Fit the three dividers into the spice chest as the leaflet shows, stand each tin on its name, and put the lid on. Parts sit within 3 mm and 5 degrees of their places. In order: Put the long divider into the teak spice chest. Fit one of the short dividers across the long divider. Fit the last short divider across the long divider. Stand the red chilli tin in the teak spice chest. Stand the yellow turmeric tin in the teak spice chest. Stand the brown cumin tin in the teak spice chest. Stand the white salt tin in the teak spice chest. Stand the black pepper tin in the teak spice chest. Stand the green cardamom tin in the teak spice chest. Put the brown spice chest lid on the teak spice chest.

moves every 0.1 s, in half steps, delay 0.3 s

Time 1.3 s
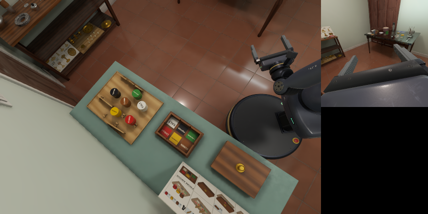C570 R597668374491508599596475510110e622581315

hold
B501498501
B503494504
B507488508
R499500503 B511481512
B514475516
B517470519
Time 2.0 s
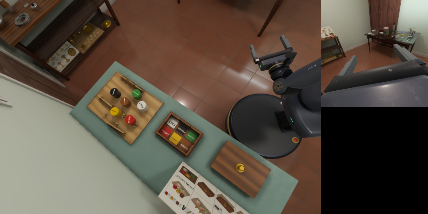C570 R596668374490508599596475511110e622581316

B521465522
B524459526
B526456529
B528452531
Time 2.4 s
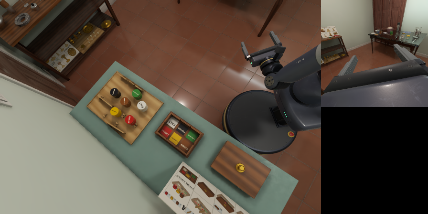C570 R585668381485507599596475516110e615581323

B530448533
B533445535
B534443537
B535441539
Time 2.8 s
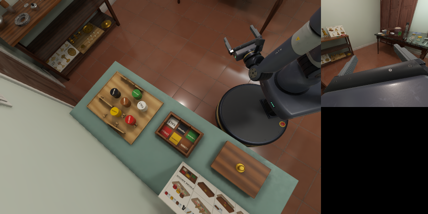C570 R565668391476508597594475525110e601581336

B537439540
B538438540
B537439539
B536439540
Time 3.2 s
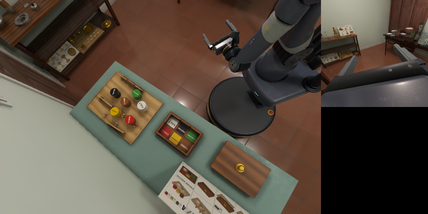C570 R539668402465508593590475536110e582581351

B536440539
B535442537
B533445536
B530449534
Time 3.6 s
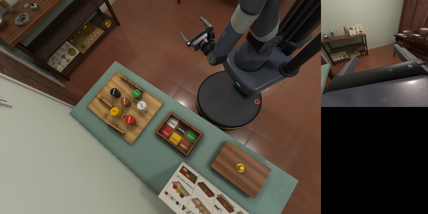C570 R510668410454508589585475546110e559581364

B529451532
B527454529
B524459526
B521465523
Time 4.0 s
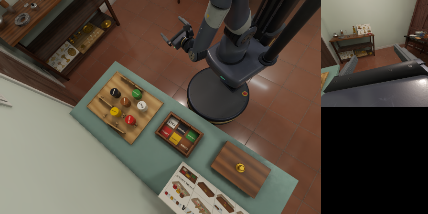C570 R485668413445508583580475555110e537581373

B518470520
B514474516
B511480513
B507486509
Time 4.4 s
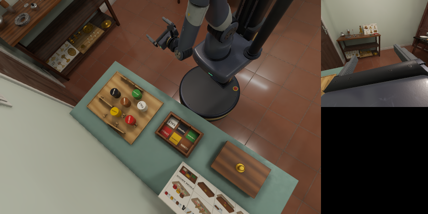C570 R465668414439508579575475561110e520581379

B504492505
hold
hold
hold
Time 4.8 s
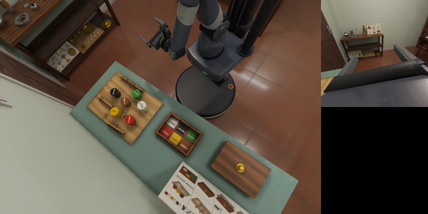C570 R457668414436508576573475564110e511581381

hold
hold
R500502500
R501514502e500514500
R501528502e501530502
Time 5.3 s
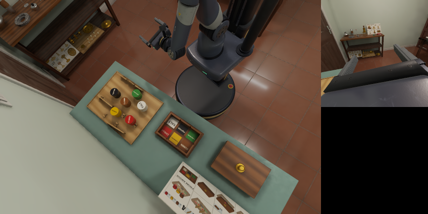C570 R457668414436508576573475564110e511581381

R500542500e497542499
R500550500e489548492
R498550501e490546494
R499544503e496544497
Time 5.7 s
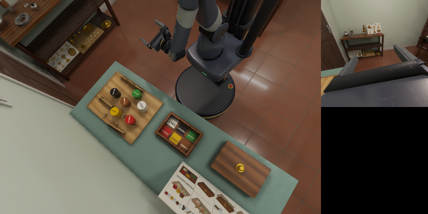C570 R457672414436508576573475564110e510584381

R501540502e503540501
R501538502e504538503
R500540500e501540502
R500540500e503540501
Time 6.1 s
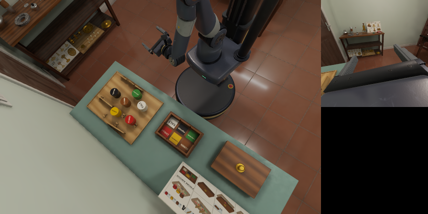C570 R457683414436508576573475564110e508595379

R500532500e512534507
R501516502e517520512
hold
hold
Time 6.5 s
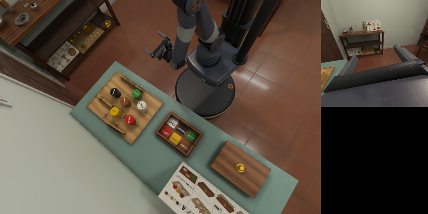C570 R457692414436508576573475564110e509604380

hold
hold
R499500498500500500460
R492500488497500499460
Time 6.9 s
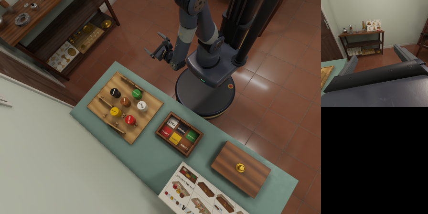C570 R457693414436508576573475564110e511606381

R483502475495498498460
R473502457489496496460
R464504444484496494460
R456506432480494490460
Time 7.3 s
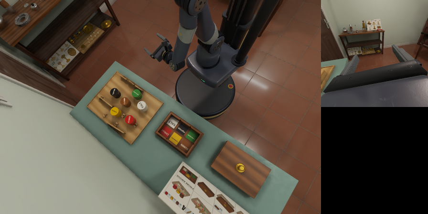C570 R455693412436509576573476564097e511606381

R450508424473492486460
R449506420471492485500
R450506420468494484500
R453508420470494483500
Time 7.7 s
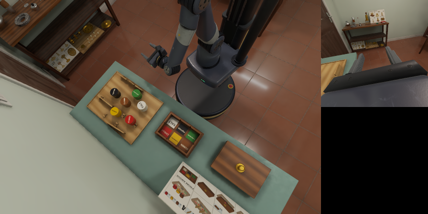C570 R447694399434522572569480570061e514605381

R451508421470494483500
R449512420469494482500
R448516423472494483500
R450522433475496485500
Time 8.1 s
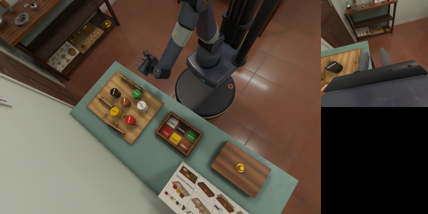C570 R436696381435546561564489576034e516604381

R452530445480498485500
R459534466486498489500
R469536482490498494500
R480530496494498496500
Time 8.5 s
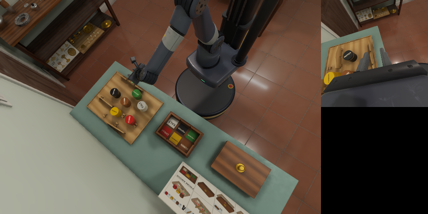C570 R425700365441565548561497579034e511607378

R489522505496500497500
R495510504
R499502503
hold
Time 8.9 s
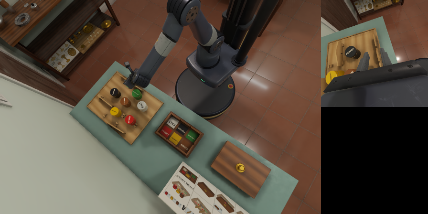C570 R418707362444571543560499580034e504611375

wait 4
R502498504
hold
hold
hold
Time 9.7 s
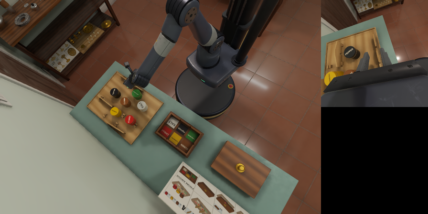C570 R418708362444571543560499580034e503611375

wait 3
R495508504500500500484
R491520509
R486532513
R485538514498500501500
R483542515
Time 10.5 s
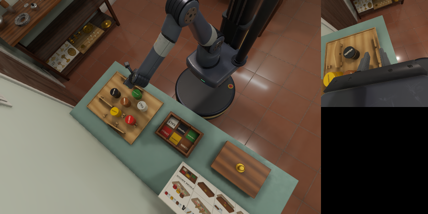C570 R417710363444571543561499580026e503612375

R483540515501502502500
R486534513
R491528509
R496522506
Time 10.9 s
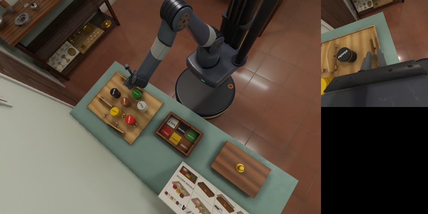C570 R414718366444571543561500579018e497615373

R499516503
R501508502
R501502502
hold
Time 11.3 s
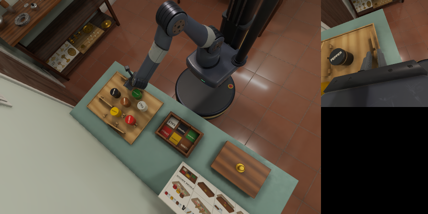C570 R412724367444570544561500579018e493619372

R501500502500500500482
hold
hold
hold
hold
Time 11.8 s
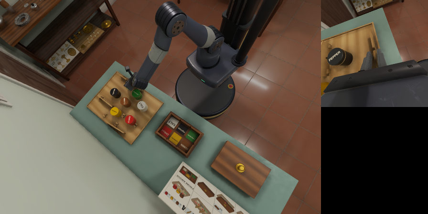C570 R412725367444570544561500579013e492619371

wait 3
R500484500
R501468502
R503450501
R505438497
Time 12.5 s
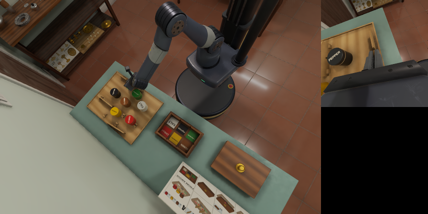C570 R412725367444570544561500579005e492619371

R521436479
R542444458
R561460438499500498500
R571478426
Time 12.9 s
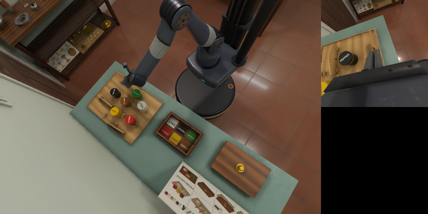C570 R413714366444570543561500579005e497615374

R573490421
R574496418
R575500420497500499500
R573500421
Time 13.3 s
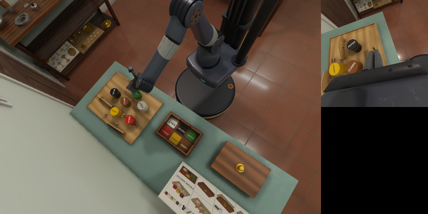C570 R426706352444571543561500579005e506611372

R573500421
R573500421499500498500
R573500421
R573500421
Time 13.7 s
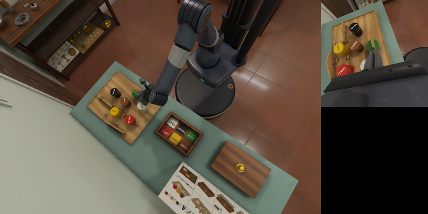C570 R442706334444571543561500579005e513612365

R575500420
R575500420497500499500
R574500423
R572500423499500498500
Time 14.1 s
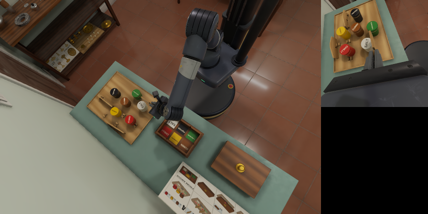C570 R458706316445572543561500579005e519615356

R567502426
R561506433
R555512443
R545514454
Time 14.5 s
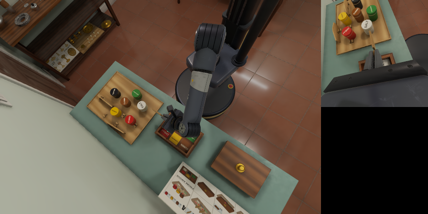C570 R474706298445572542561500579005e525620346

R533520467
R523526478
R511526490499500498500
R503518496
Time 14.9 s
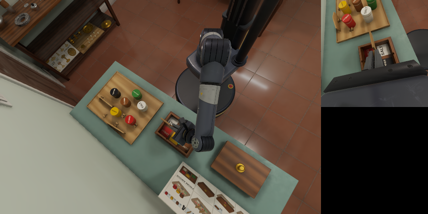C570 R485709285445572542561500579005e530628337

R499510503
R499502503
hold
hold
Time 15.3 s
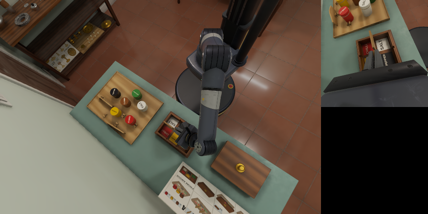C570 R488714283446573542561500579005e531632333

hold
hold
hold
R499498503
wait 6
R497502504
R495506504
R497506504
R499504503
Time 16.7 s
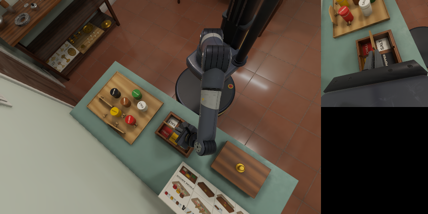C570 R487715283446573542561500579005e531632333

hold
R501502502
R502502504
hold
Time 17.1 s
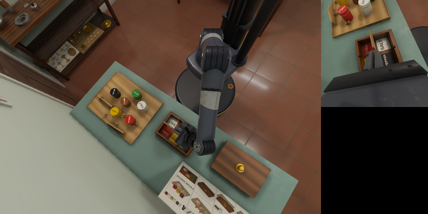C570 R487716283446573542561500579005e530632333

R502498504
R502500504501500502500
hold
R498500501
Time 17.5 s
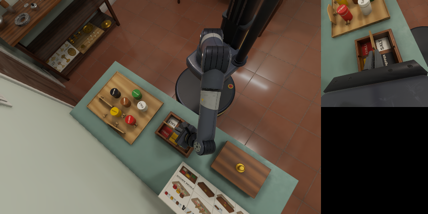C570 R487717284446573542561500579005e530633332

R497500499498498501500
hold
R499500503
R499500503
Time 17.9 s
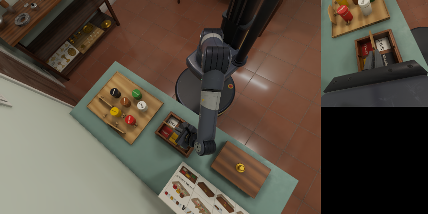C570 R487717283445572542561500579005e531633332

R500502504
R498502505
hold
R499500503
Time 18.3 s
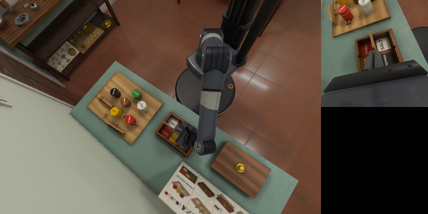C570 R487717284444572542561501580005e531633332

R499500503500502500500
hold
R498500501
hold
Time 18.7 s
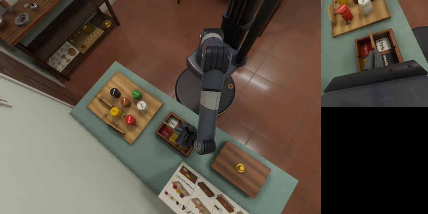C570 R487718284444572542561501580005e531633332

hold
R502498504
R502500504500498500500
R502500504
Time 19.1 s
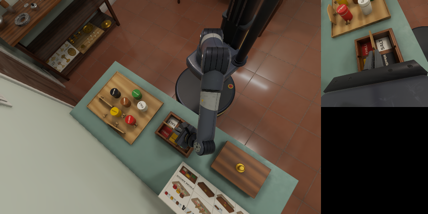C570 R486718284445572542561501579005e530633332

hold
R501500502501500502500
R501502502504500503500
R501504502
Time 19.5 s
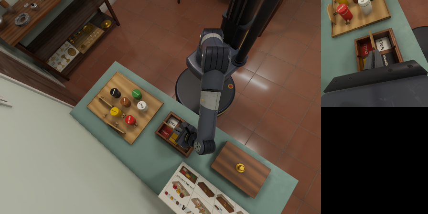C570 R487718284445572542561501579005e530633332

hold
R501502502502500504500
hold
hold
R498496501
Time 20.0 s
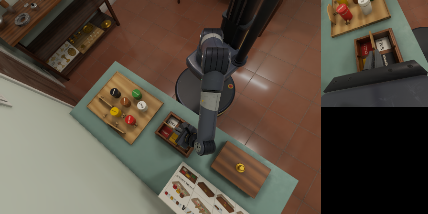C570 R487719284444571543561500579005e531634332

R496492502501502502500
R496494502501502502500
R497496504501502502500
R499498503501500502500
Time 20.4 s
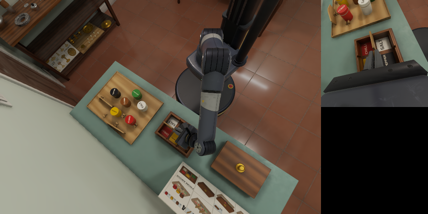C570 R487718284444570543561500579005e531634331

R502498504
R502498504500498500500
R502498504500496500500
hold
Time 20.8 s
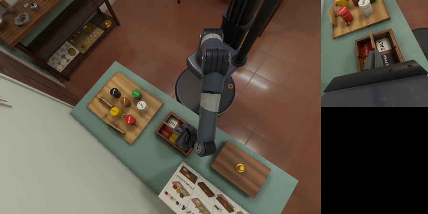C570 R486718284443570544562500579005e531635331

hold
hold
R499500503500502500500
R498500501
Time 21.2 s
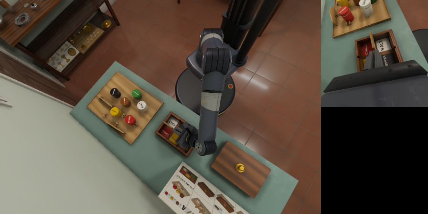C570 R487718284442569543560500580005e531634331

R498500501501502502500
R498498501501504502500
hold
R501500502501500502500
R502500504501498502500
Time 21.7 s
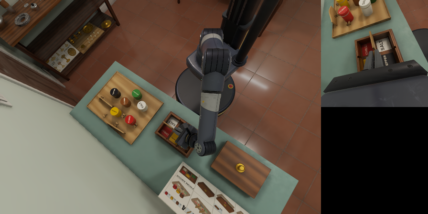C570 R486718284443570544561500579005e531634331

R502500504500496500500
R502498504
R502498504500498500500
R501500502501500502500
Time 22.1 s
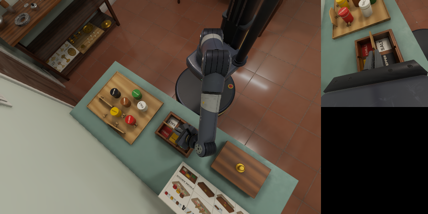C570 R487718284443569545561500579005e531635330

hold
R500502500
hold
R501500502
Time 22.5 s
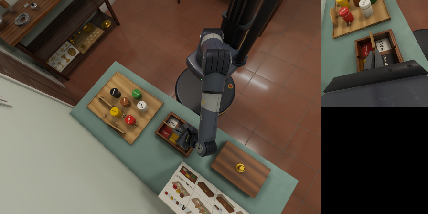C570 R487719284442568544561500579005e531635330

hold
hold
R501502502
R499506503501500502500
R499512503
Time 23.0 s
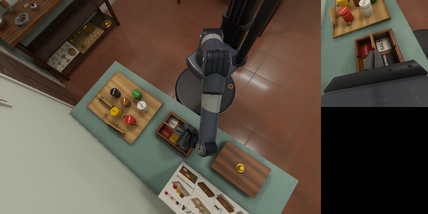C570 R487719284442568544561500579005e531635330

R501516502
R501516502
R499516503
R499512503
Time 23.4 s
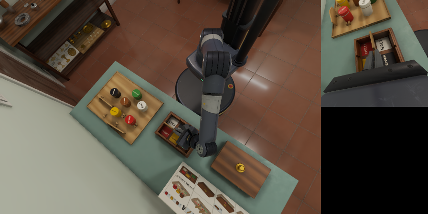C570 R487721284441567545561500579005e531636329

R501508502
R501504502
hold
hold
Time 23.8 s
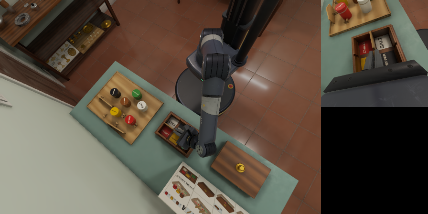C570 R487724284441567545561500579005e531638328

R499498503500500500510
R499498503500500500509
hold
hold
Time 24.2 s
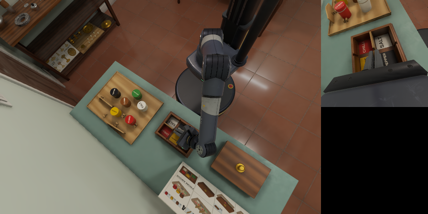C570 R487725284441567545561500579005e531639328

R501496502
R501482502
R499466503
R488450508
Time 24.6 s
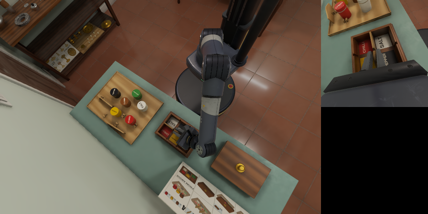C570 R487725284441567545561500579014e531639328

R471444514500500500520
R445452524
R422464535
R407478542499500498500
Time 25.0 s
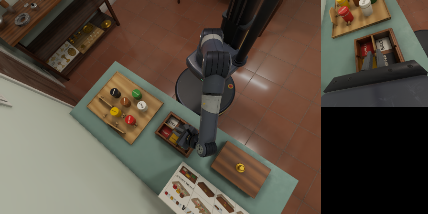C570 R486719284441567545561500579014e531635330

R401488543
R401494543
R404496541
R401498543
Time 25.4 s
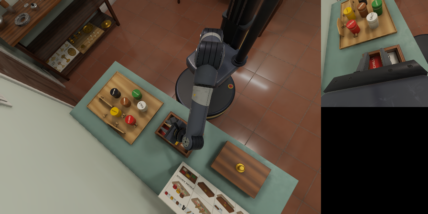C570 R470711291442568544561500579034e524629336

R399500544497500499500
R403498542
R404498544
R402498545499500498500
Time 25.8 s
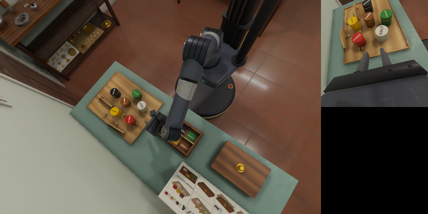C570 R448710300442568545561500579034e513628341

R403498542
R401498543
R403498542
R403498542
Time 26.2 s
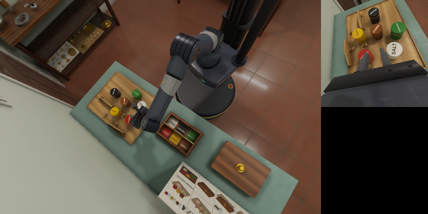C570 R427710309443570544561500579034e502630346

R406500540497500499500
R416500538
R425498534
R438500528
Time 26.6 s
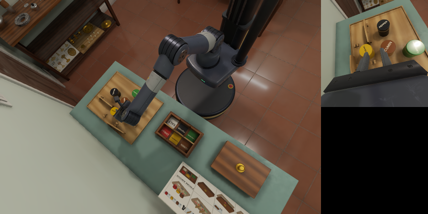C570 R405710318443570544561500579034e491635349

R449502524
R466506516
R479508512
R490504507
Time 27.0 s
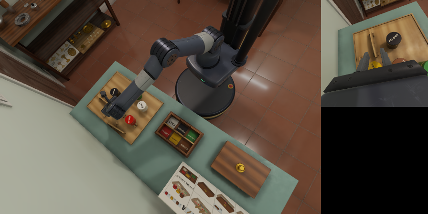C570 R388711325444571543561500579034e482642352

hold
hold
hold
hold
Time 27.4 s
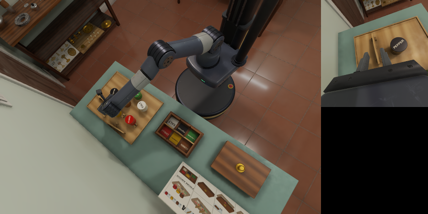C570 R382712328444571543561500579034e479645353

hold
R502498499
hold
R503500501
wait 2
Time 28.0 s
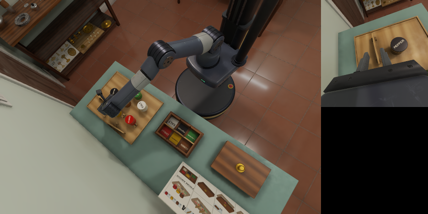C570 R382712328444571543561500579034e479645353

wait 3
R496508506500500500484
R490520511
R483530515
R481534516
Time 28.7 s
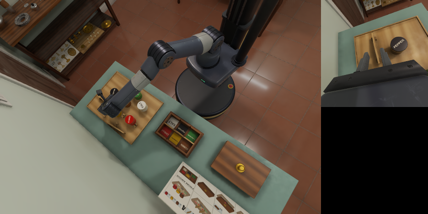C570 R382713328444571543561500579034e479645353

R483534515
R488530512
R493524508
R497518504
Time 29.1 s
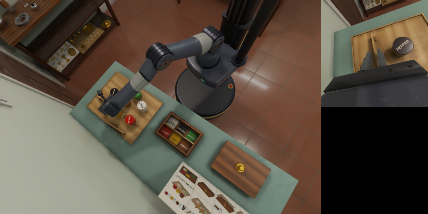C570 R379720331444571543561500579018e476649353

hold
hold
R501498502500500500482
hold
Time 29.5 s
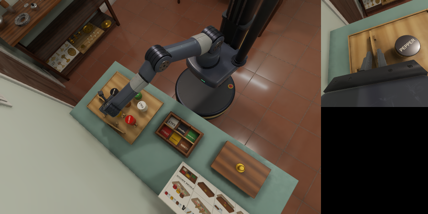C570 R377725332444571543561500579018e474652353

hold
hold
hold
hold
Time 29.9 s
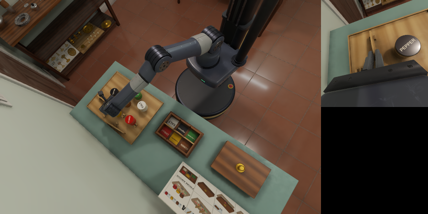C570 R377725332444571543561500579006e474653353

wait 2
R501486502
R501470502
R501452502
R506440499498498501500
R527436492497492499500
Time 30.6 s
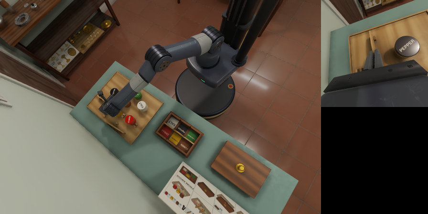C570 R377723332444571543561500579005e474652353

R549440481499486498500
R572456470500480500500
R589476464500474500500
R598488460499470498500
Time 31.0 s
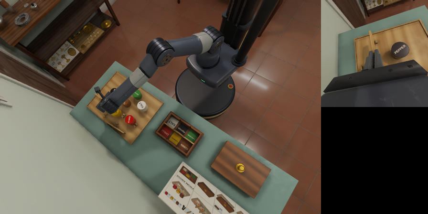C570 R381711330442571540558501582005e478644355

R596496459501468497500
R592500460501466497500
R590500461499464498500
R587498463499464498500
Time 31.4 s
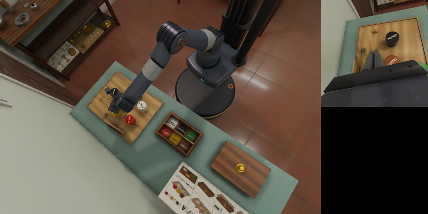C570 R400706322435571527540501592005e492628358

R587498463499464498500
R585500464499464498500
R580500464499464498500
R582500463499464498500
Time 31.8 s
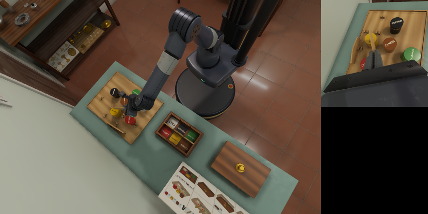C570 R420706313431572509513500599005e504617361

R583498465499464498500
R581498466501464497500
R583500465501464497500
R585500464499464498500
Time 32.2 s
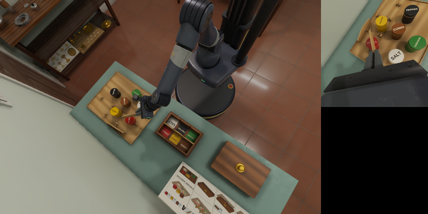C570 R438706304432572490486501599005e514611365

R587500463500464500500
R591500463500464500500
R593500462501464497500
R596500461501464497500
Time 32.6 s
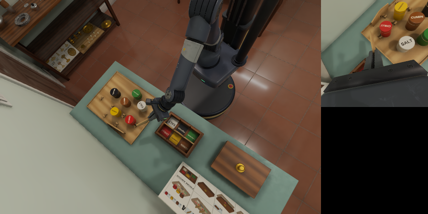C570 R456706296438573472459501591005e522607368

R597502462499466498500
R594504464499470498500
R585506468501476497500
R573510472502480499500
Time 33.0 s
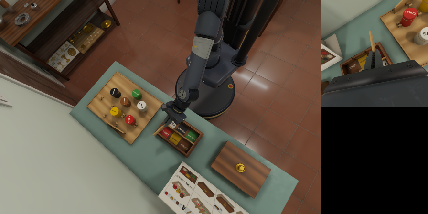C570 R477706287448574457436500577005e528605370

R561514475500484500500
R541522485499488498500
R525526492499492498500
R512522497
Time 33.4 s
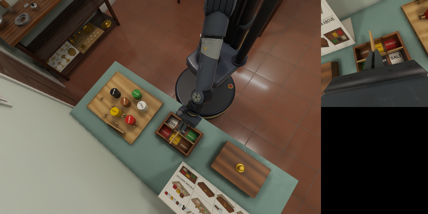C570 R495708280457574449424500565005e533605369

R504514500
R499508503
hold
hold
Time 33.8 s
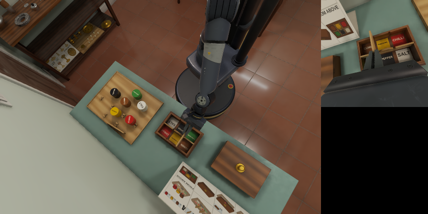C570 R500713278460574447421501561005e534606366

hold
hold
hold
R496498502
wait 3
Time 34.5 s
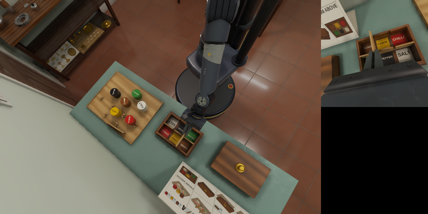C570 R500714278460575447421501561005e534607365

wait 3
R501502502
R503506501499500503500
R503506501
R501504502500500500500
R499502503
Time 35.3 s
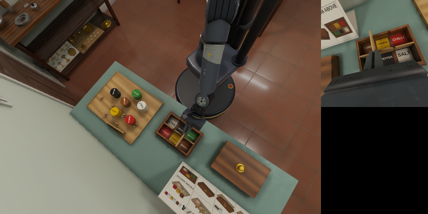C570 R500714278460574447421501561005e534607365

R499502503
hold
R497500504
hold
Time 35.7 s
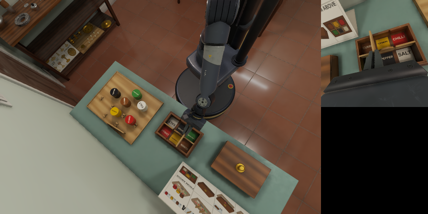C570 R500716278459574447421500561005e534607363

R497500504498500501500
R499500503
R501502502
R502502499
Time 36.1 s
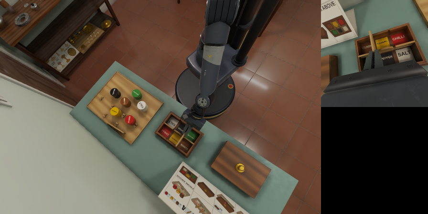C570 R500716278459574447421500561005e534607363

R502500499500498500500
R500500500
R498500501
R498502501
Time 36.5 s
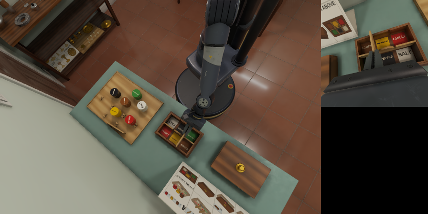C570 R500717278459574446421500561005e534608363

R498502501
R498502501498500501500
hold
R500500500500502500500
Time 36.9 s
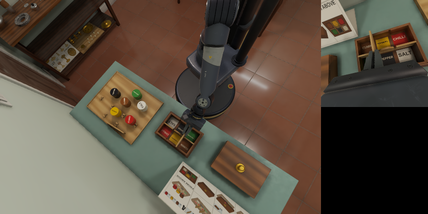C570 R500717278459574446420500560005e534608362

hold
R500500500500502500500
hold
hold
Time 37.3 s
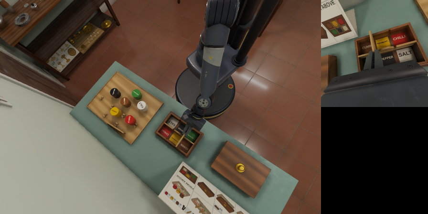C570 R500717277459573446421500561005e534608362

R498500501
R497500504498498501500
R497500504498496501500
hold
R499500503498500501500
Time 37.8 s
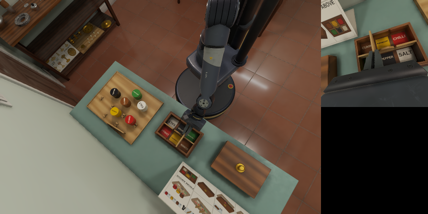C570 R500717277458573446421500562005e534608362

R499504503
R501504502496502502500
R501502502
hold
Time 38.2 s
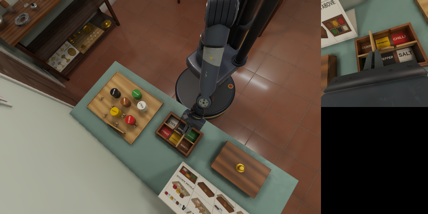C570 R500718278459573445420501560005e534608362

hold
R501504502498500501500
R502508504
R502510504
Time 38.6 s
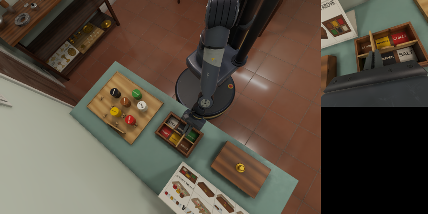C570 R500719278458571444421501561005e534609361

R501510502
R500510500
R500510500
R499512503
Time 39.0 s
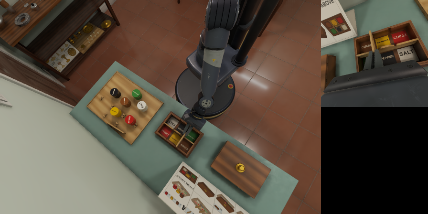C570 R500720278457571444421501561005e534609360

R499512503
R499510503
R501508502
hold
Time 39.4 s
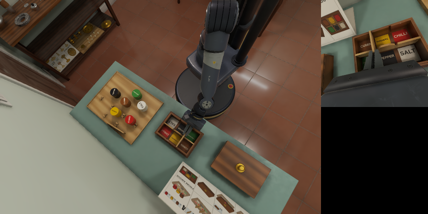C570 R500723278457571444421501561005e533611358

hold
R499500503500500500510
R499500503500500500508
hold
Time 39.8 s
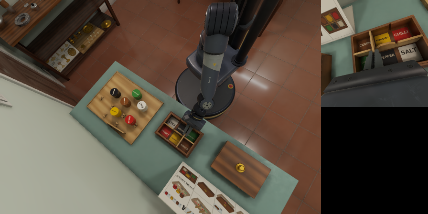C570 R500725278457571444421501561005e533611356

R500498500
hold
R499486503
R497472504
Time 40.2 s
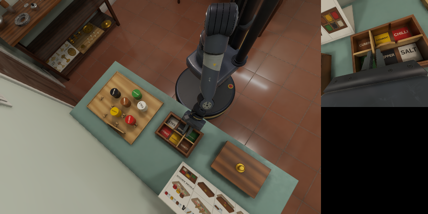C570 R500725278457571444421501561013e533612356

R490460503498504501500
R477454502498510501500
R446454504499522503500
R416464505497530504521
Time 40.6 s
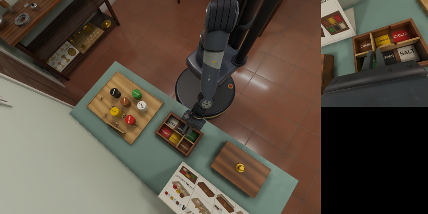C570 R500721278457571444421501562013e534610358

R405476506496534502500
R408486506497536504500
R414492506497538504500
R418496506497538504500
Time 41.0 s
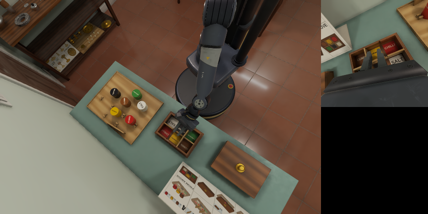C570 R486713278446569451433500574021e532608362

R422496508498538505500
R426498509498536505500
R428498508498536505500
R428498508498538505500
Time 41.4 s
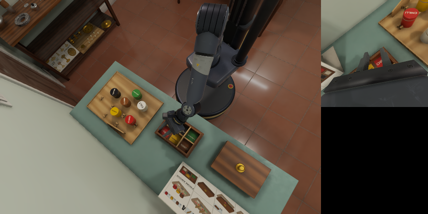C570 R467711279433567468457501590034e526612357

R429496510498538505500
R429496510500536504500
R429496510500536504500
R428498508500538504500
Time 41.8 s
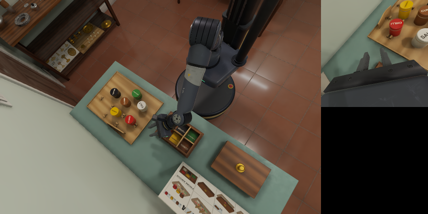C570 R451711281424564488484500599034e521618350

R428498508500536504500
R425498509501536506500
R421496511501536506500
R418498508500536504500
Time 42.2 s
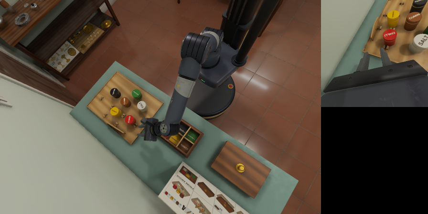C570 R436711282422562510512500599034e513627343

R421498507500530504500
R430498507500524504500
R445498506500518504500
R458502505501512502500
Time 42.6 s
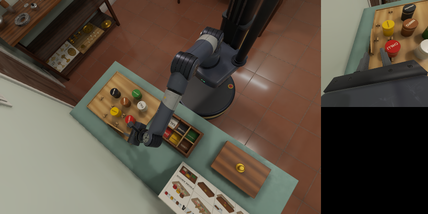C570 R418711284426559531538500592034e503642335

R471504505501506502500
R481506507
R491504504498502501500
hold
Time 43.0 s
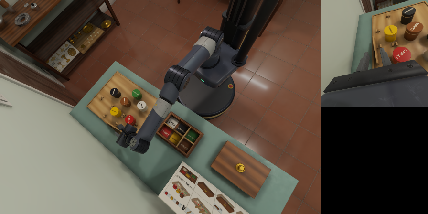C570 R407712285429558541549500587034e495659331

R501498502500500500500
hold
R501498502
hold
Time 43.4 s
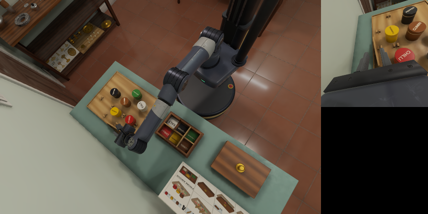C570 R405713285429558541551500586034e493663330

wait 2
R494508505500500500484
R486520509
R482532513
R480536514498502501500
R480536514
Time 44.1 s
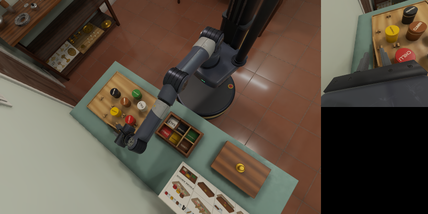C570 R404714286429558541550500586028e493663330

R485532511
R492524506
R495518504
hold
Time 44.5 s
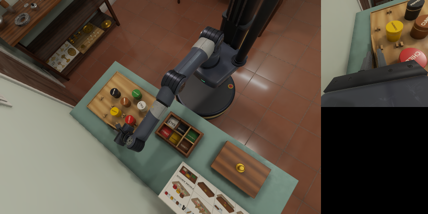C570 R400723288430558542551501586018e490668331

hold
R502498504500500500482
hold
R501498502
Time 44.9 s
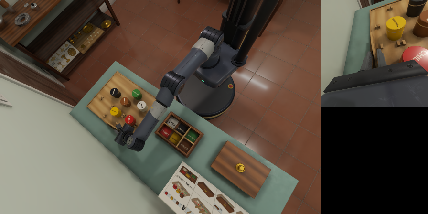C570 R399726289430558542551501586018e489671331

hold
hold
hold
hold
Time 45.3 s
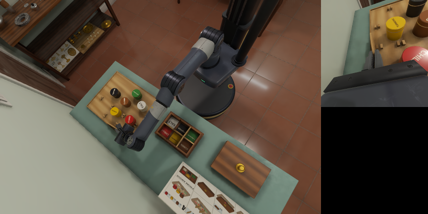C570 R399726289430557542551500586005e489671331

hold
R501484502
R501468502
R505452502500494500500
R512446501500488500500
R529442501500480500500
R547448502500474500500
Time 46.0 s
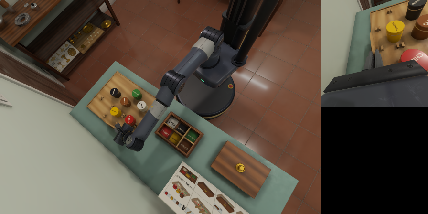C570 R399722289429558541551500586005e489669331

R565458502499470498500
R574472502499468498500
R574482502499466498500
R572492503501464497500
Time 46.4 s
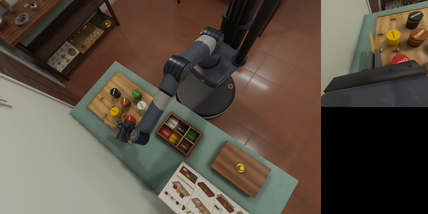C570 R407710288423557529536501593005e495648336

R570498502501464497500
R570498502499464498500
R568498503501466497500
R569500500501464497500
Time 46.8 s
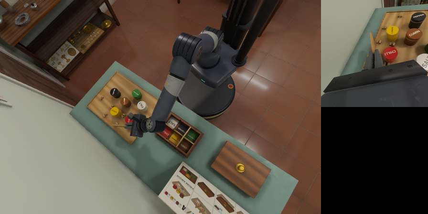C570 R423707288419558507509500600005e506629344

R564500500501464497500
R565500502499464498500
R568498503499464498500
R572498501501464497500
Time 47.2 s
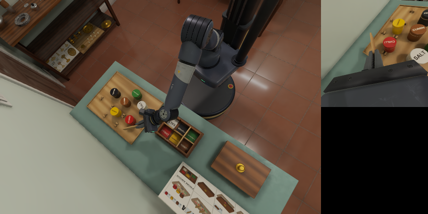C570 R438707288421559485482500598005e514618353

R572500501501464497500
R572500501499466498500
R579500502499464498500
R581502503502464499500
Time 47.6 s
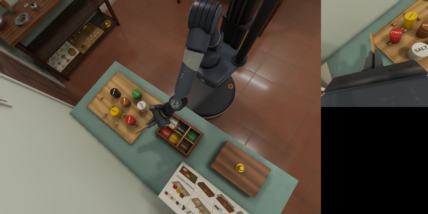C570 R453707288429561465456501590005e521611361

R581506503502468499500
R578508505502470499500
R571512504499474498500
R560518505499480498500
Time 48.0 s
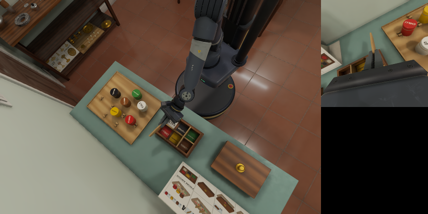C570 R471707288441561448434501575005e526606368

R538520502500488500500
R519520502500494500500
R505518502500496500500
R501514502
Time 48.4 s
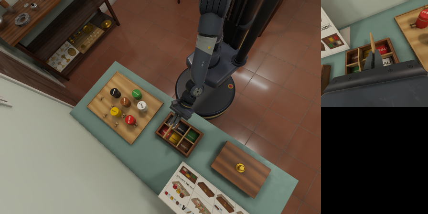C570 R485711289451562438422501563005e530605371

R498508501
hold
hold
hold
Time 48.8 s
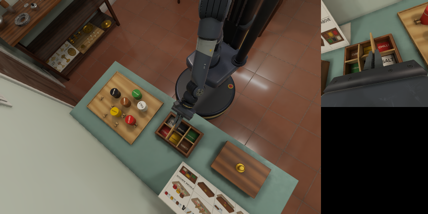C570 R487714288453562437421501561005e529606368

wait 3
R501502502
R501506502502502499500
R501508502
R500506500
R499504503
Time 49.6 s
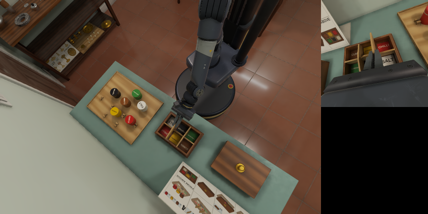C570 R487715288453562437421501561005e529606368

hold
R497500504498500501500
R497500504
R497502504
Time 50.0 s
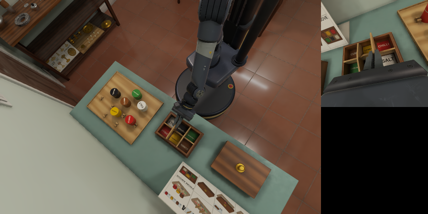C570 R487716288452563438421501562005e529607366

hold
hold
R503500501
R502500499498498501500
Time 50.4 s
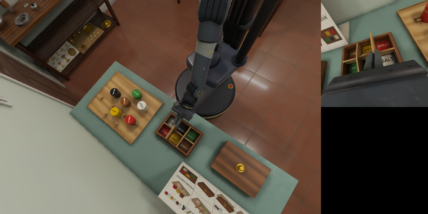C570 R486717289452562438421501562005e529607366

R502500499
R500500500
R498502501
hold
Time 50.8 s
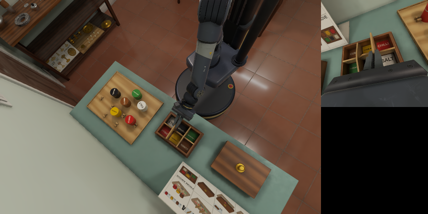C570 R487717289452562438421501561005e528607365

R498502501
hold
hold
R500500500498502501500
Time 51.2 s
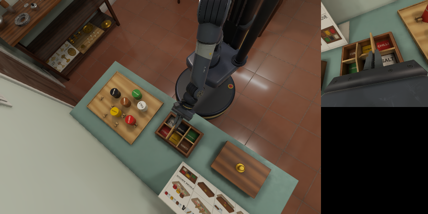C570 R486718288452562437421501561005e528607365

hold
R503500501500502500500
hold
hold
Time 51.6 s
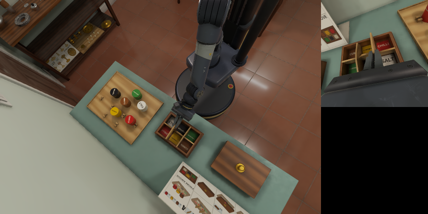C570 R486718288452561437421501561005e528608364

R496500502500498500500
R497500504500496500500
R497500504
R499500503
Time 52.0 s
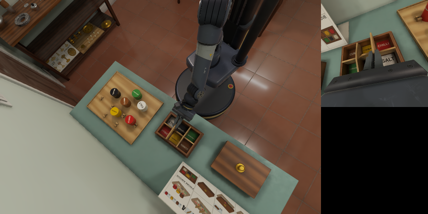C570 R487718288451561438422501562005e528608364

R499502503498500501500
R501504502496500502500
R502504504496502502500
hold
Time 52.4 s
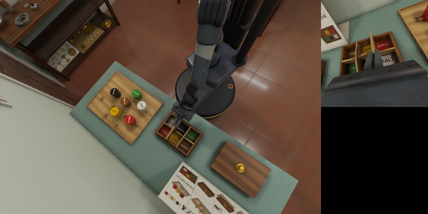C570 R486718288452561437421501561005e528608364

R501498502498500501500
hold
hold
R501504502
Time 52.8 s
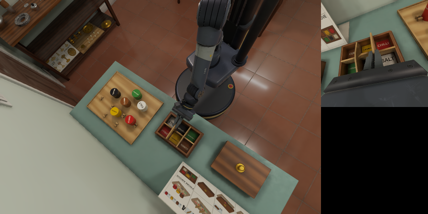C570 R487719289451559436421501562005e528609363

R501508502498500501500
R501510502
R501510502
R501512502
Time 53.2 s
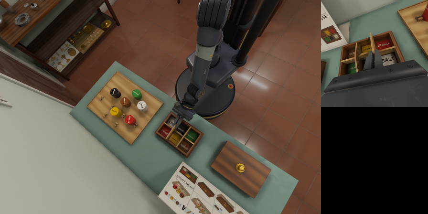C570 R487720289451559436421501561005e528609362

R501512502
R501512502
R501512502
R499512503
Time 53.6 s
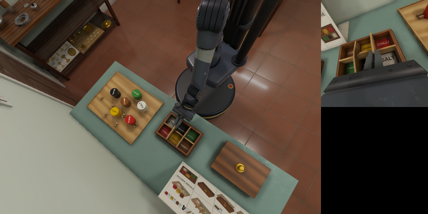C570 R487722289450558436421501562005e527610360

R499508503
R501504502500500500500
hold
hold
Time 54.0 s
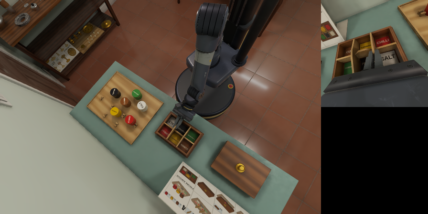C570 R487725289451558436421501562005e526612357

hold
R499500503500500500510
R499500503500500500508
hold
hold
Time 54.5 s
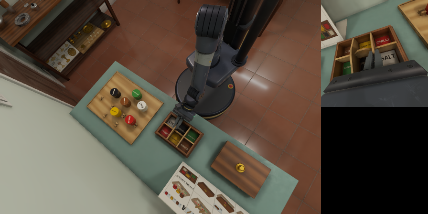C570 R487726289450558436421501562005e526612356

R501488502
R501474502
R495458503500502500500
R482446504500504500500
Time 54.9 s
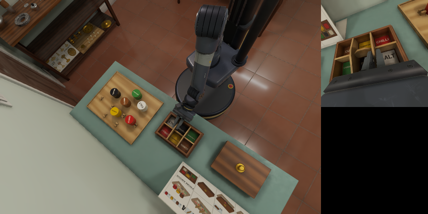C570 R487726289450558436421501562013e526613356

R459446511500508500540
R428454517500514500540
R406468521500520500540
R393480522500524500540
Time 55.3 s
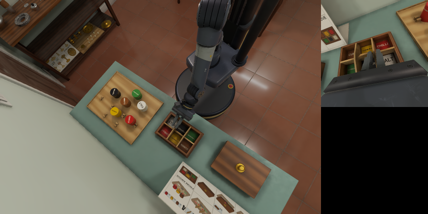C570 R485718289449558437422501563013e528608364

R393490522500524500540
R392496525498524501536
R392498525498526501500
R394500524500526500500
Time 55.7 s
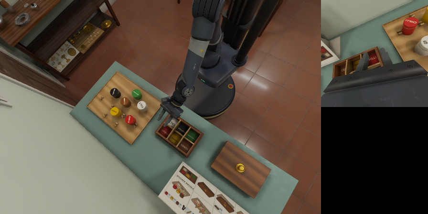C570 R466710293441558444431501573041e524606369

R402500522501522502500
R413500522501518502500
R426500518500514500500
R440500513500510500500
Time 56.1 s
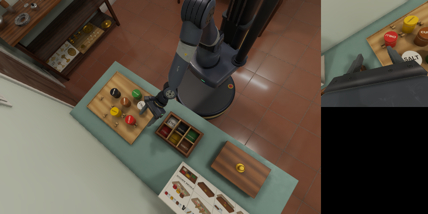C570 R443710298432558456446502584077e515610367

R454504511500506500500
R472508507
R486508502499502503500
R494502501
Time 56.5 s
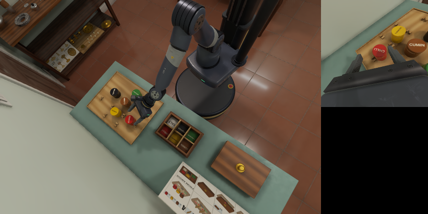C570 R426711301428558463455501590077e507614365

R498498501500500500500
R501498502
hold
R498504501500500500494
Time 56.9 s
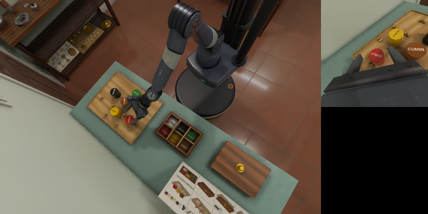C570 R421712302426558464457501590077e504615364

R492514497
R488524494
R488530494
R491528495
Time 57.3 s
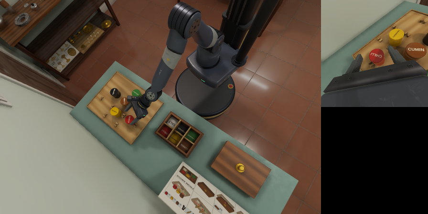C570 R421713302427558464457501590077e504616364

R495520498
R498512501
hold
R501500502
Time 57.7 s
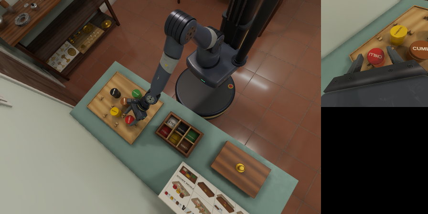C570 R419719300427558465457501590071e500620361

hold
R501500502500500500460
R501498502500500500460
R501498502500500500460
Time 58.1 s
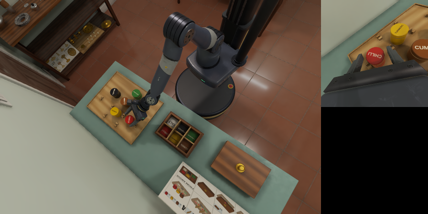C570 R418721300427558465457501590071e499621360

R500498500498500501460
R501498502498500501490
R501498502500500500490
R501498502500500500490
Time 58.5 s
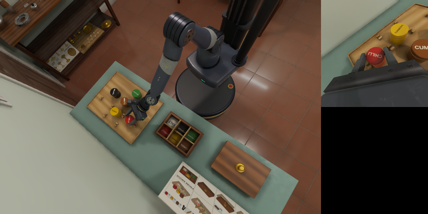C570 R418721300427558465457501590053e499621360

hold
hold
hold
hold
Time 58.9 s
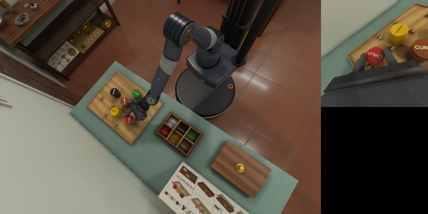C570 R418721300427558464457501590052e499621360

hold
hold
hold
R503498501
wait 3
R501486502
R501472502
R505456502
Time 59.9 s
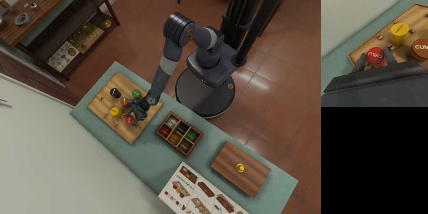C570 R418721300427558464457501590052e499621360

R513444500500498500500
R538438500500496500500
R561440497500494500500
R582454496500492500500
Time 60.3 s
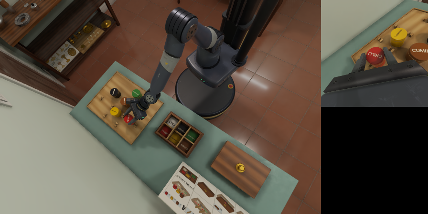C570 R419714300427558464457501590052e502618362

R599470495500492500500
R607486496500490500500
R606494494500490500500
R604498495500490500500
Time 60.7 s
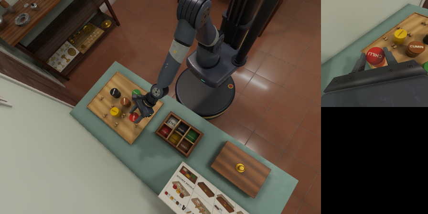C570 R434703299428558460452501588052e512610369

R606500494500490500500
R602500496500490500500
R598502495499490498500
R586502494499492498500
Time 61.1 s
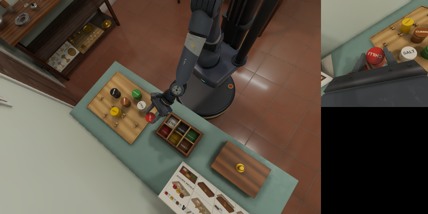C570 R457701297431558456446501584052e524605373

R573504496500494500500
R559506498
R547508497500498500500
R532508498
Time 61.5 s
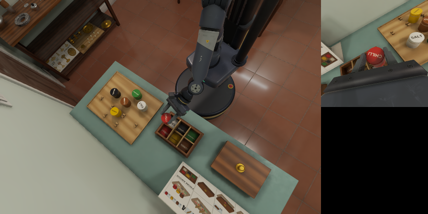C570 R477702296434558451441501581052e532603376

R521510501500498500500
R510506502
hold
hold
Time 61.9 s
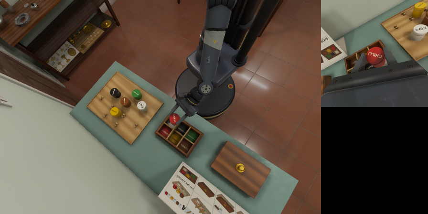C570 R487704295435557451440501580052e535603375

hold
hold
R498500501
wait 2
R498498501
hold
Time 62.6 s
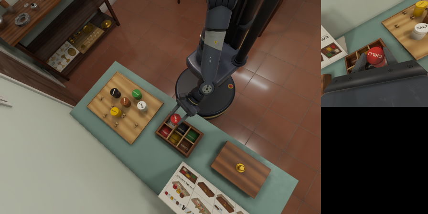C570 R487704295435557450439501580052e536603375

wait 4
R491498495
R481498487
R470500479
R463500473
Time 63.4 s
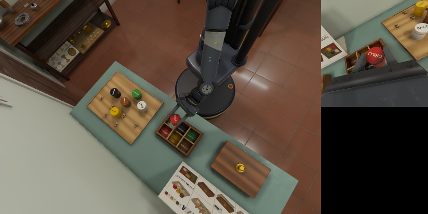C570 R487704295435557450439501580052e535603375

R457502470
R453504467
R459512471
R468524480
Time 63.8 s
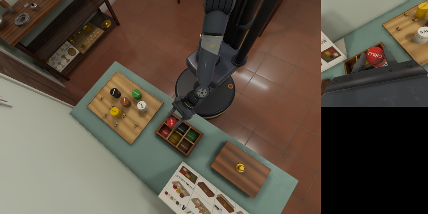C570 R481705290435558450439501579052e533604371

R481534487
R493538495
R500536500
R501532502
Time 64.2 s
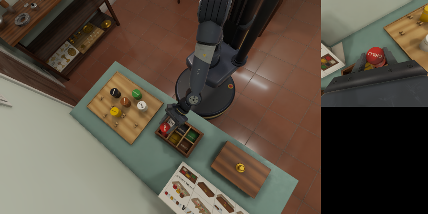C570 R472708284435558450439501580052e528608364

R499526503
R499522503
R502516504
R501510502499500498510
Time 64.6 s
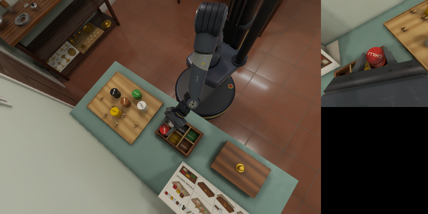C570 R471716283435558450439501580052e525612357

R501506502499500498505
hold
hold
R499498503
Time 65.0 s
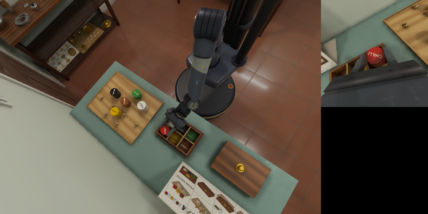C570 R471720283435558450439501580057e524614355

hold
hold
hold
hold
hold
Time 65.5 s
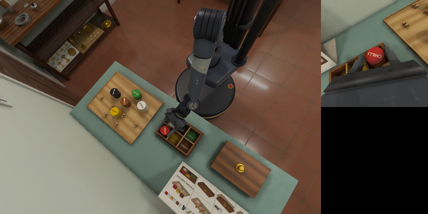C570 R471720283436558450439501580058e524614355

R499484503
R494468505500502500500
R475460512500504500500
R454460520500506500521
R431468531500508500500
R414478539500512500500
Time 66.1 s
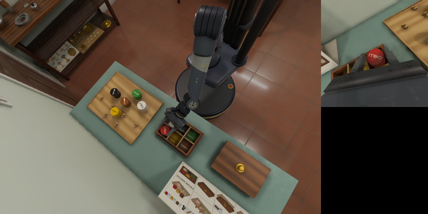C570 R471717283435558450440501580057e525612357

R404488544500514500500
R404494544501516502500
R402496545501518502500
R402498545500518500500
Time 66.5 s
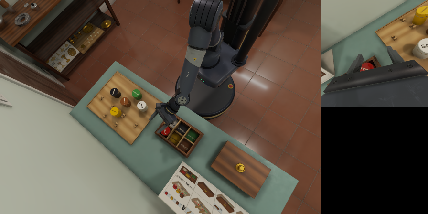C570 R457711289432558455445501584078e521610363

R400498546500518500500
R404498544500516500500
R404500544500516500500
R407500542500516500500
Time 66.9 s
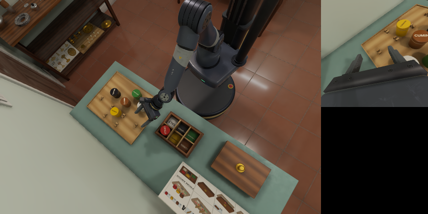C570 R435710299427558464456501590078e512612365

R414500539500512500500
R427498533499510503500
R439498529499508503500
R451502523500506500500
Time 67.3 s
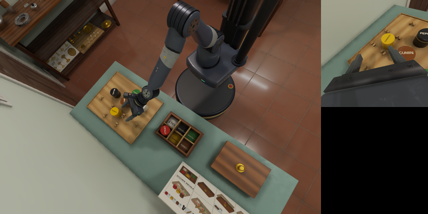C570 R414710308423558473467501594078e502616366

R465506515
R479508508
R491504504
hold
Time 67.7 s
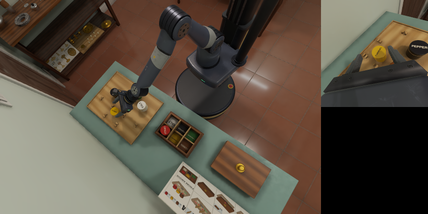C570 R400711314422558477473501596078e495619367

hold
hold
hold
hold
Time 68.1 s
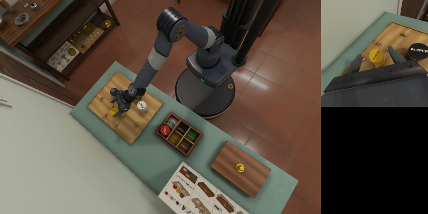C570 R397712315422558477473501596078e493621366

R503498501
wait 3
R496510500500500500494
R490522498
R488528499
R490528498
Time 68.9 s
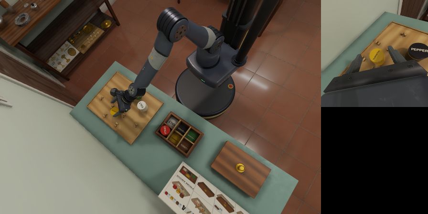C570 R397712315422558477473501596078e493621366

R493524499
R497518499
hold
R501500502
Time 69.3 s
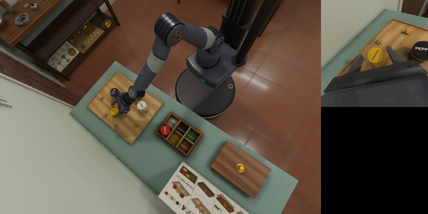C570 R395718314422558478473501596072e490625364

R501498502
R501498502500502500460
R501498502500500500460
R501498502500500500460
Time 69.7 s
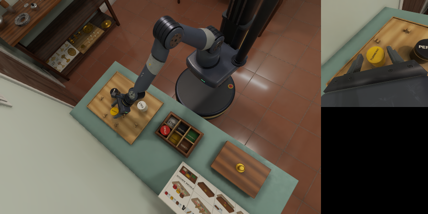C570 R394720314422558478473501596072e488626363

R501498502500500500460
R503498501500500500460
R501498502500500500490
R501498502500500500490
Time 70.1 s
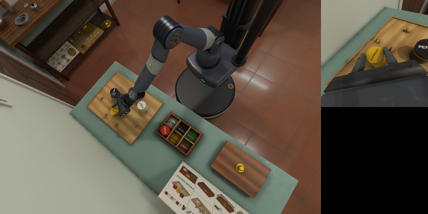C570 R394720314422558478474501596053e488626363

R501498502498500501490
hold
R501498502500500500500
hold
hold
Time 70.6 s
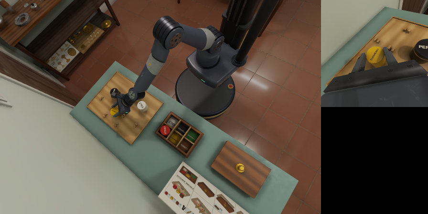C570 R394720314422558478473501596052e488626363

hold
R501488502
R503472501
R504454500497500504500
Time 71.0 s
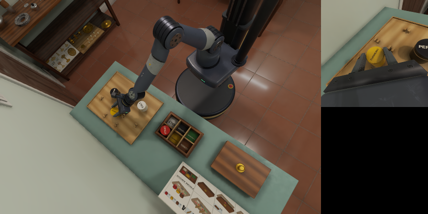C570 R394720314422558478474501596052e488626363

R513442498496498506500
R534438493496496506500
R558440483497494504500
R580454477498490501500
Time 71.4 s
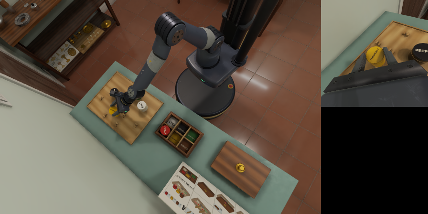C570 R395714314421557477473502596052e491624365

R594470475500486500500
R598484473502486499500
R603492470502484499500
R603498470501482497500
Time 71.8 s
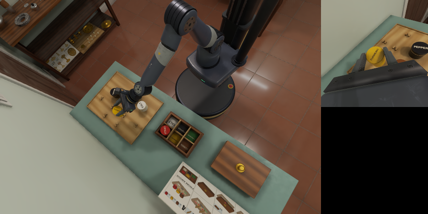C570 R408703309421554471467503594052e501615368

R604500472501482497500
R602500473502482499500
R603500470502482499500
R602500471501480497500
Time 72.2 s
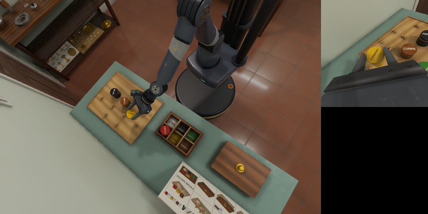C570 R431701303426556463456502590052e513609371

R603500470499478498500
R603498470500478500500
R603498470500478500500
R600500472499478498500
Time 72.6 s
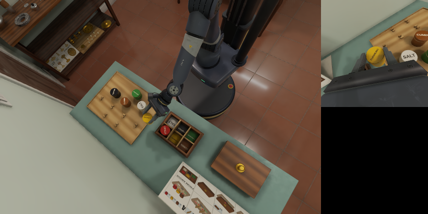C570 R453701296432557453444501583052e522605373

R592500474499480498500
R582502476500482500500
R573504481500482500500
R559506485500484500500
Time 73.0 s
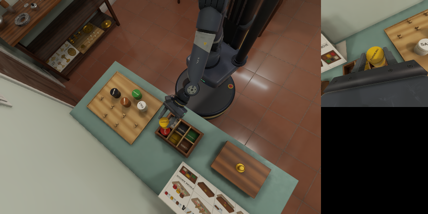C570 R476701290441557443431501572052e530603375

R546506489502488499500
R531508492502492499500
R520510495502496499500
hold
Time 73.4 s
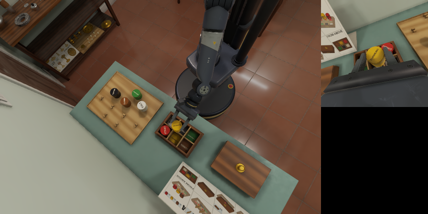C570 R491703285448557436423501564052e534603375

R503500501
hold
hold
hold
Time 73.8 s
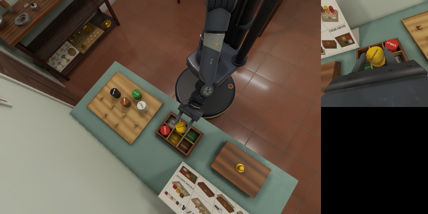C570 R495704284450558436421500562052e535603373

hold
R496500502
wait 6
R492498493
R482498482
R475500470
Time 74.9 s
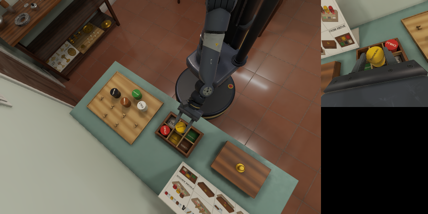C570 R494704284450558436421500562052e535603373

R469502464
R468512462
R473522466
R484530481
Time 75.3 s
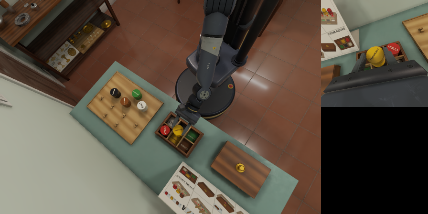C570 R490705279450558436421500562052e533605370

R494536492
R497538499
R499536503499498498500
R502530504
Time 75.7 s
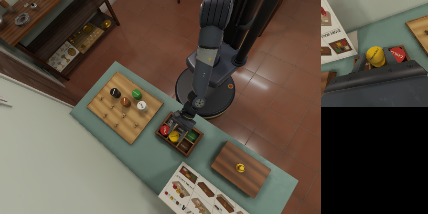C570 R485711273450558436421500562052e529609362

R501522502500500500500
R501518502
R499512503500500500510
R499506503500500500505
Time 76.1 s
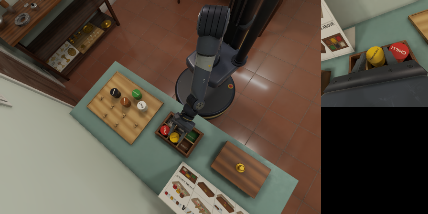C570 R485718273451558435421501561052e527612356

hold
hold
hold
hold
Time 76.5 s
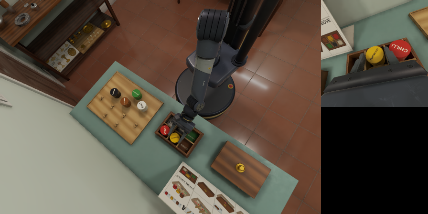C570 R485721273451558435421501561057e527614354

hold
R497482504498500501500
R495466507
R478460519500502500500
R459460535504504500520
R438470552508506498500
R426482564512506497500
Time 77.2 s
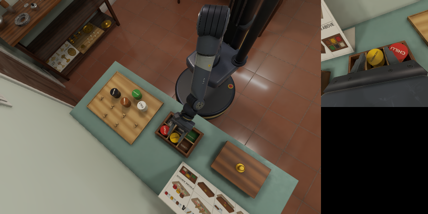C570 R484716274450558435421501561057e527612356

R418492570513502494500
R416496571514500491500
R415500572512498492500
R416502571507496492500
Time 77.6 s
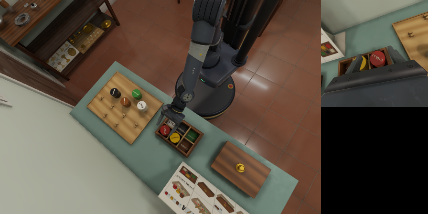C570 R470711285449563441423498564077e524608366

R417502573505496491500
R418502570501494493500
R417502568498492496500
R416500569494492501500
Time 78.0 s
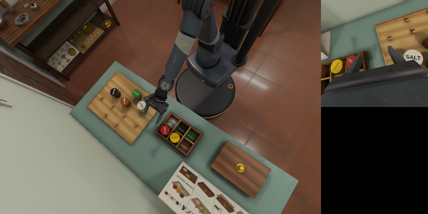C570 R452711300456570444421499562077e517606374

R415496567488494503500
R417496564487496506500
R424498559489498510500
R432498552490500511500
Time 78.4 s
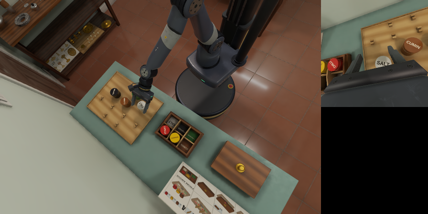C570 R434711315460569439418503557077e508608381

R439498545491502509500
R453500536495502507500
R468506522
R482508509497502504500
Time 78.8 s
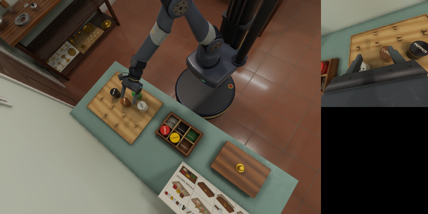C570 R417710328457560433417503556077e497611386

R491506504
R499502503500500500500
hold
hold
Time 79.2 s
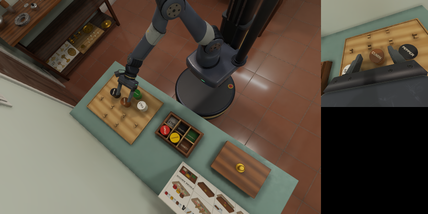C570 R411712332454557432418502557077e492614388

hold
hold
R502498499
R504498498
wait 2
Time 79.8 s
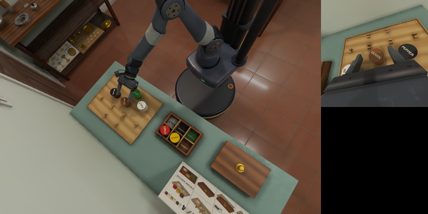C570 R411712332454557432418502557077e491614388

hold
R498510496500500500494
R496520491
R495528489
R496528491
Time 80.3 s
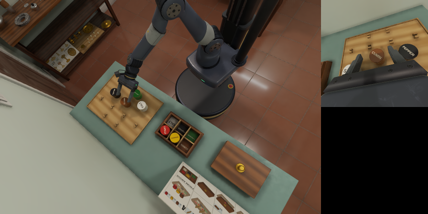C570 R411712331454557432418502557076e492614388

R497524493
R498518496
R500508500
hold
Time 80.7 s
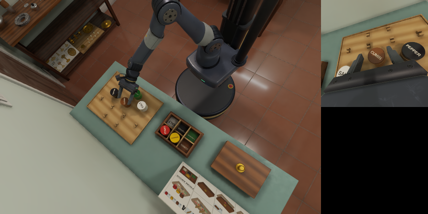C570 R410718329455557432418502557071e488617386

hold
R502498499500500500460
R502498499500500500460
R501498502500500500460
R501500502500500500460
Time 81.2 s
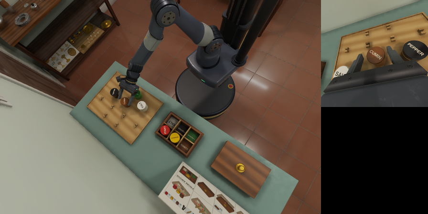C570 R410720329454557432418502557071e486619385

R501500502500500500460
R500500500500500500490
R500500500500500500490
R503500501500500500490
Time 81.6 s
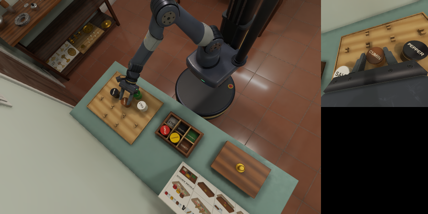C570 R410720329454557432418502557053e486619385

hold
hold
R500500500
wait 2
R500486500
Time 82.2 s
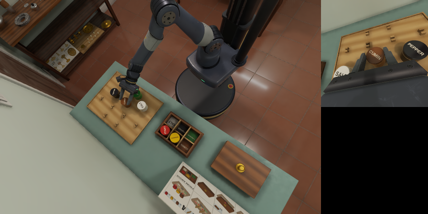C570 R410720329454557432418502557052e486619385

R502470499498500501500
R505452497498500505500
R513442496497498508500
R536436483497492508500
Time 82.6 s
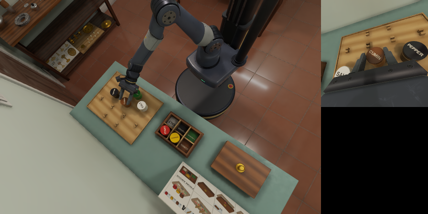C570 R410718328455557432418502557052e487618385

R560440472496488506500
R579456462497484504500
R590472457500482500500
R597486453502480499500
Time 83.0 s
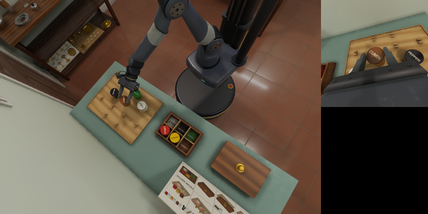C570 R415706325454554429415499553052e495613387

R601494452501478497500
R599498453501476497500
R600498454501476497500
R602500453501476497500
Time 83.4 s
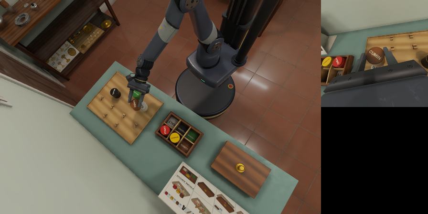C570 R435701316464554424409498541052e506607386

R600500454501474497500
R600500454502472499500
R600498454500472500500
R598498455499474498500
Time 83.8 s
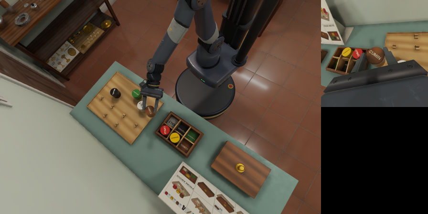C570 R457701305479555419403499525052e514604385

R591502459499476498500
R582504463500476500500
R570504471502480499500
R558504477501484497500
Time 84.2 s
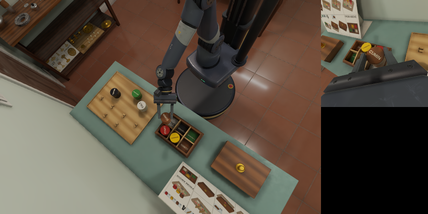C570 R479701295496556417400500505052e520603382

R544506481501488497500
R532510487502490499500
R519512493502494499500
R508506498
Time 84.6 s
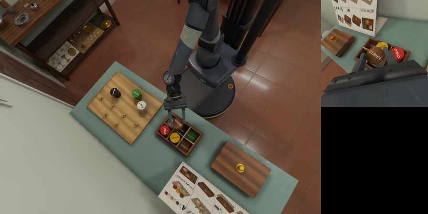C570 R493702288508556418400501491052e522603379

hold
hold
hold
hold
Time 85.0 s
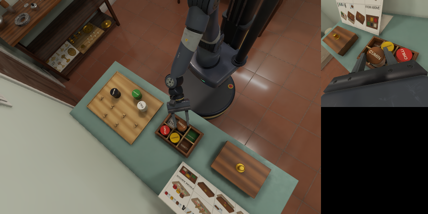C570 R497704286511557419401502487052e522604377

R499500503
R497500504
hold
hold
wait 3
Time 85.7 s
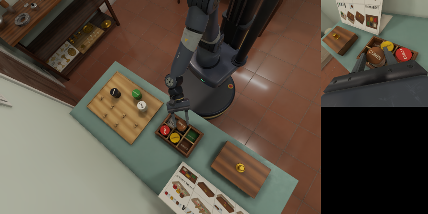C570 R496704287511557419401502487052e522604377

hold
R503498488
R505498473
R505500460
R507498450
R509498440
R510500433
R509506436
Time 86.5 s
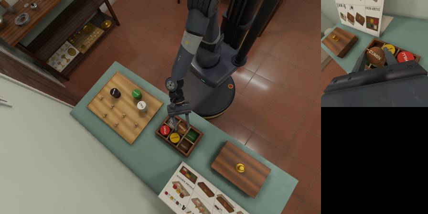C570 R497704281511557419401502487052e521605374

R507514446
R503528465
R504538485
R500540496
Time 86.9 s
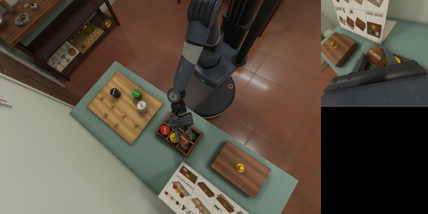C570 R499705267511558419401502487052e520609365

R501538502
R499532503
R499524503
R499518503
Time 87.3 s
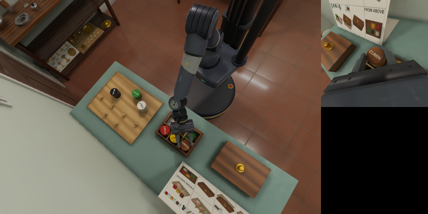C570 R500713261511557419401502487052e518614358

R501512502500500500510
R501506502500500500505
hold
hold
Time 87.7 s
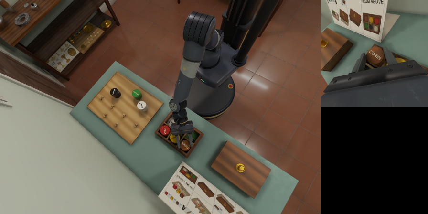C570 R500719261511557419401502487052e516617354

hold
hold
R499484503
R496468506
R484460519500504500500
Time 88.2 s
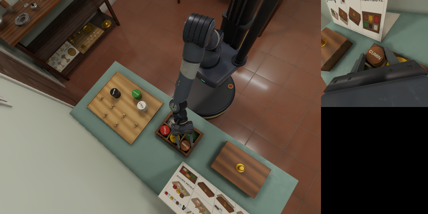C570 R500720261511557419401502487057e516617353

R469460533500508500520
R453466549500512500500
R440476564502514499500
R432486570502516499500
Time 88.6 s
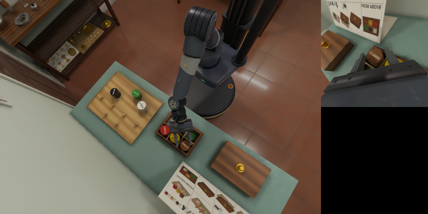C570 R498714264509557419401502490058e517614357

R427492575503518501500
R427498575503520501500
R429500574502522499500
R427500575502524499500
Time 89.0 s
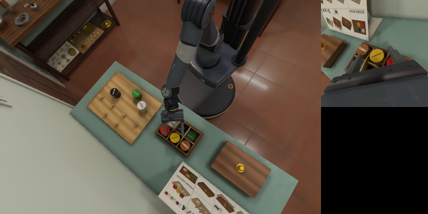C570 R484709278501558419400502501077e516609367

R426500573503524501500
R425500576503522501500
R425500576502522499500
R429500574502520499500
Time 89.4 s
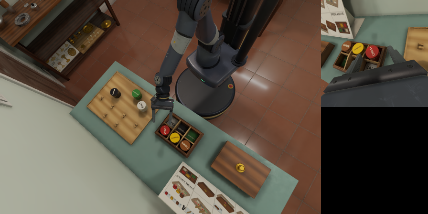C570 R468709294487559421402502517077e513607375

R433500570503518501500
R439500562503516501500
R446500555500512500500
R455502546500508500500
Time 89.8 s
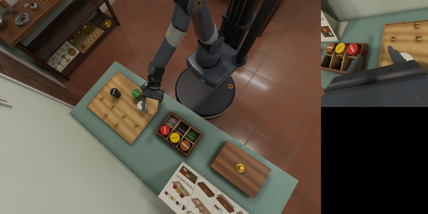C570 R452710310475561424405502533077e510606382

R464504537502506499500
R475506523502504499500
R485508511
R495506503
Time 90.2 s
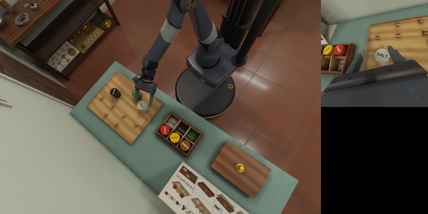C570 R441710322469561427408502540077e506607386

hold
hold
hold
hold
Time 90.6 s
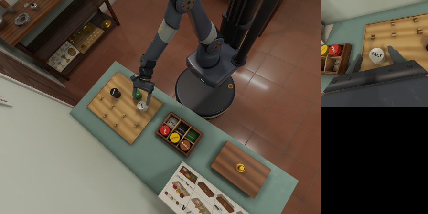C570 R438711324469562428409502541077e504608387

hold
R503500501
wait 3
R497510495498502501494
R497520490
R497528488
R495528489
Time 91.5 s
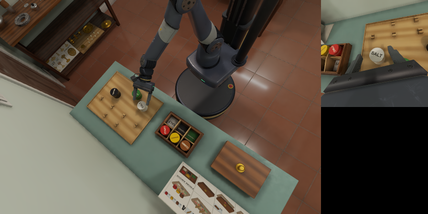C570 R438712323468561428409502541077e504608387

R497526493
R498518496
hold
hold
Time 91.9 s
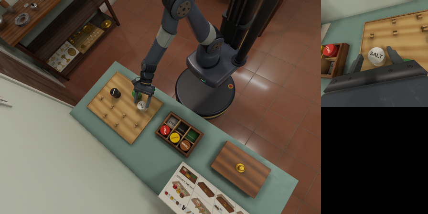C570 R437718321468561428409502542071e499611383

R501500502
R501500502501500502460
R501500502500500500460
R500498500500500500460
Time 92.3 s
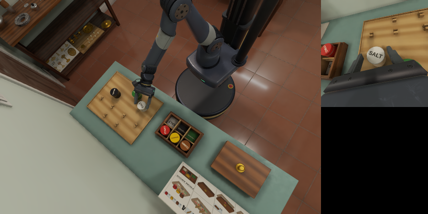C570 R437720320468561428409502542071e497612382

R500498500500500500460
R503498501500500500490
R501498502500500500490
R501498502500500500490
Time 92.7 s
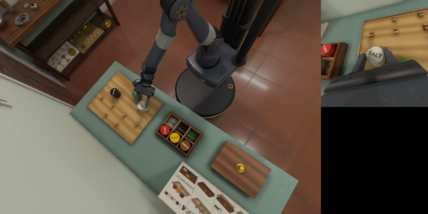C570 R437720320468561428409502542053e497612382

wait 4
R500486500
R500468500
R505450497498500505500
R515438495495498509500
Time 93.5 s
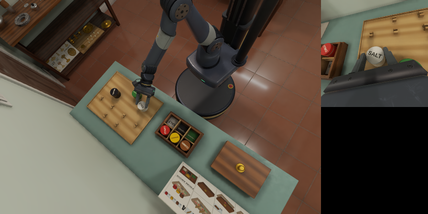C570 R437720321468561428409502542053e497612382

R539436484495494509500
R564442472496490506500
R586456461497486504500
R596476456499484498500
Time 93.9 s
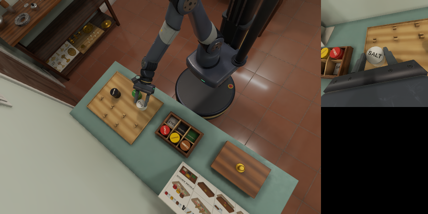C570 R439708319466558426409499541053e505608385

R598490455500482496500
R597498458503482496500
R588502462503482496500
R577504467503484496500
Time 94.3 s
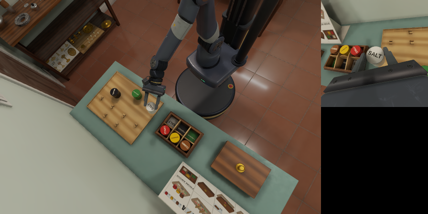C570 R458701310473557423405498531053e518603387

R560506473501486497500
R549508481501488497500
R534512488503492496500
R519512493503494496500
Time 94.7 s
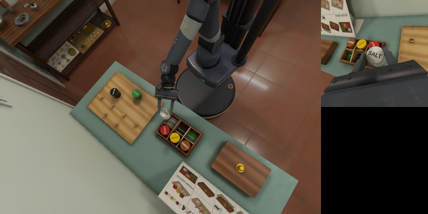C570 R477701302484560421402499519053e524601387

R509506496
hold
hold
hold
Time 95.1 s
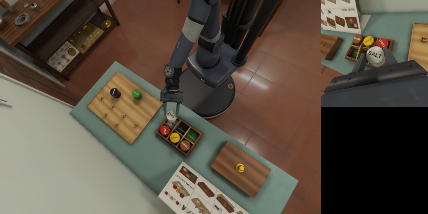C570 R483704299490561422401501514053e525601385

hold
R499500503
hold
R499498503
R499498503
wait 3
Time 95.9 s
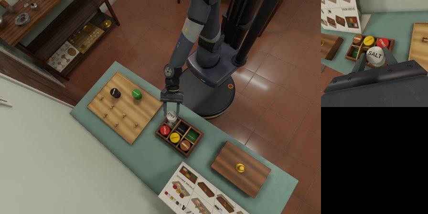C570 R483704299490561422401501513053e525602385

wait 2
R498502492
R498506481
R499520483
R498530492
R499536498
R500536500
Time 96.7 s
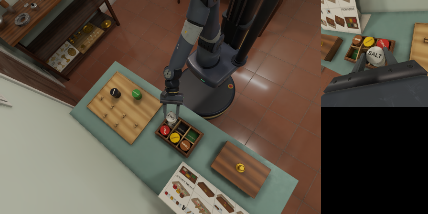C570 R483705297490561422401501513053e523602383

R501534502
R501530502
R501526502
R501522502
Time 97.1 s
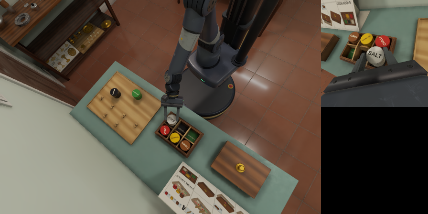C570 R483713296490561421401501514053e519605377

R501516502
R499510503500500500510
R501506502500500500505
hold
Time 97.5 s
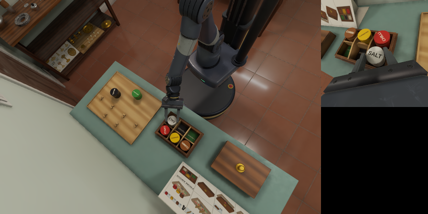C570 R483719296490561421401501514053e515608372

hold
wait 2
R499484503500502500500
R494468505
R478462515500506500500
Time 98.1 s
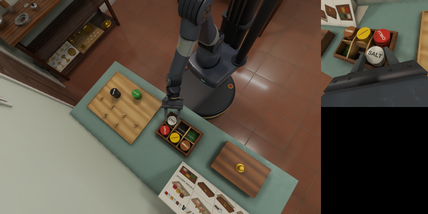C570 R483720296490561421401501514058e514608371

R458462524498510501520
R437470535498514501500
R421478544500516500500
R411486551499520498500
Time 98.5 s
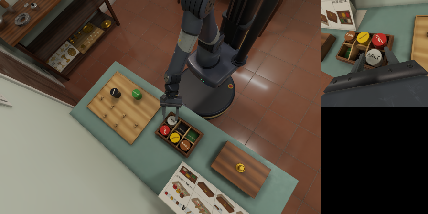C570 R480714298487561422401501517058e517606375

R406492554498524501500
R406498554498528501500
R408498553498528501500
R406498554498530501500
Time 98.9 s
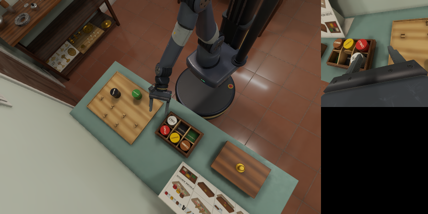C570 R462710308477560424405502530078e515605382

R405498556499530503500
R405498556499530503500
R407498556498530501500
R407500556498528501500
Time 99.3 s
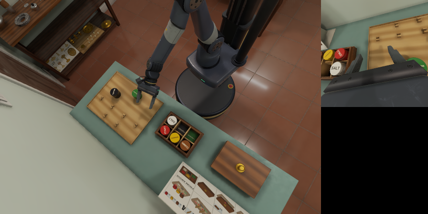C570 R441710320461559430413502550078e509606385

R409498555499528503500
R409498555499526503500
R414498552499522503500
R421500549500520500500
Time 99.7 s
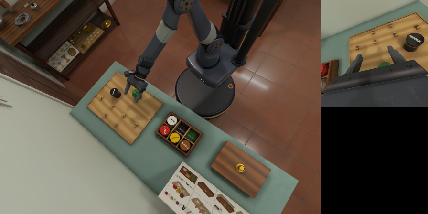C570 R421710332446558439426502567078e502608387

R431500542500516500500
R443500534501512502500
R455500526501508502500
R470504516500506500500
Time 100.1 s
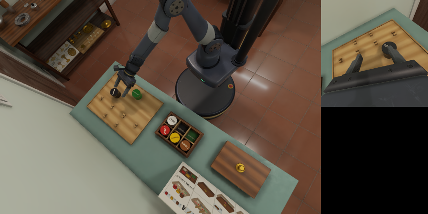C570 R402710343437558448438502578078e495612389

R482508509
R491506504
hold
hold
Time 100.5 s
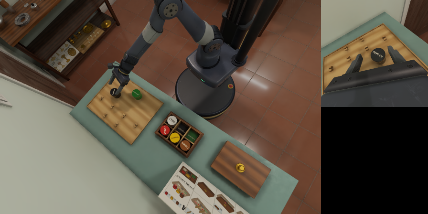C570 R393711348434558452442502582078e490615390

R502498499
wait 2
R503498501
hold
R502498499
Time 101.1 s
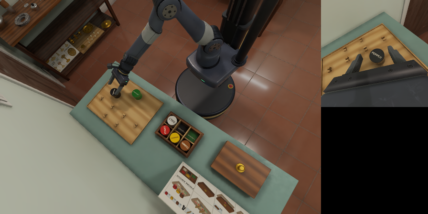C570 R393712348434558452442502582078e488616390

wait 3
R497510499498500501494
R491520495
R488528494
R490530494
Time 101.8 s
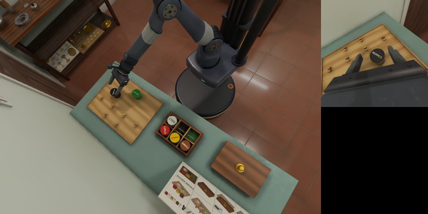C570 R393712347434557452442502582078e488616390

R496524495
R498516496
R500508500
hold
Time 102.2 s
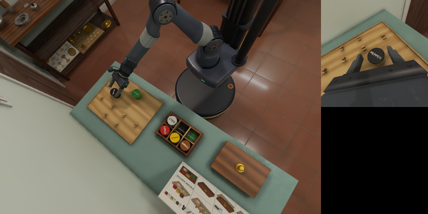C570 R390718346434557452442502582072e484620388

hold
R500498500500500500460
R500498500500500500460
R503500501501500502460
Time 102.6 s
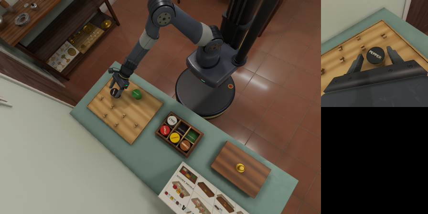C570 R390720346433557452442502582072e482621388

R503498501501500502460
R503500501500500500490
R500500500500500500490
R500500500500500500490
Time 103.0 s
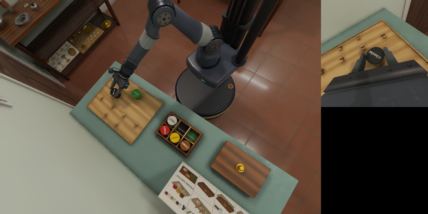C570 R390720346433557452442501582053e482621388

hold
hold
hold
hold
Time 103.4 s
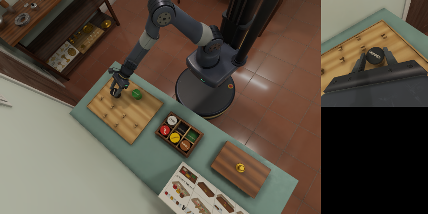C570 R390720346433557452442501582052e482621388

R501488502
R503472501
R504454498499498503500
R513444494499496507500
R532438484497492508500
R553440472499488507500
R575452462500482504500
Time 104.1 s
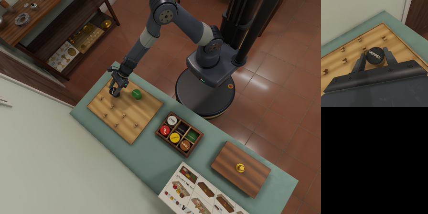C570 R390715346433556451442501581052e485619388

R588470456500480500500
R595484452501478497500
R598494449501474497500
R598498451501472497500
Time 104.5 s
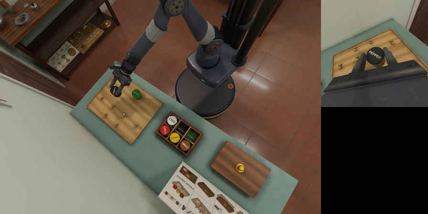C570 R401703340435553445435498576052e496611389

R598500451502472499500
R598500451502472499500
R598500451501470497500
R599500453501470497500
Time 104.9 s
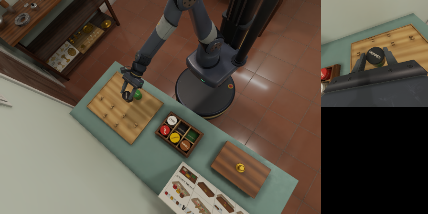C570 R422700329447554435422499563052e507606389

R599500453501470497500
R597500453499468498500
R597500453500468500500
R599498453500468500500
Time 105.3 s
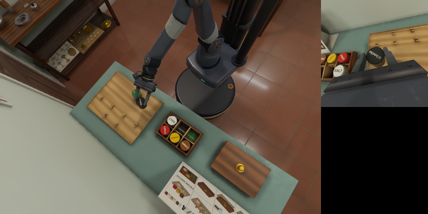C570 R444701318463556426410499544052e514603388

R602498453500466500500
R595500457499468498500
R589502460499470498500
R578502465499474498500
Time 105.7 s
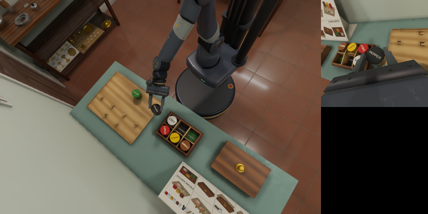C570 R465701307481556419403499522052e520602387

R569504469500478500500
R557506475500482500500
R542506482501486497500
R530508488501490497500
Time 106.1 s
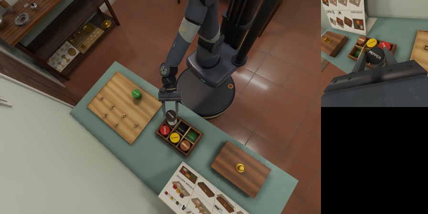C570 R485701298500556417400500500052e523602384

R519510493501492497500
R508508498
hold
hold
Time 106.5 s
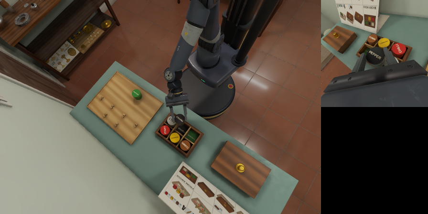C570 R495703293510556418401501489052e523603381

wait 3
R499498503
hold
R499498503
hold
hold
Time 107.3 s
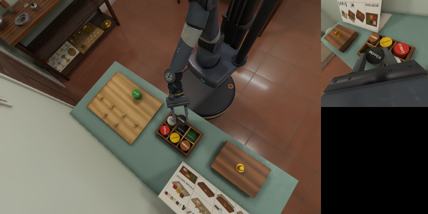C570 R496704293512557418401502487052e522603380

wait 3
R501498488
R502500477
R503510470
R505522469
R503534479
R501540493
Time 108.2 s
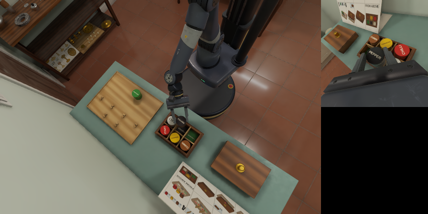C570 R496704290512557418401502487052e522603379

R500540500
R499536503
R499530503
R499524503
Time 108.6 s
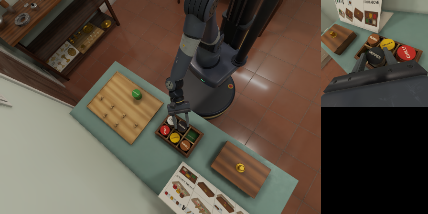C570 R497711285511557418401502487052e518607371

R501516502
R501512502500500500510
R501506502500500500505
hold
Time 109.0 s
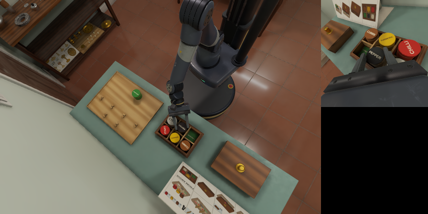C570 R497718285511556418401502487052e514610366

hold
hold
hold
R498484501500502500500
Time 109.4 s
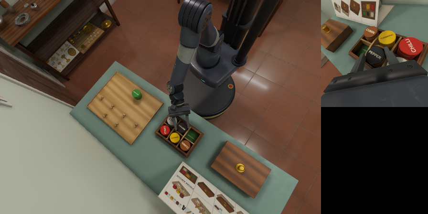C570 R497720285511557418401502487057e513611365

R495470504
R482462518501506502500
R466460532501510502521
R449468547500514500500
R433478559502518499500
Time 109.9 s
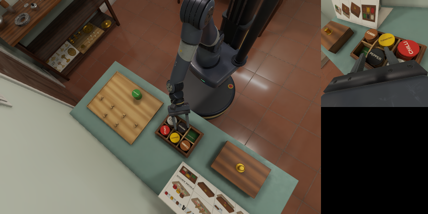C570 R496716286510557418401502489057e515610367

R425486565502522499500
R421492567502524499500
R418496570503528501500
R418500570503530501500
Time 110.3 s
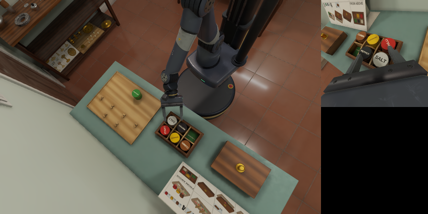C570 R484710297500558418400502501078e517605377

R420500569503530501500
R416500571502530499500
R418500570502530499500
R420500569503528501500
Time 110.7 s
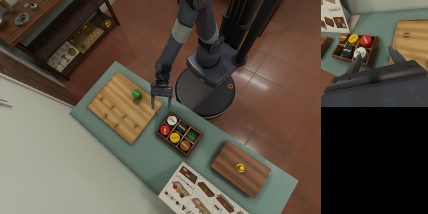C570 R466709312484559421402502522078e515604384

R422500568503526501500
R424500568502524499500
R434502561502520499500
R441502553502516499500
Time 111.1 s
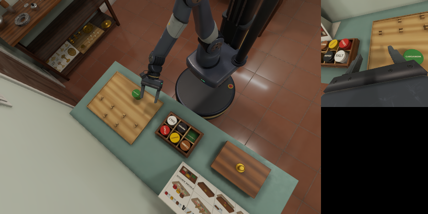C570 R448709327467560427409502542078e512604389

R452502543500512500500
R461502534501508502500
R473506522503506501500
R483508510
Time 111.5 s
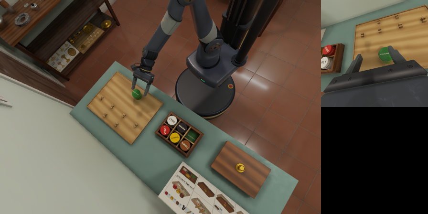C570 R434710340458561433416502554078e507605393

R493506503
hold
hold
hold
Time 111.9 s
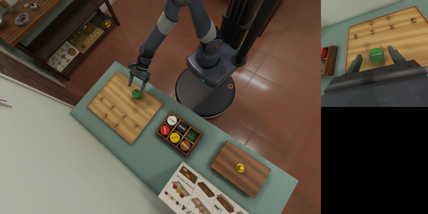C570 R429711344456561435418501557078e504607394

hold
hold
R502498499
hold
R502500499
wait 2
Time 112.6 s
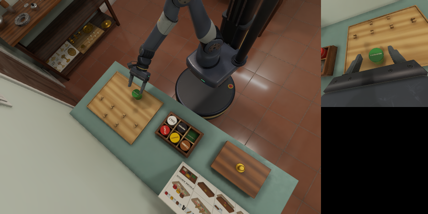C570 R429711344456561435418501557078e503607394

R497510495500500500494
R495520489
R492528488
R494530492
R497526493
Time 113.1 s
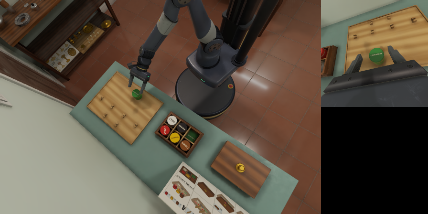C570 R429712343456561435418501557074e503607393

R498518496
hold
R500502500497500499500
hold
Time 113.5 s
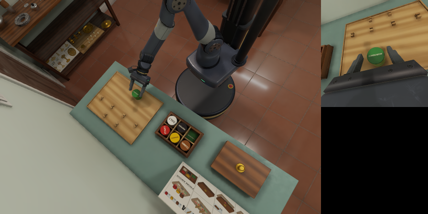C570 R427719341456561435418501557072e497610391

R501498502500500500460
R501498502500500500460
R501498502500500500460
R500498500500500500460
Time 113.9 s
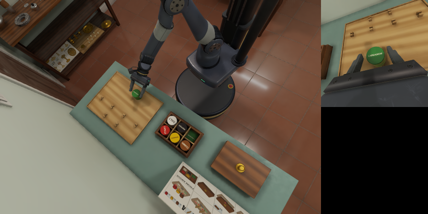C570 R427720341456561434418502557072e495611391

R500498500500500500490
R502498499500500500490
R503498501500500500490
R501498502
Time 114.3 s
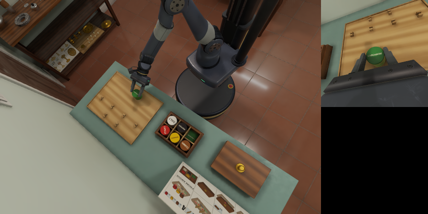C570 R427720341456561434418502557053e496611391

hold
hold
hold
hold
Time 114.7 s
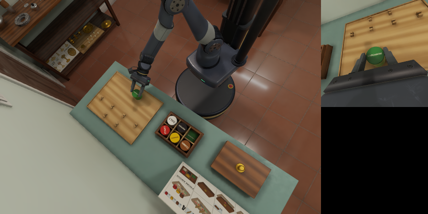C570 R427720341456561434418502557053e496611391

hold
R500486500
R502472499
R506458499501496502500
R513448494500492500500
R531442481500486500500
R552442466500480500500
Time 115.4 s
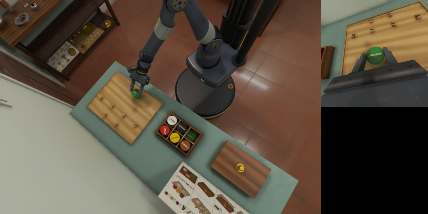C570 R427716341456561434418502557053e498610391

R572456457500474500500
R586470448498468501500
R587484445498466501500
R587492445500466500500
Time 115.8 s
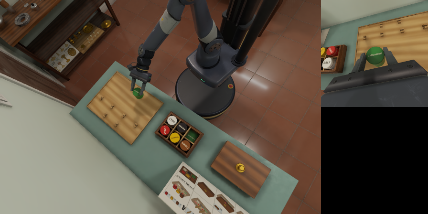C570 R436704335465561429411502546053e509605393

R586496448499464498500
R585498450499464498500
R585500450500464500500
R587500450500464500500
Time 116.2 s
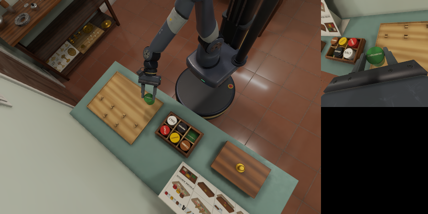C570 R455701323483561423403501522053e516602392

R585498450500466500500
R587498450499466498500
R587500450497466499500
R581500452498470501500
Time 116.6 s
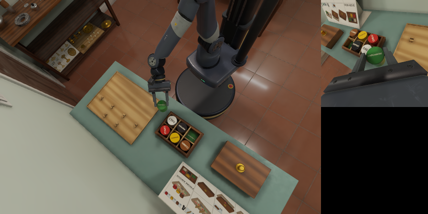C570 R473701312504561421400502496053e519602389

R571502459500476500500
R562504464499482498500
R549506472499488498500
R538506477500490500500
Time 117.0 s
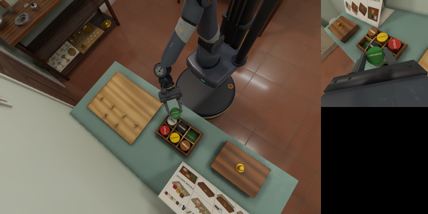C570 R492701301523561424404501472053e520602385

R526508485500492500500
R516510492
R508506498
hold
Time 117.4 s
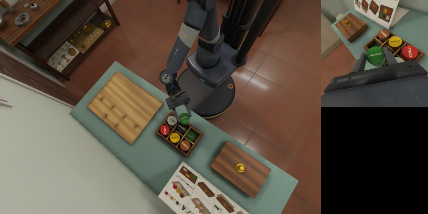C570 R502703294530561427407502463053e521603380

hold
R498498501
hold
hold
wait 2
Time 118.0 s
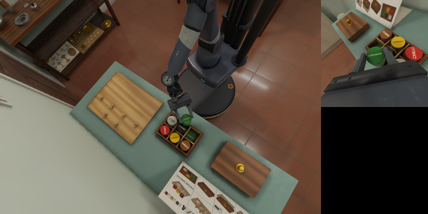C570 R503704293531561427407502463053e521604379

hold
hold
hold
R499498503
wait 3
R505498491
R510498480
R514500469
R519500460
R521500450
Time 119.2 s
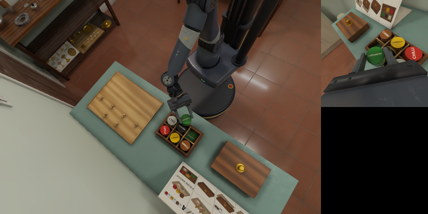C570 R503704293531561427407502463053e521604379

R522504449
R519514456
R514524464498500501500
R508534480
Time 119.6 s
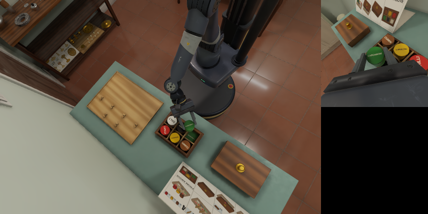C570 R507704284531561427407502463053e521605374

R504538494
R500536500
R499532503
R499528503
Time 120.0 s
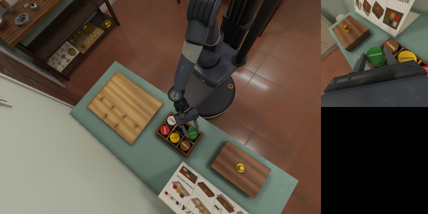C570 R510710276531561427407502462053e520609366

R501522502
R502516504
R499510503500500500510
R499504503500500500505
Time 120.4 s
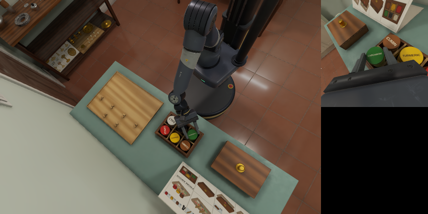C570 R510717275531561427407501463053e517612361

hold
hold
hold
hold
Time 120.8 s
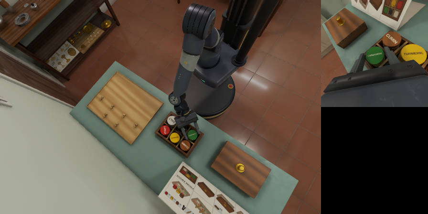C570 R510720275531561427407502463058e516613359

R501484502
R504468498
R517456490
R534454479500500500490
R556460464497500499500
R573470454
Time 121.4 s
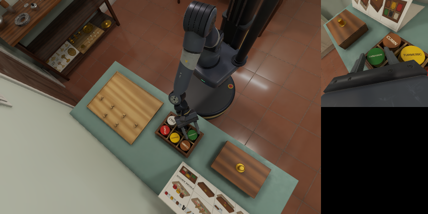C570 R511717275531561427407502463058e517612361

R583482447497500499500
R587490445
R587496445497500499500
R585496446496500497500
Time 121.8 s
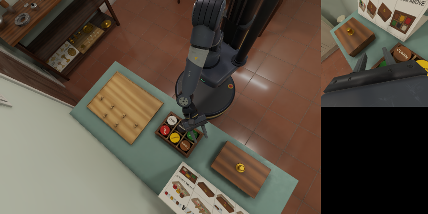C570 R522709268531560427407502462048e525609362

R585498446496500497500
R583498447
R575498453497498499500
R566498457
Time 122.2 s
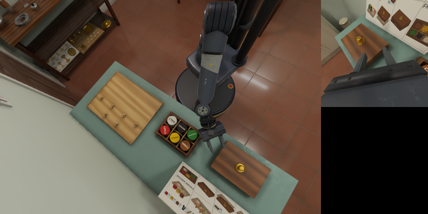C570 R541708255531559426407502463048e533611356

R554500465497500499500
R543502473
R526504481
R516506488
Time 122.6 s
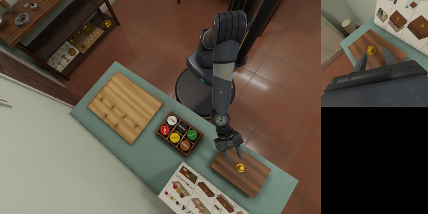C570 R558708244532558425408502462048e540615349

R506504495
hold
hold
hold
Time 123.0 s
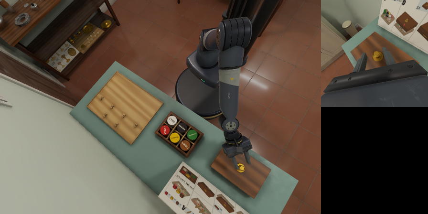C570 R565710239532557425408502462048e544618346

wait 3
R501508497500500500494
R503518492
R505528487
R505530487
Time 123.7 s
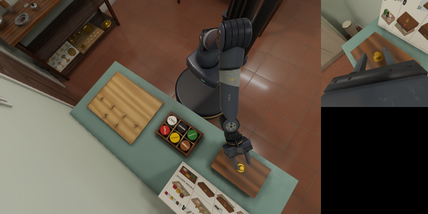C570 R565710238532557425408502462048e544619345

R504532489
R503526492
R502518495
R501514497
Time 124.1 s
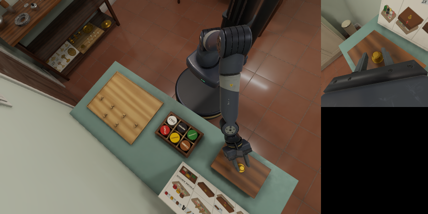C570 R566716236532557425408502462042e544623341

R500506500
hold
hold
R499500503500500500460
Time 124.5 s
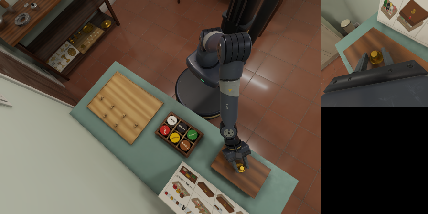C570 R566721234532557425408501462042e545626338

R499498503500500500460
R499498503500500500462
hold
hold
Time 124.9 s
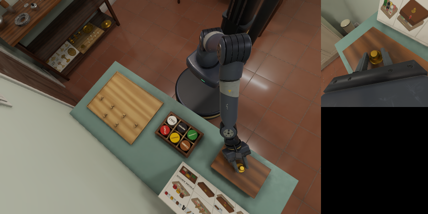C570 R566721234532557425408502462034e545626337

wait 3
R499488503
R499474503
R496458502
R494446505
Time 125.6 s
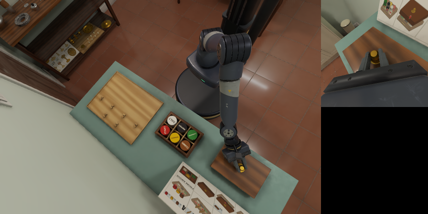C570 R566721234532557425408502462025e545626337

R478434515
R459430526
R439440538
R423460548
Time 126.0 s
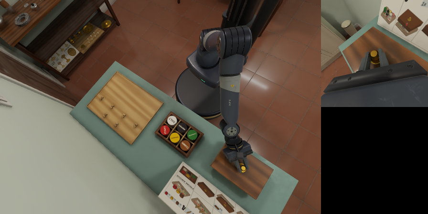C570 R565712235532558425408502462025e544622341

R414474552
R412486553
R411494554
R411498554
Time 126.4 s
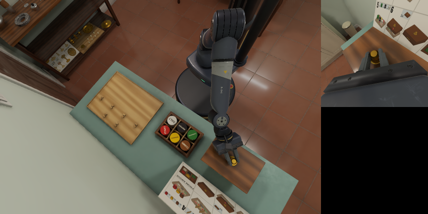C570 R551701243532558425408502462025e538614352

R411498554
R411496554
R411496554
R411498554
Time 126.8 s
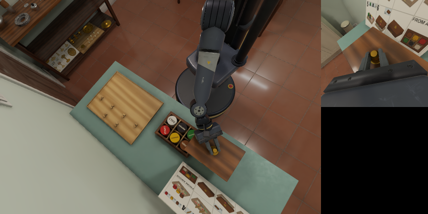C570 R532701255532557425408502462025e530610359

R414498552
R421500549
R431500542
R438502536
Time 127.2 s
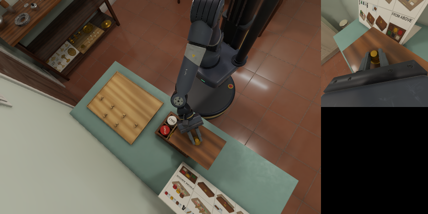C570 R512700267532557425408502462025e523608365

R448502531
R459504526
R473506517
R484506512
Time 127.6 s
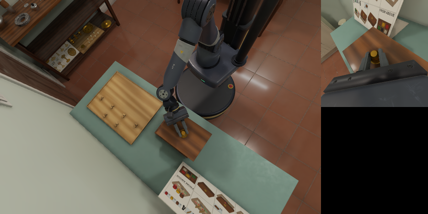C570 R498701275532557425408502462025e516609369

R492502506
hold
R501498502
hold
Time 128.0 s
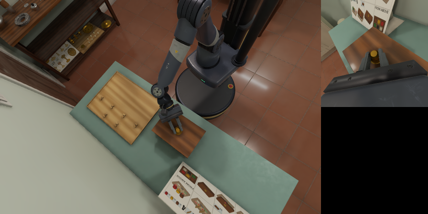C570 R492703279532557424408502462025e513609369

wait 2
R499502503497500499500
R499510503
R499518503
R501520502
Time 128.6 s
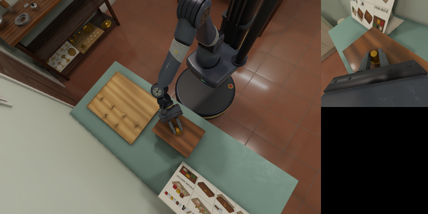C570 R492703278532557424408502462025e512610369

R502520504
R502518504
R499514503
R499512503
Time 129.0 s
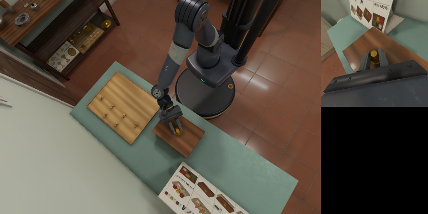C570 R492707278532556424408502462025e511611367

R501510502
R501508502
R501508502
R499506503
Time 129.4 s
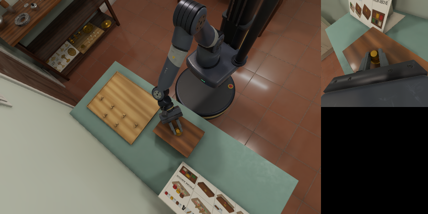C570 R492711279532556424408502462025e509613365

R499506503
R499504503
hold
hold
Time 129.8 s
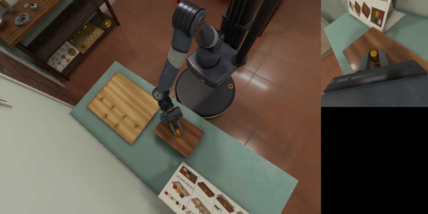C570 R492713279532556424407502462025e508614364

R501502502500500500517
hold
R501500502
hold
R499492507500500500540
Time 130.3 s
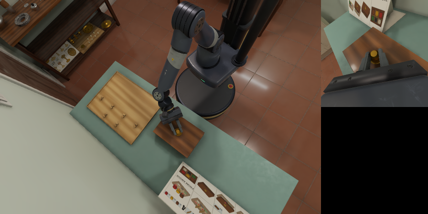C570 R492714279532556424407502462028e507614363

R494484516500500500540
R491476527500500500540
R487470537500500500540
R480460547500500500540
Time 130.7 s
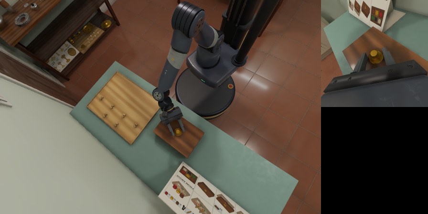C570 R492714279532556424407502462051e508614364

R478454555500500500532
R477452558
R477454558
R480460552
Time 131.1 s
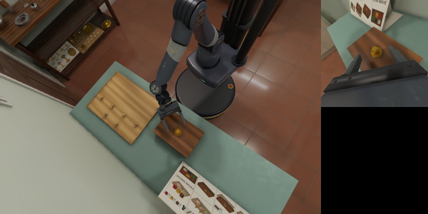C570 R489707286532556424407502462087e509610371

R484466541
R487472533
R490478525
R494488516
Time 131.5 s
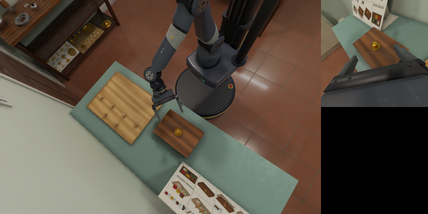C570 R484697298532556424407502462110e513605381

hold
R499498503
hold
hold
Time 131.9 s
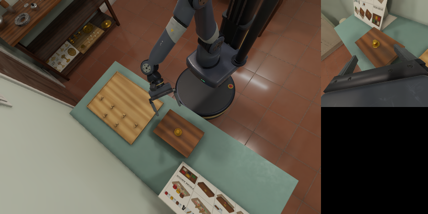C570 R482693304532556424407502462110e515604385

hold
hold
hold
hold
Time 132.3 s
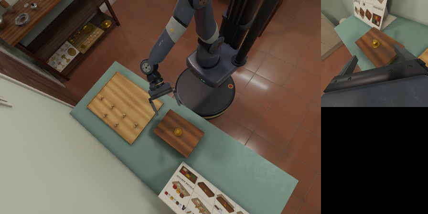C570 R481693304532556424407502462110e515604385

hold
hold
hold
hold
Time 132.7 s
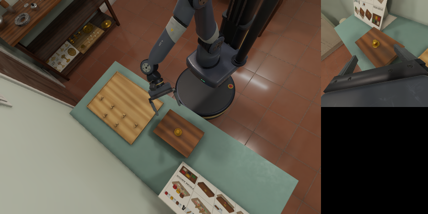C570 R481693304532556424407502462110e515604385

done
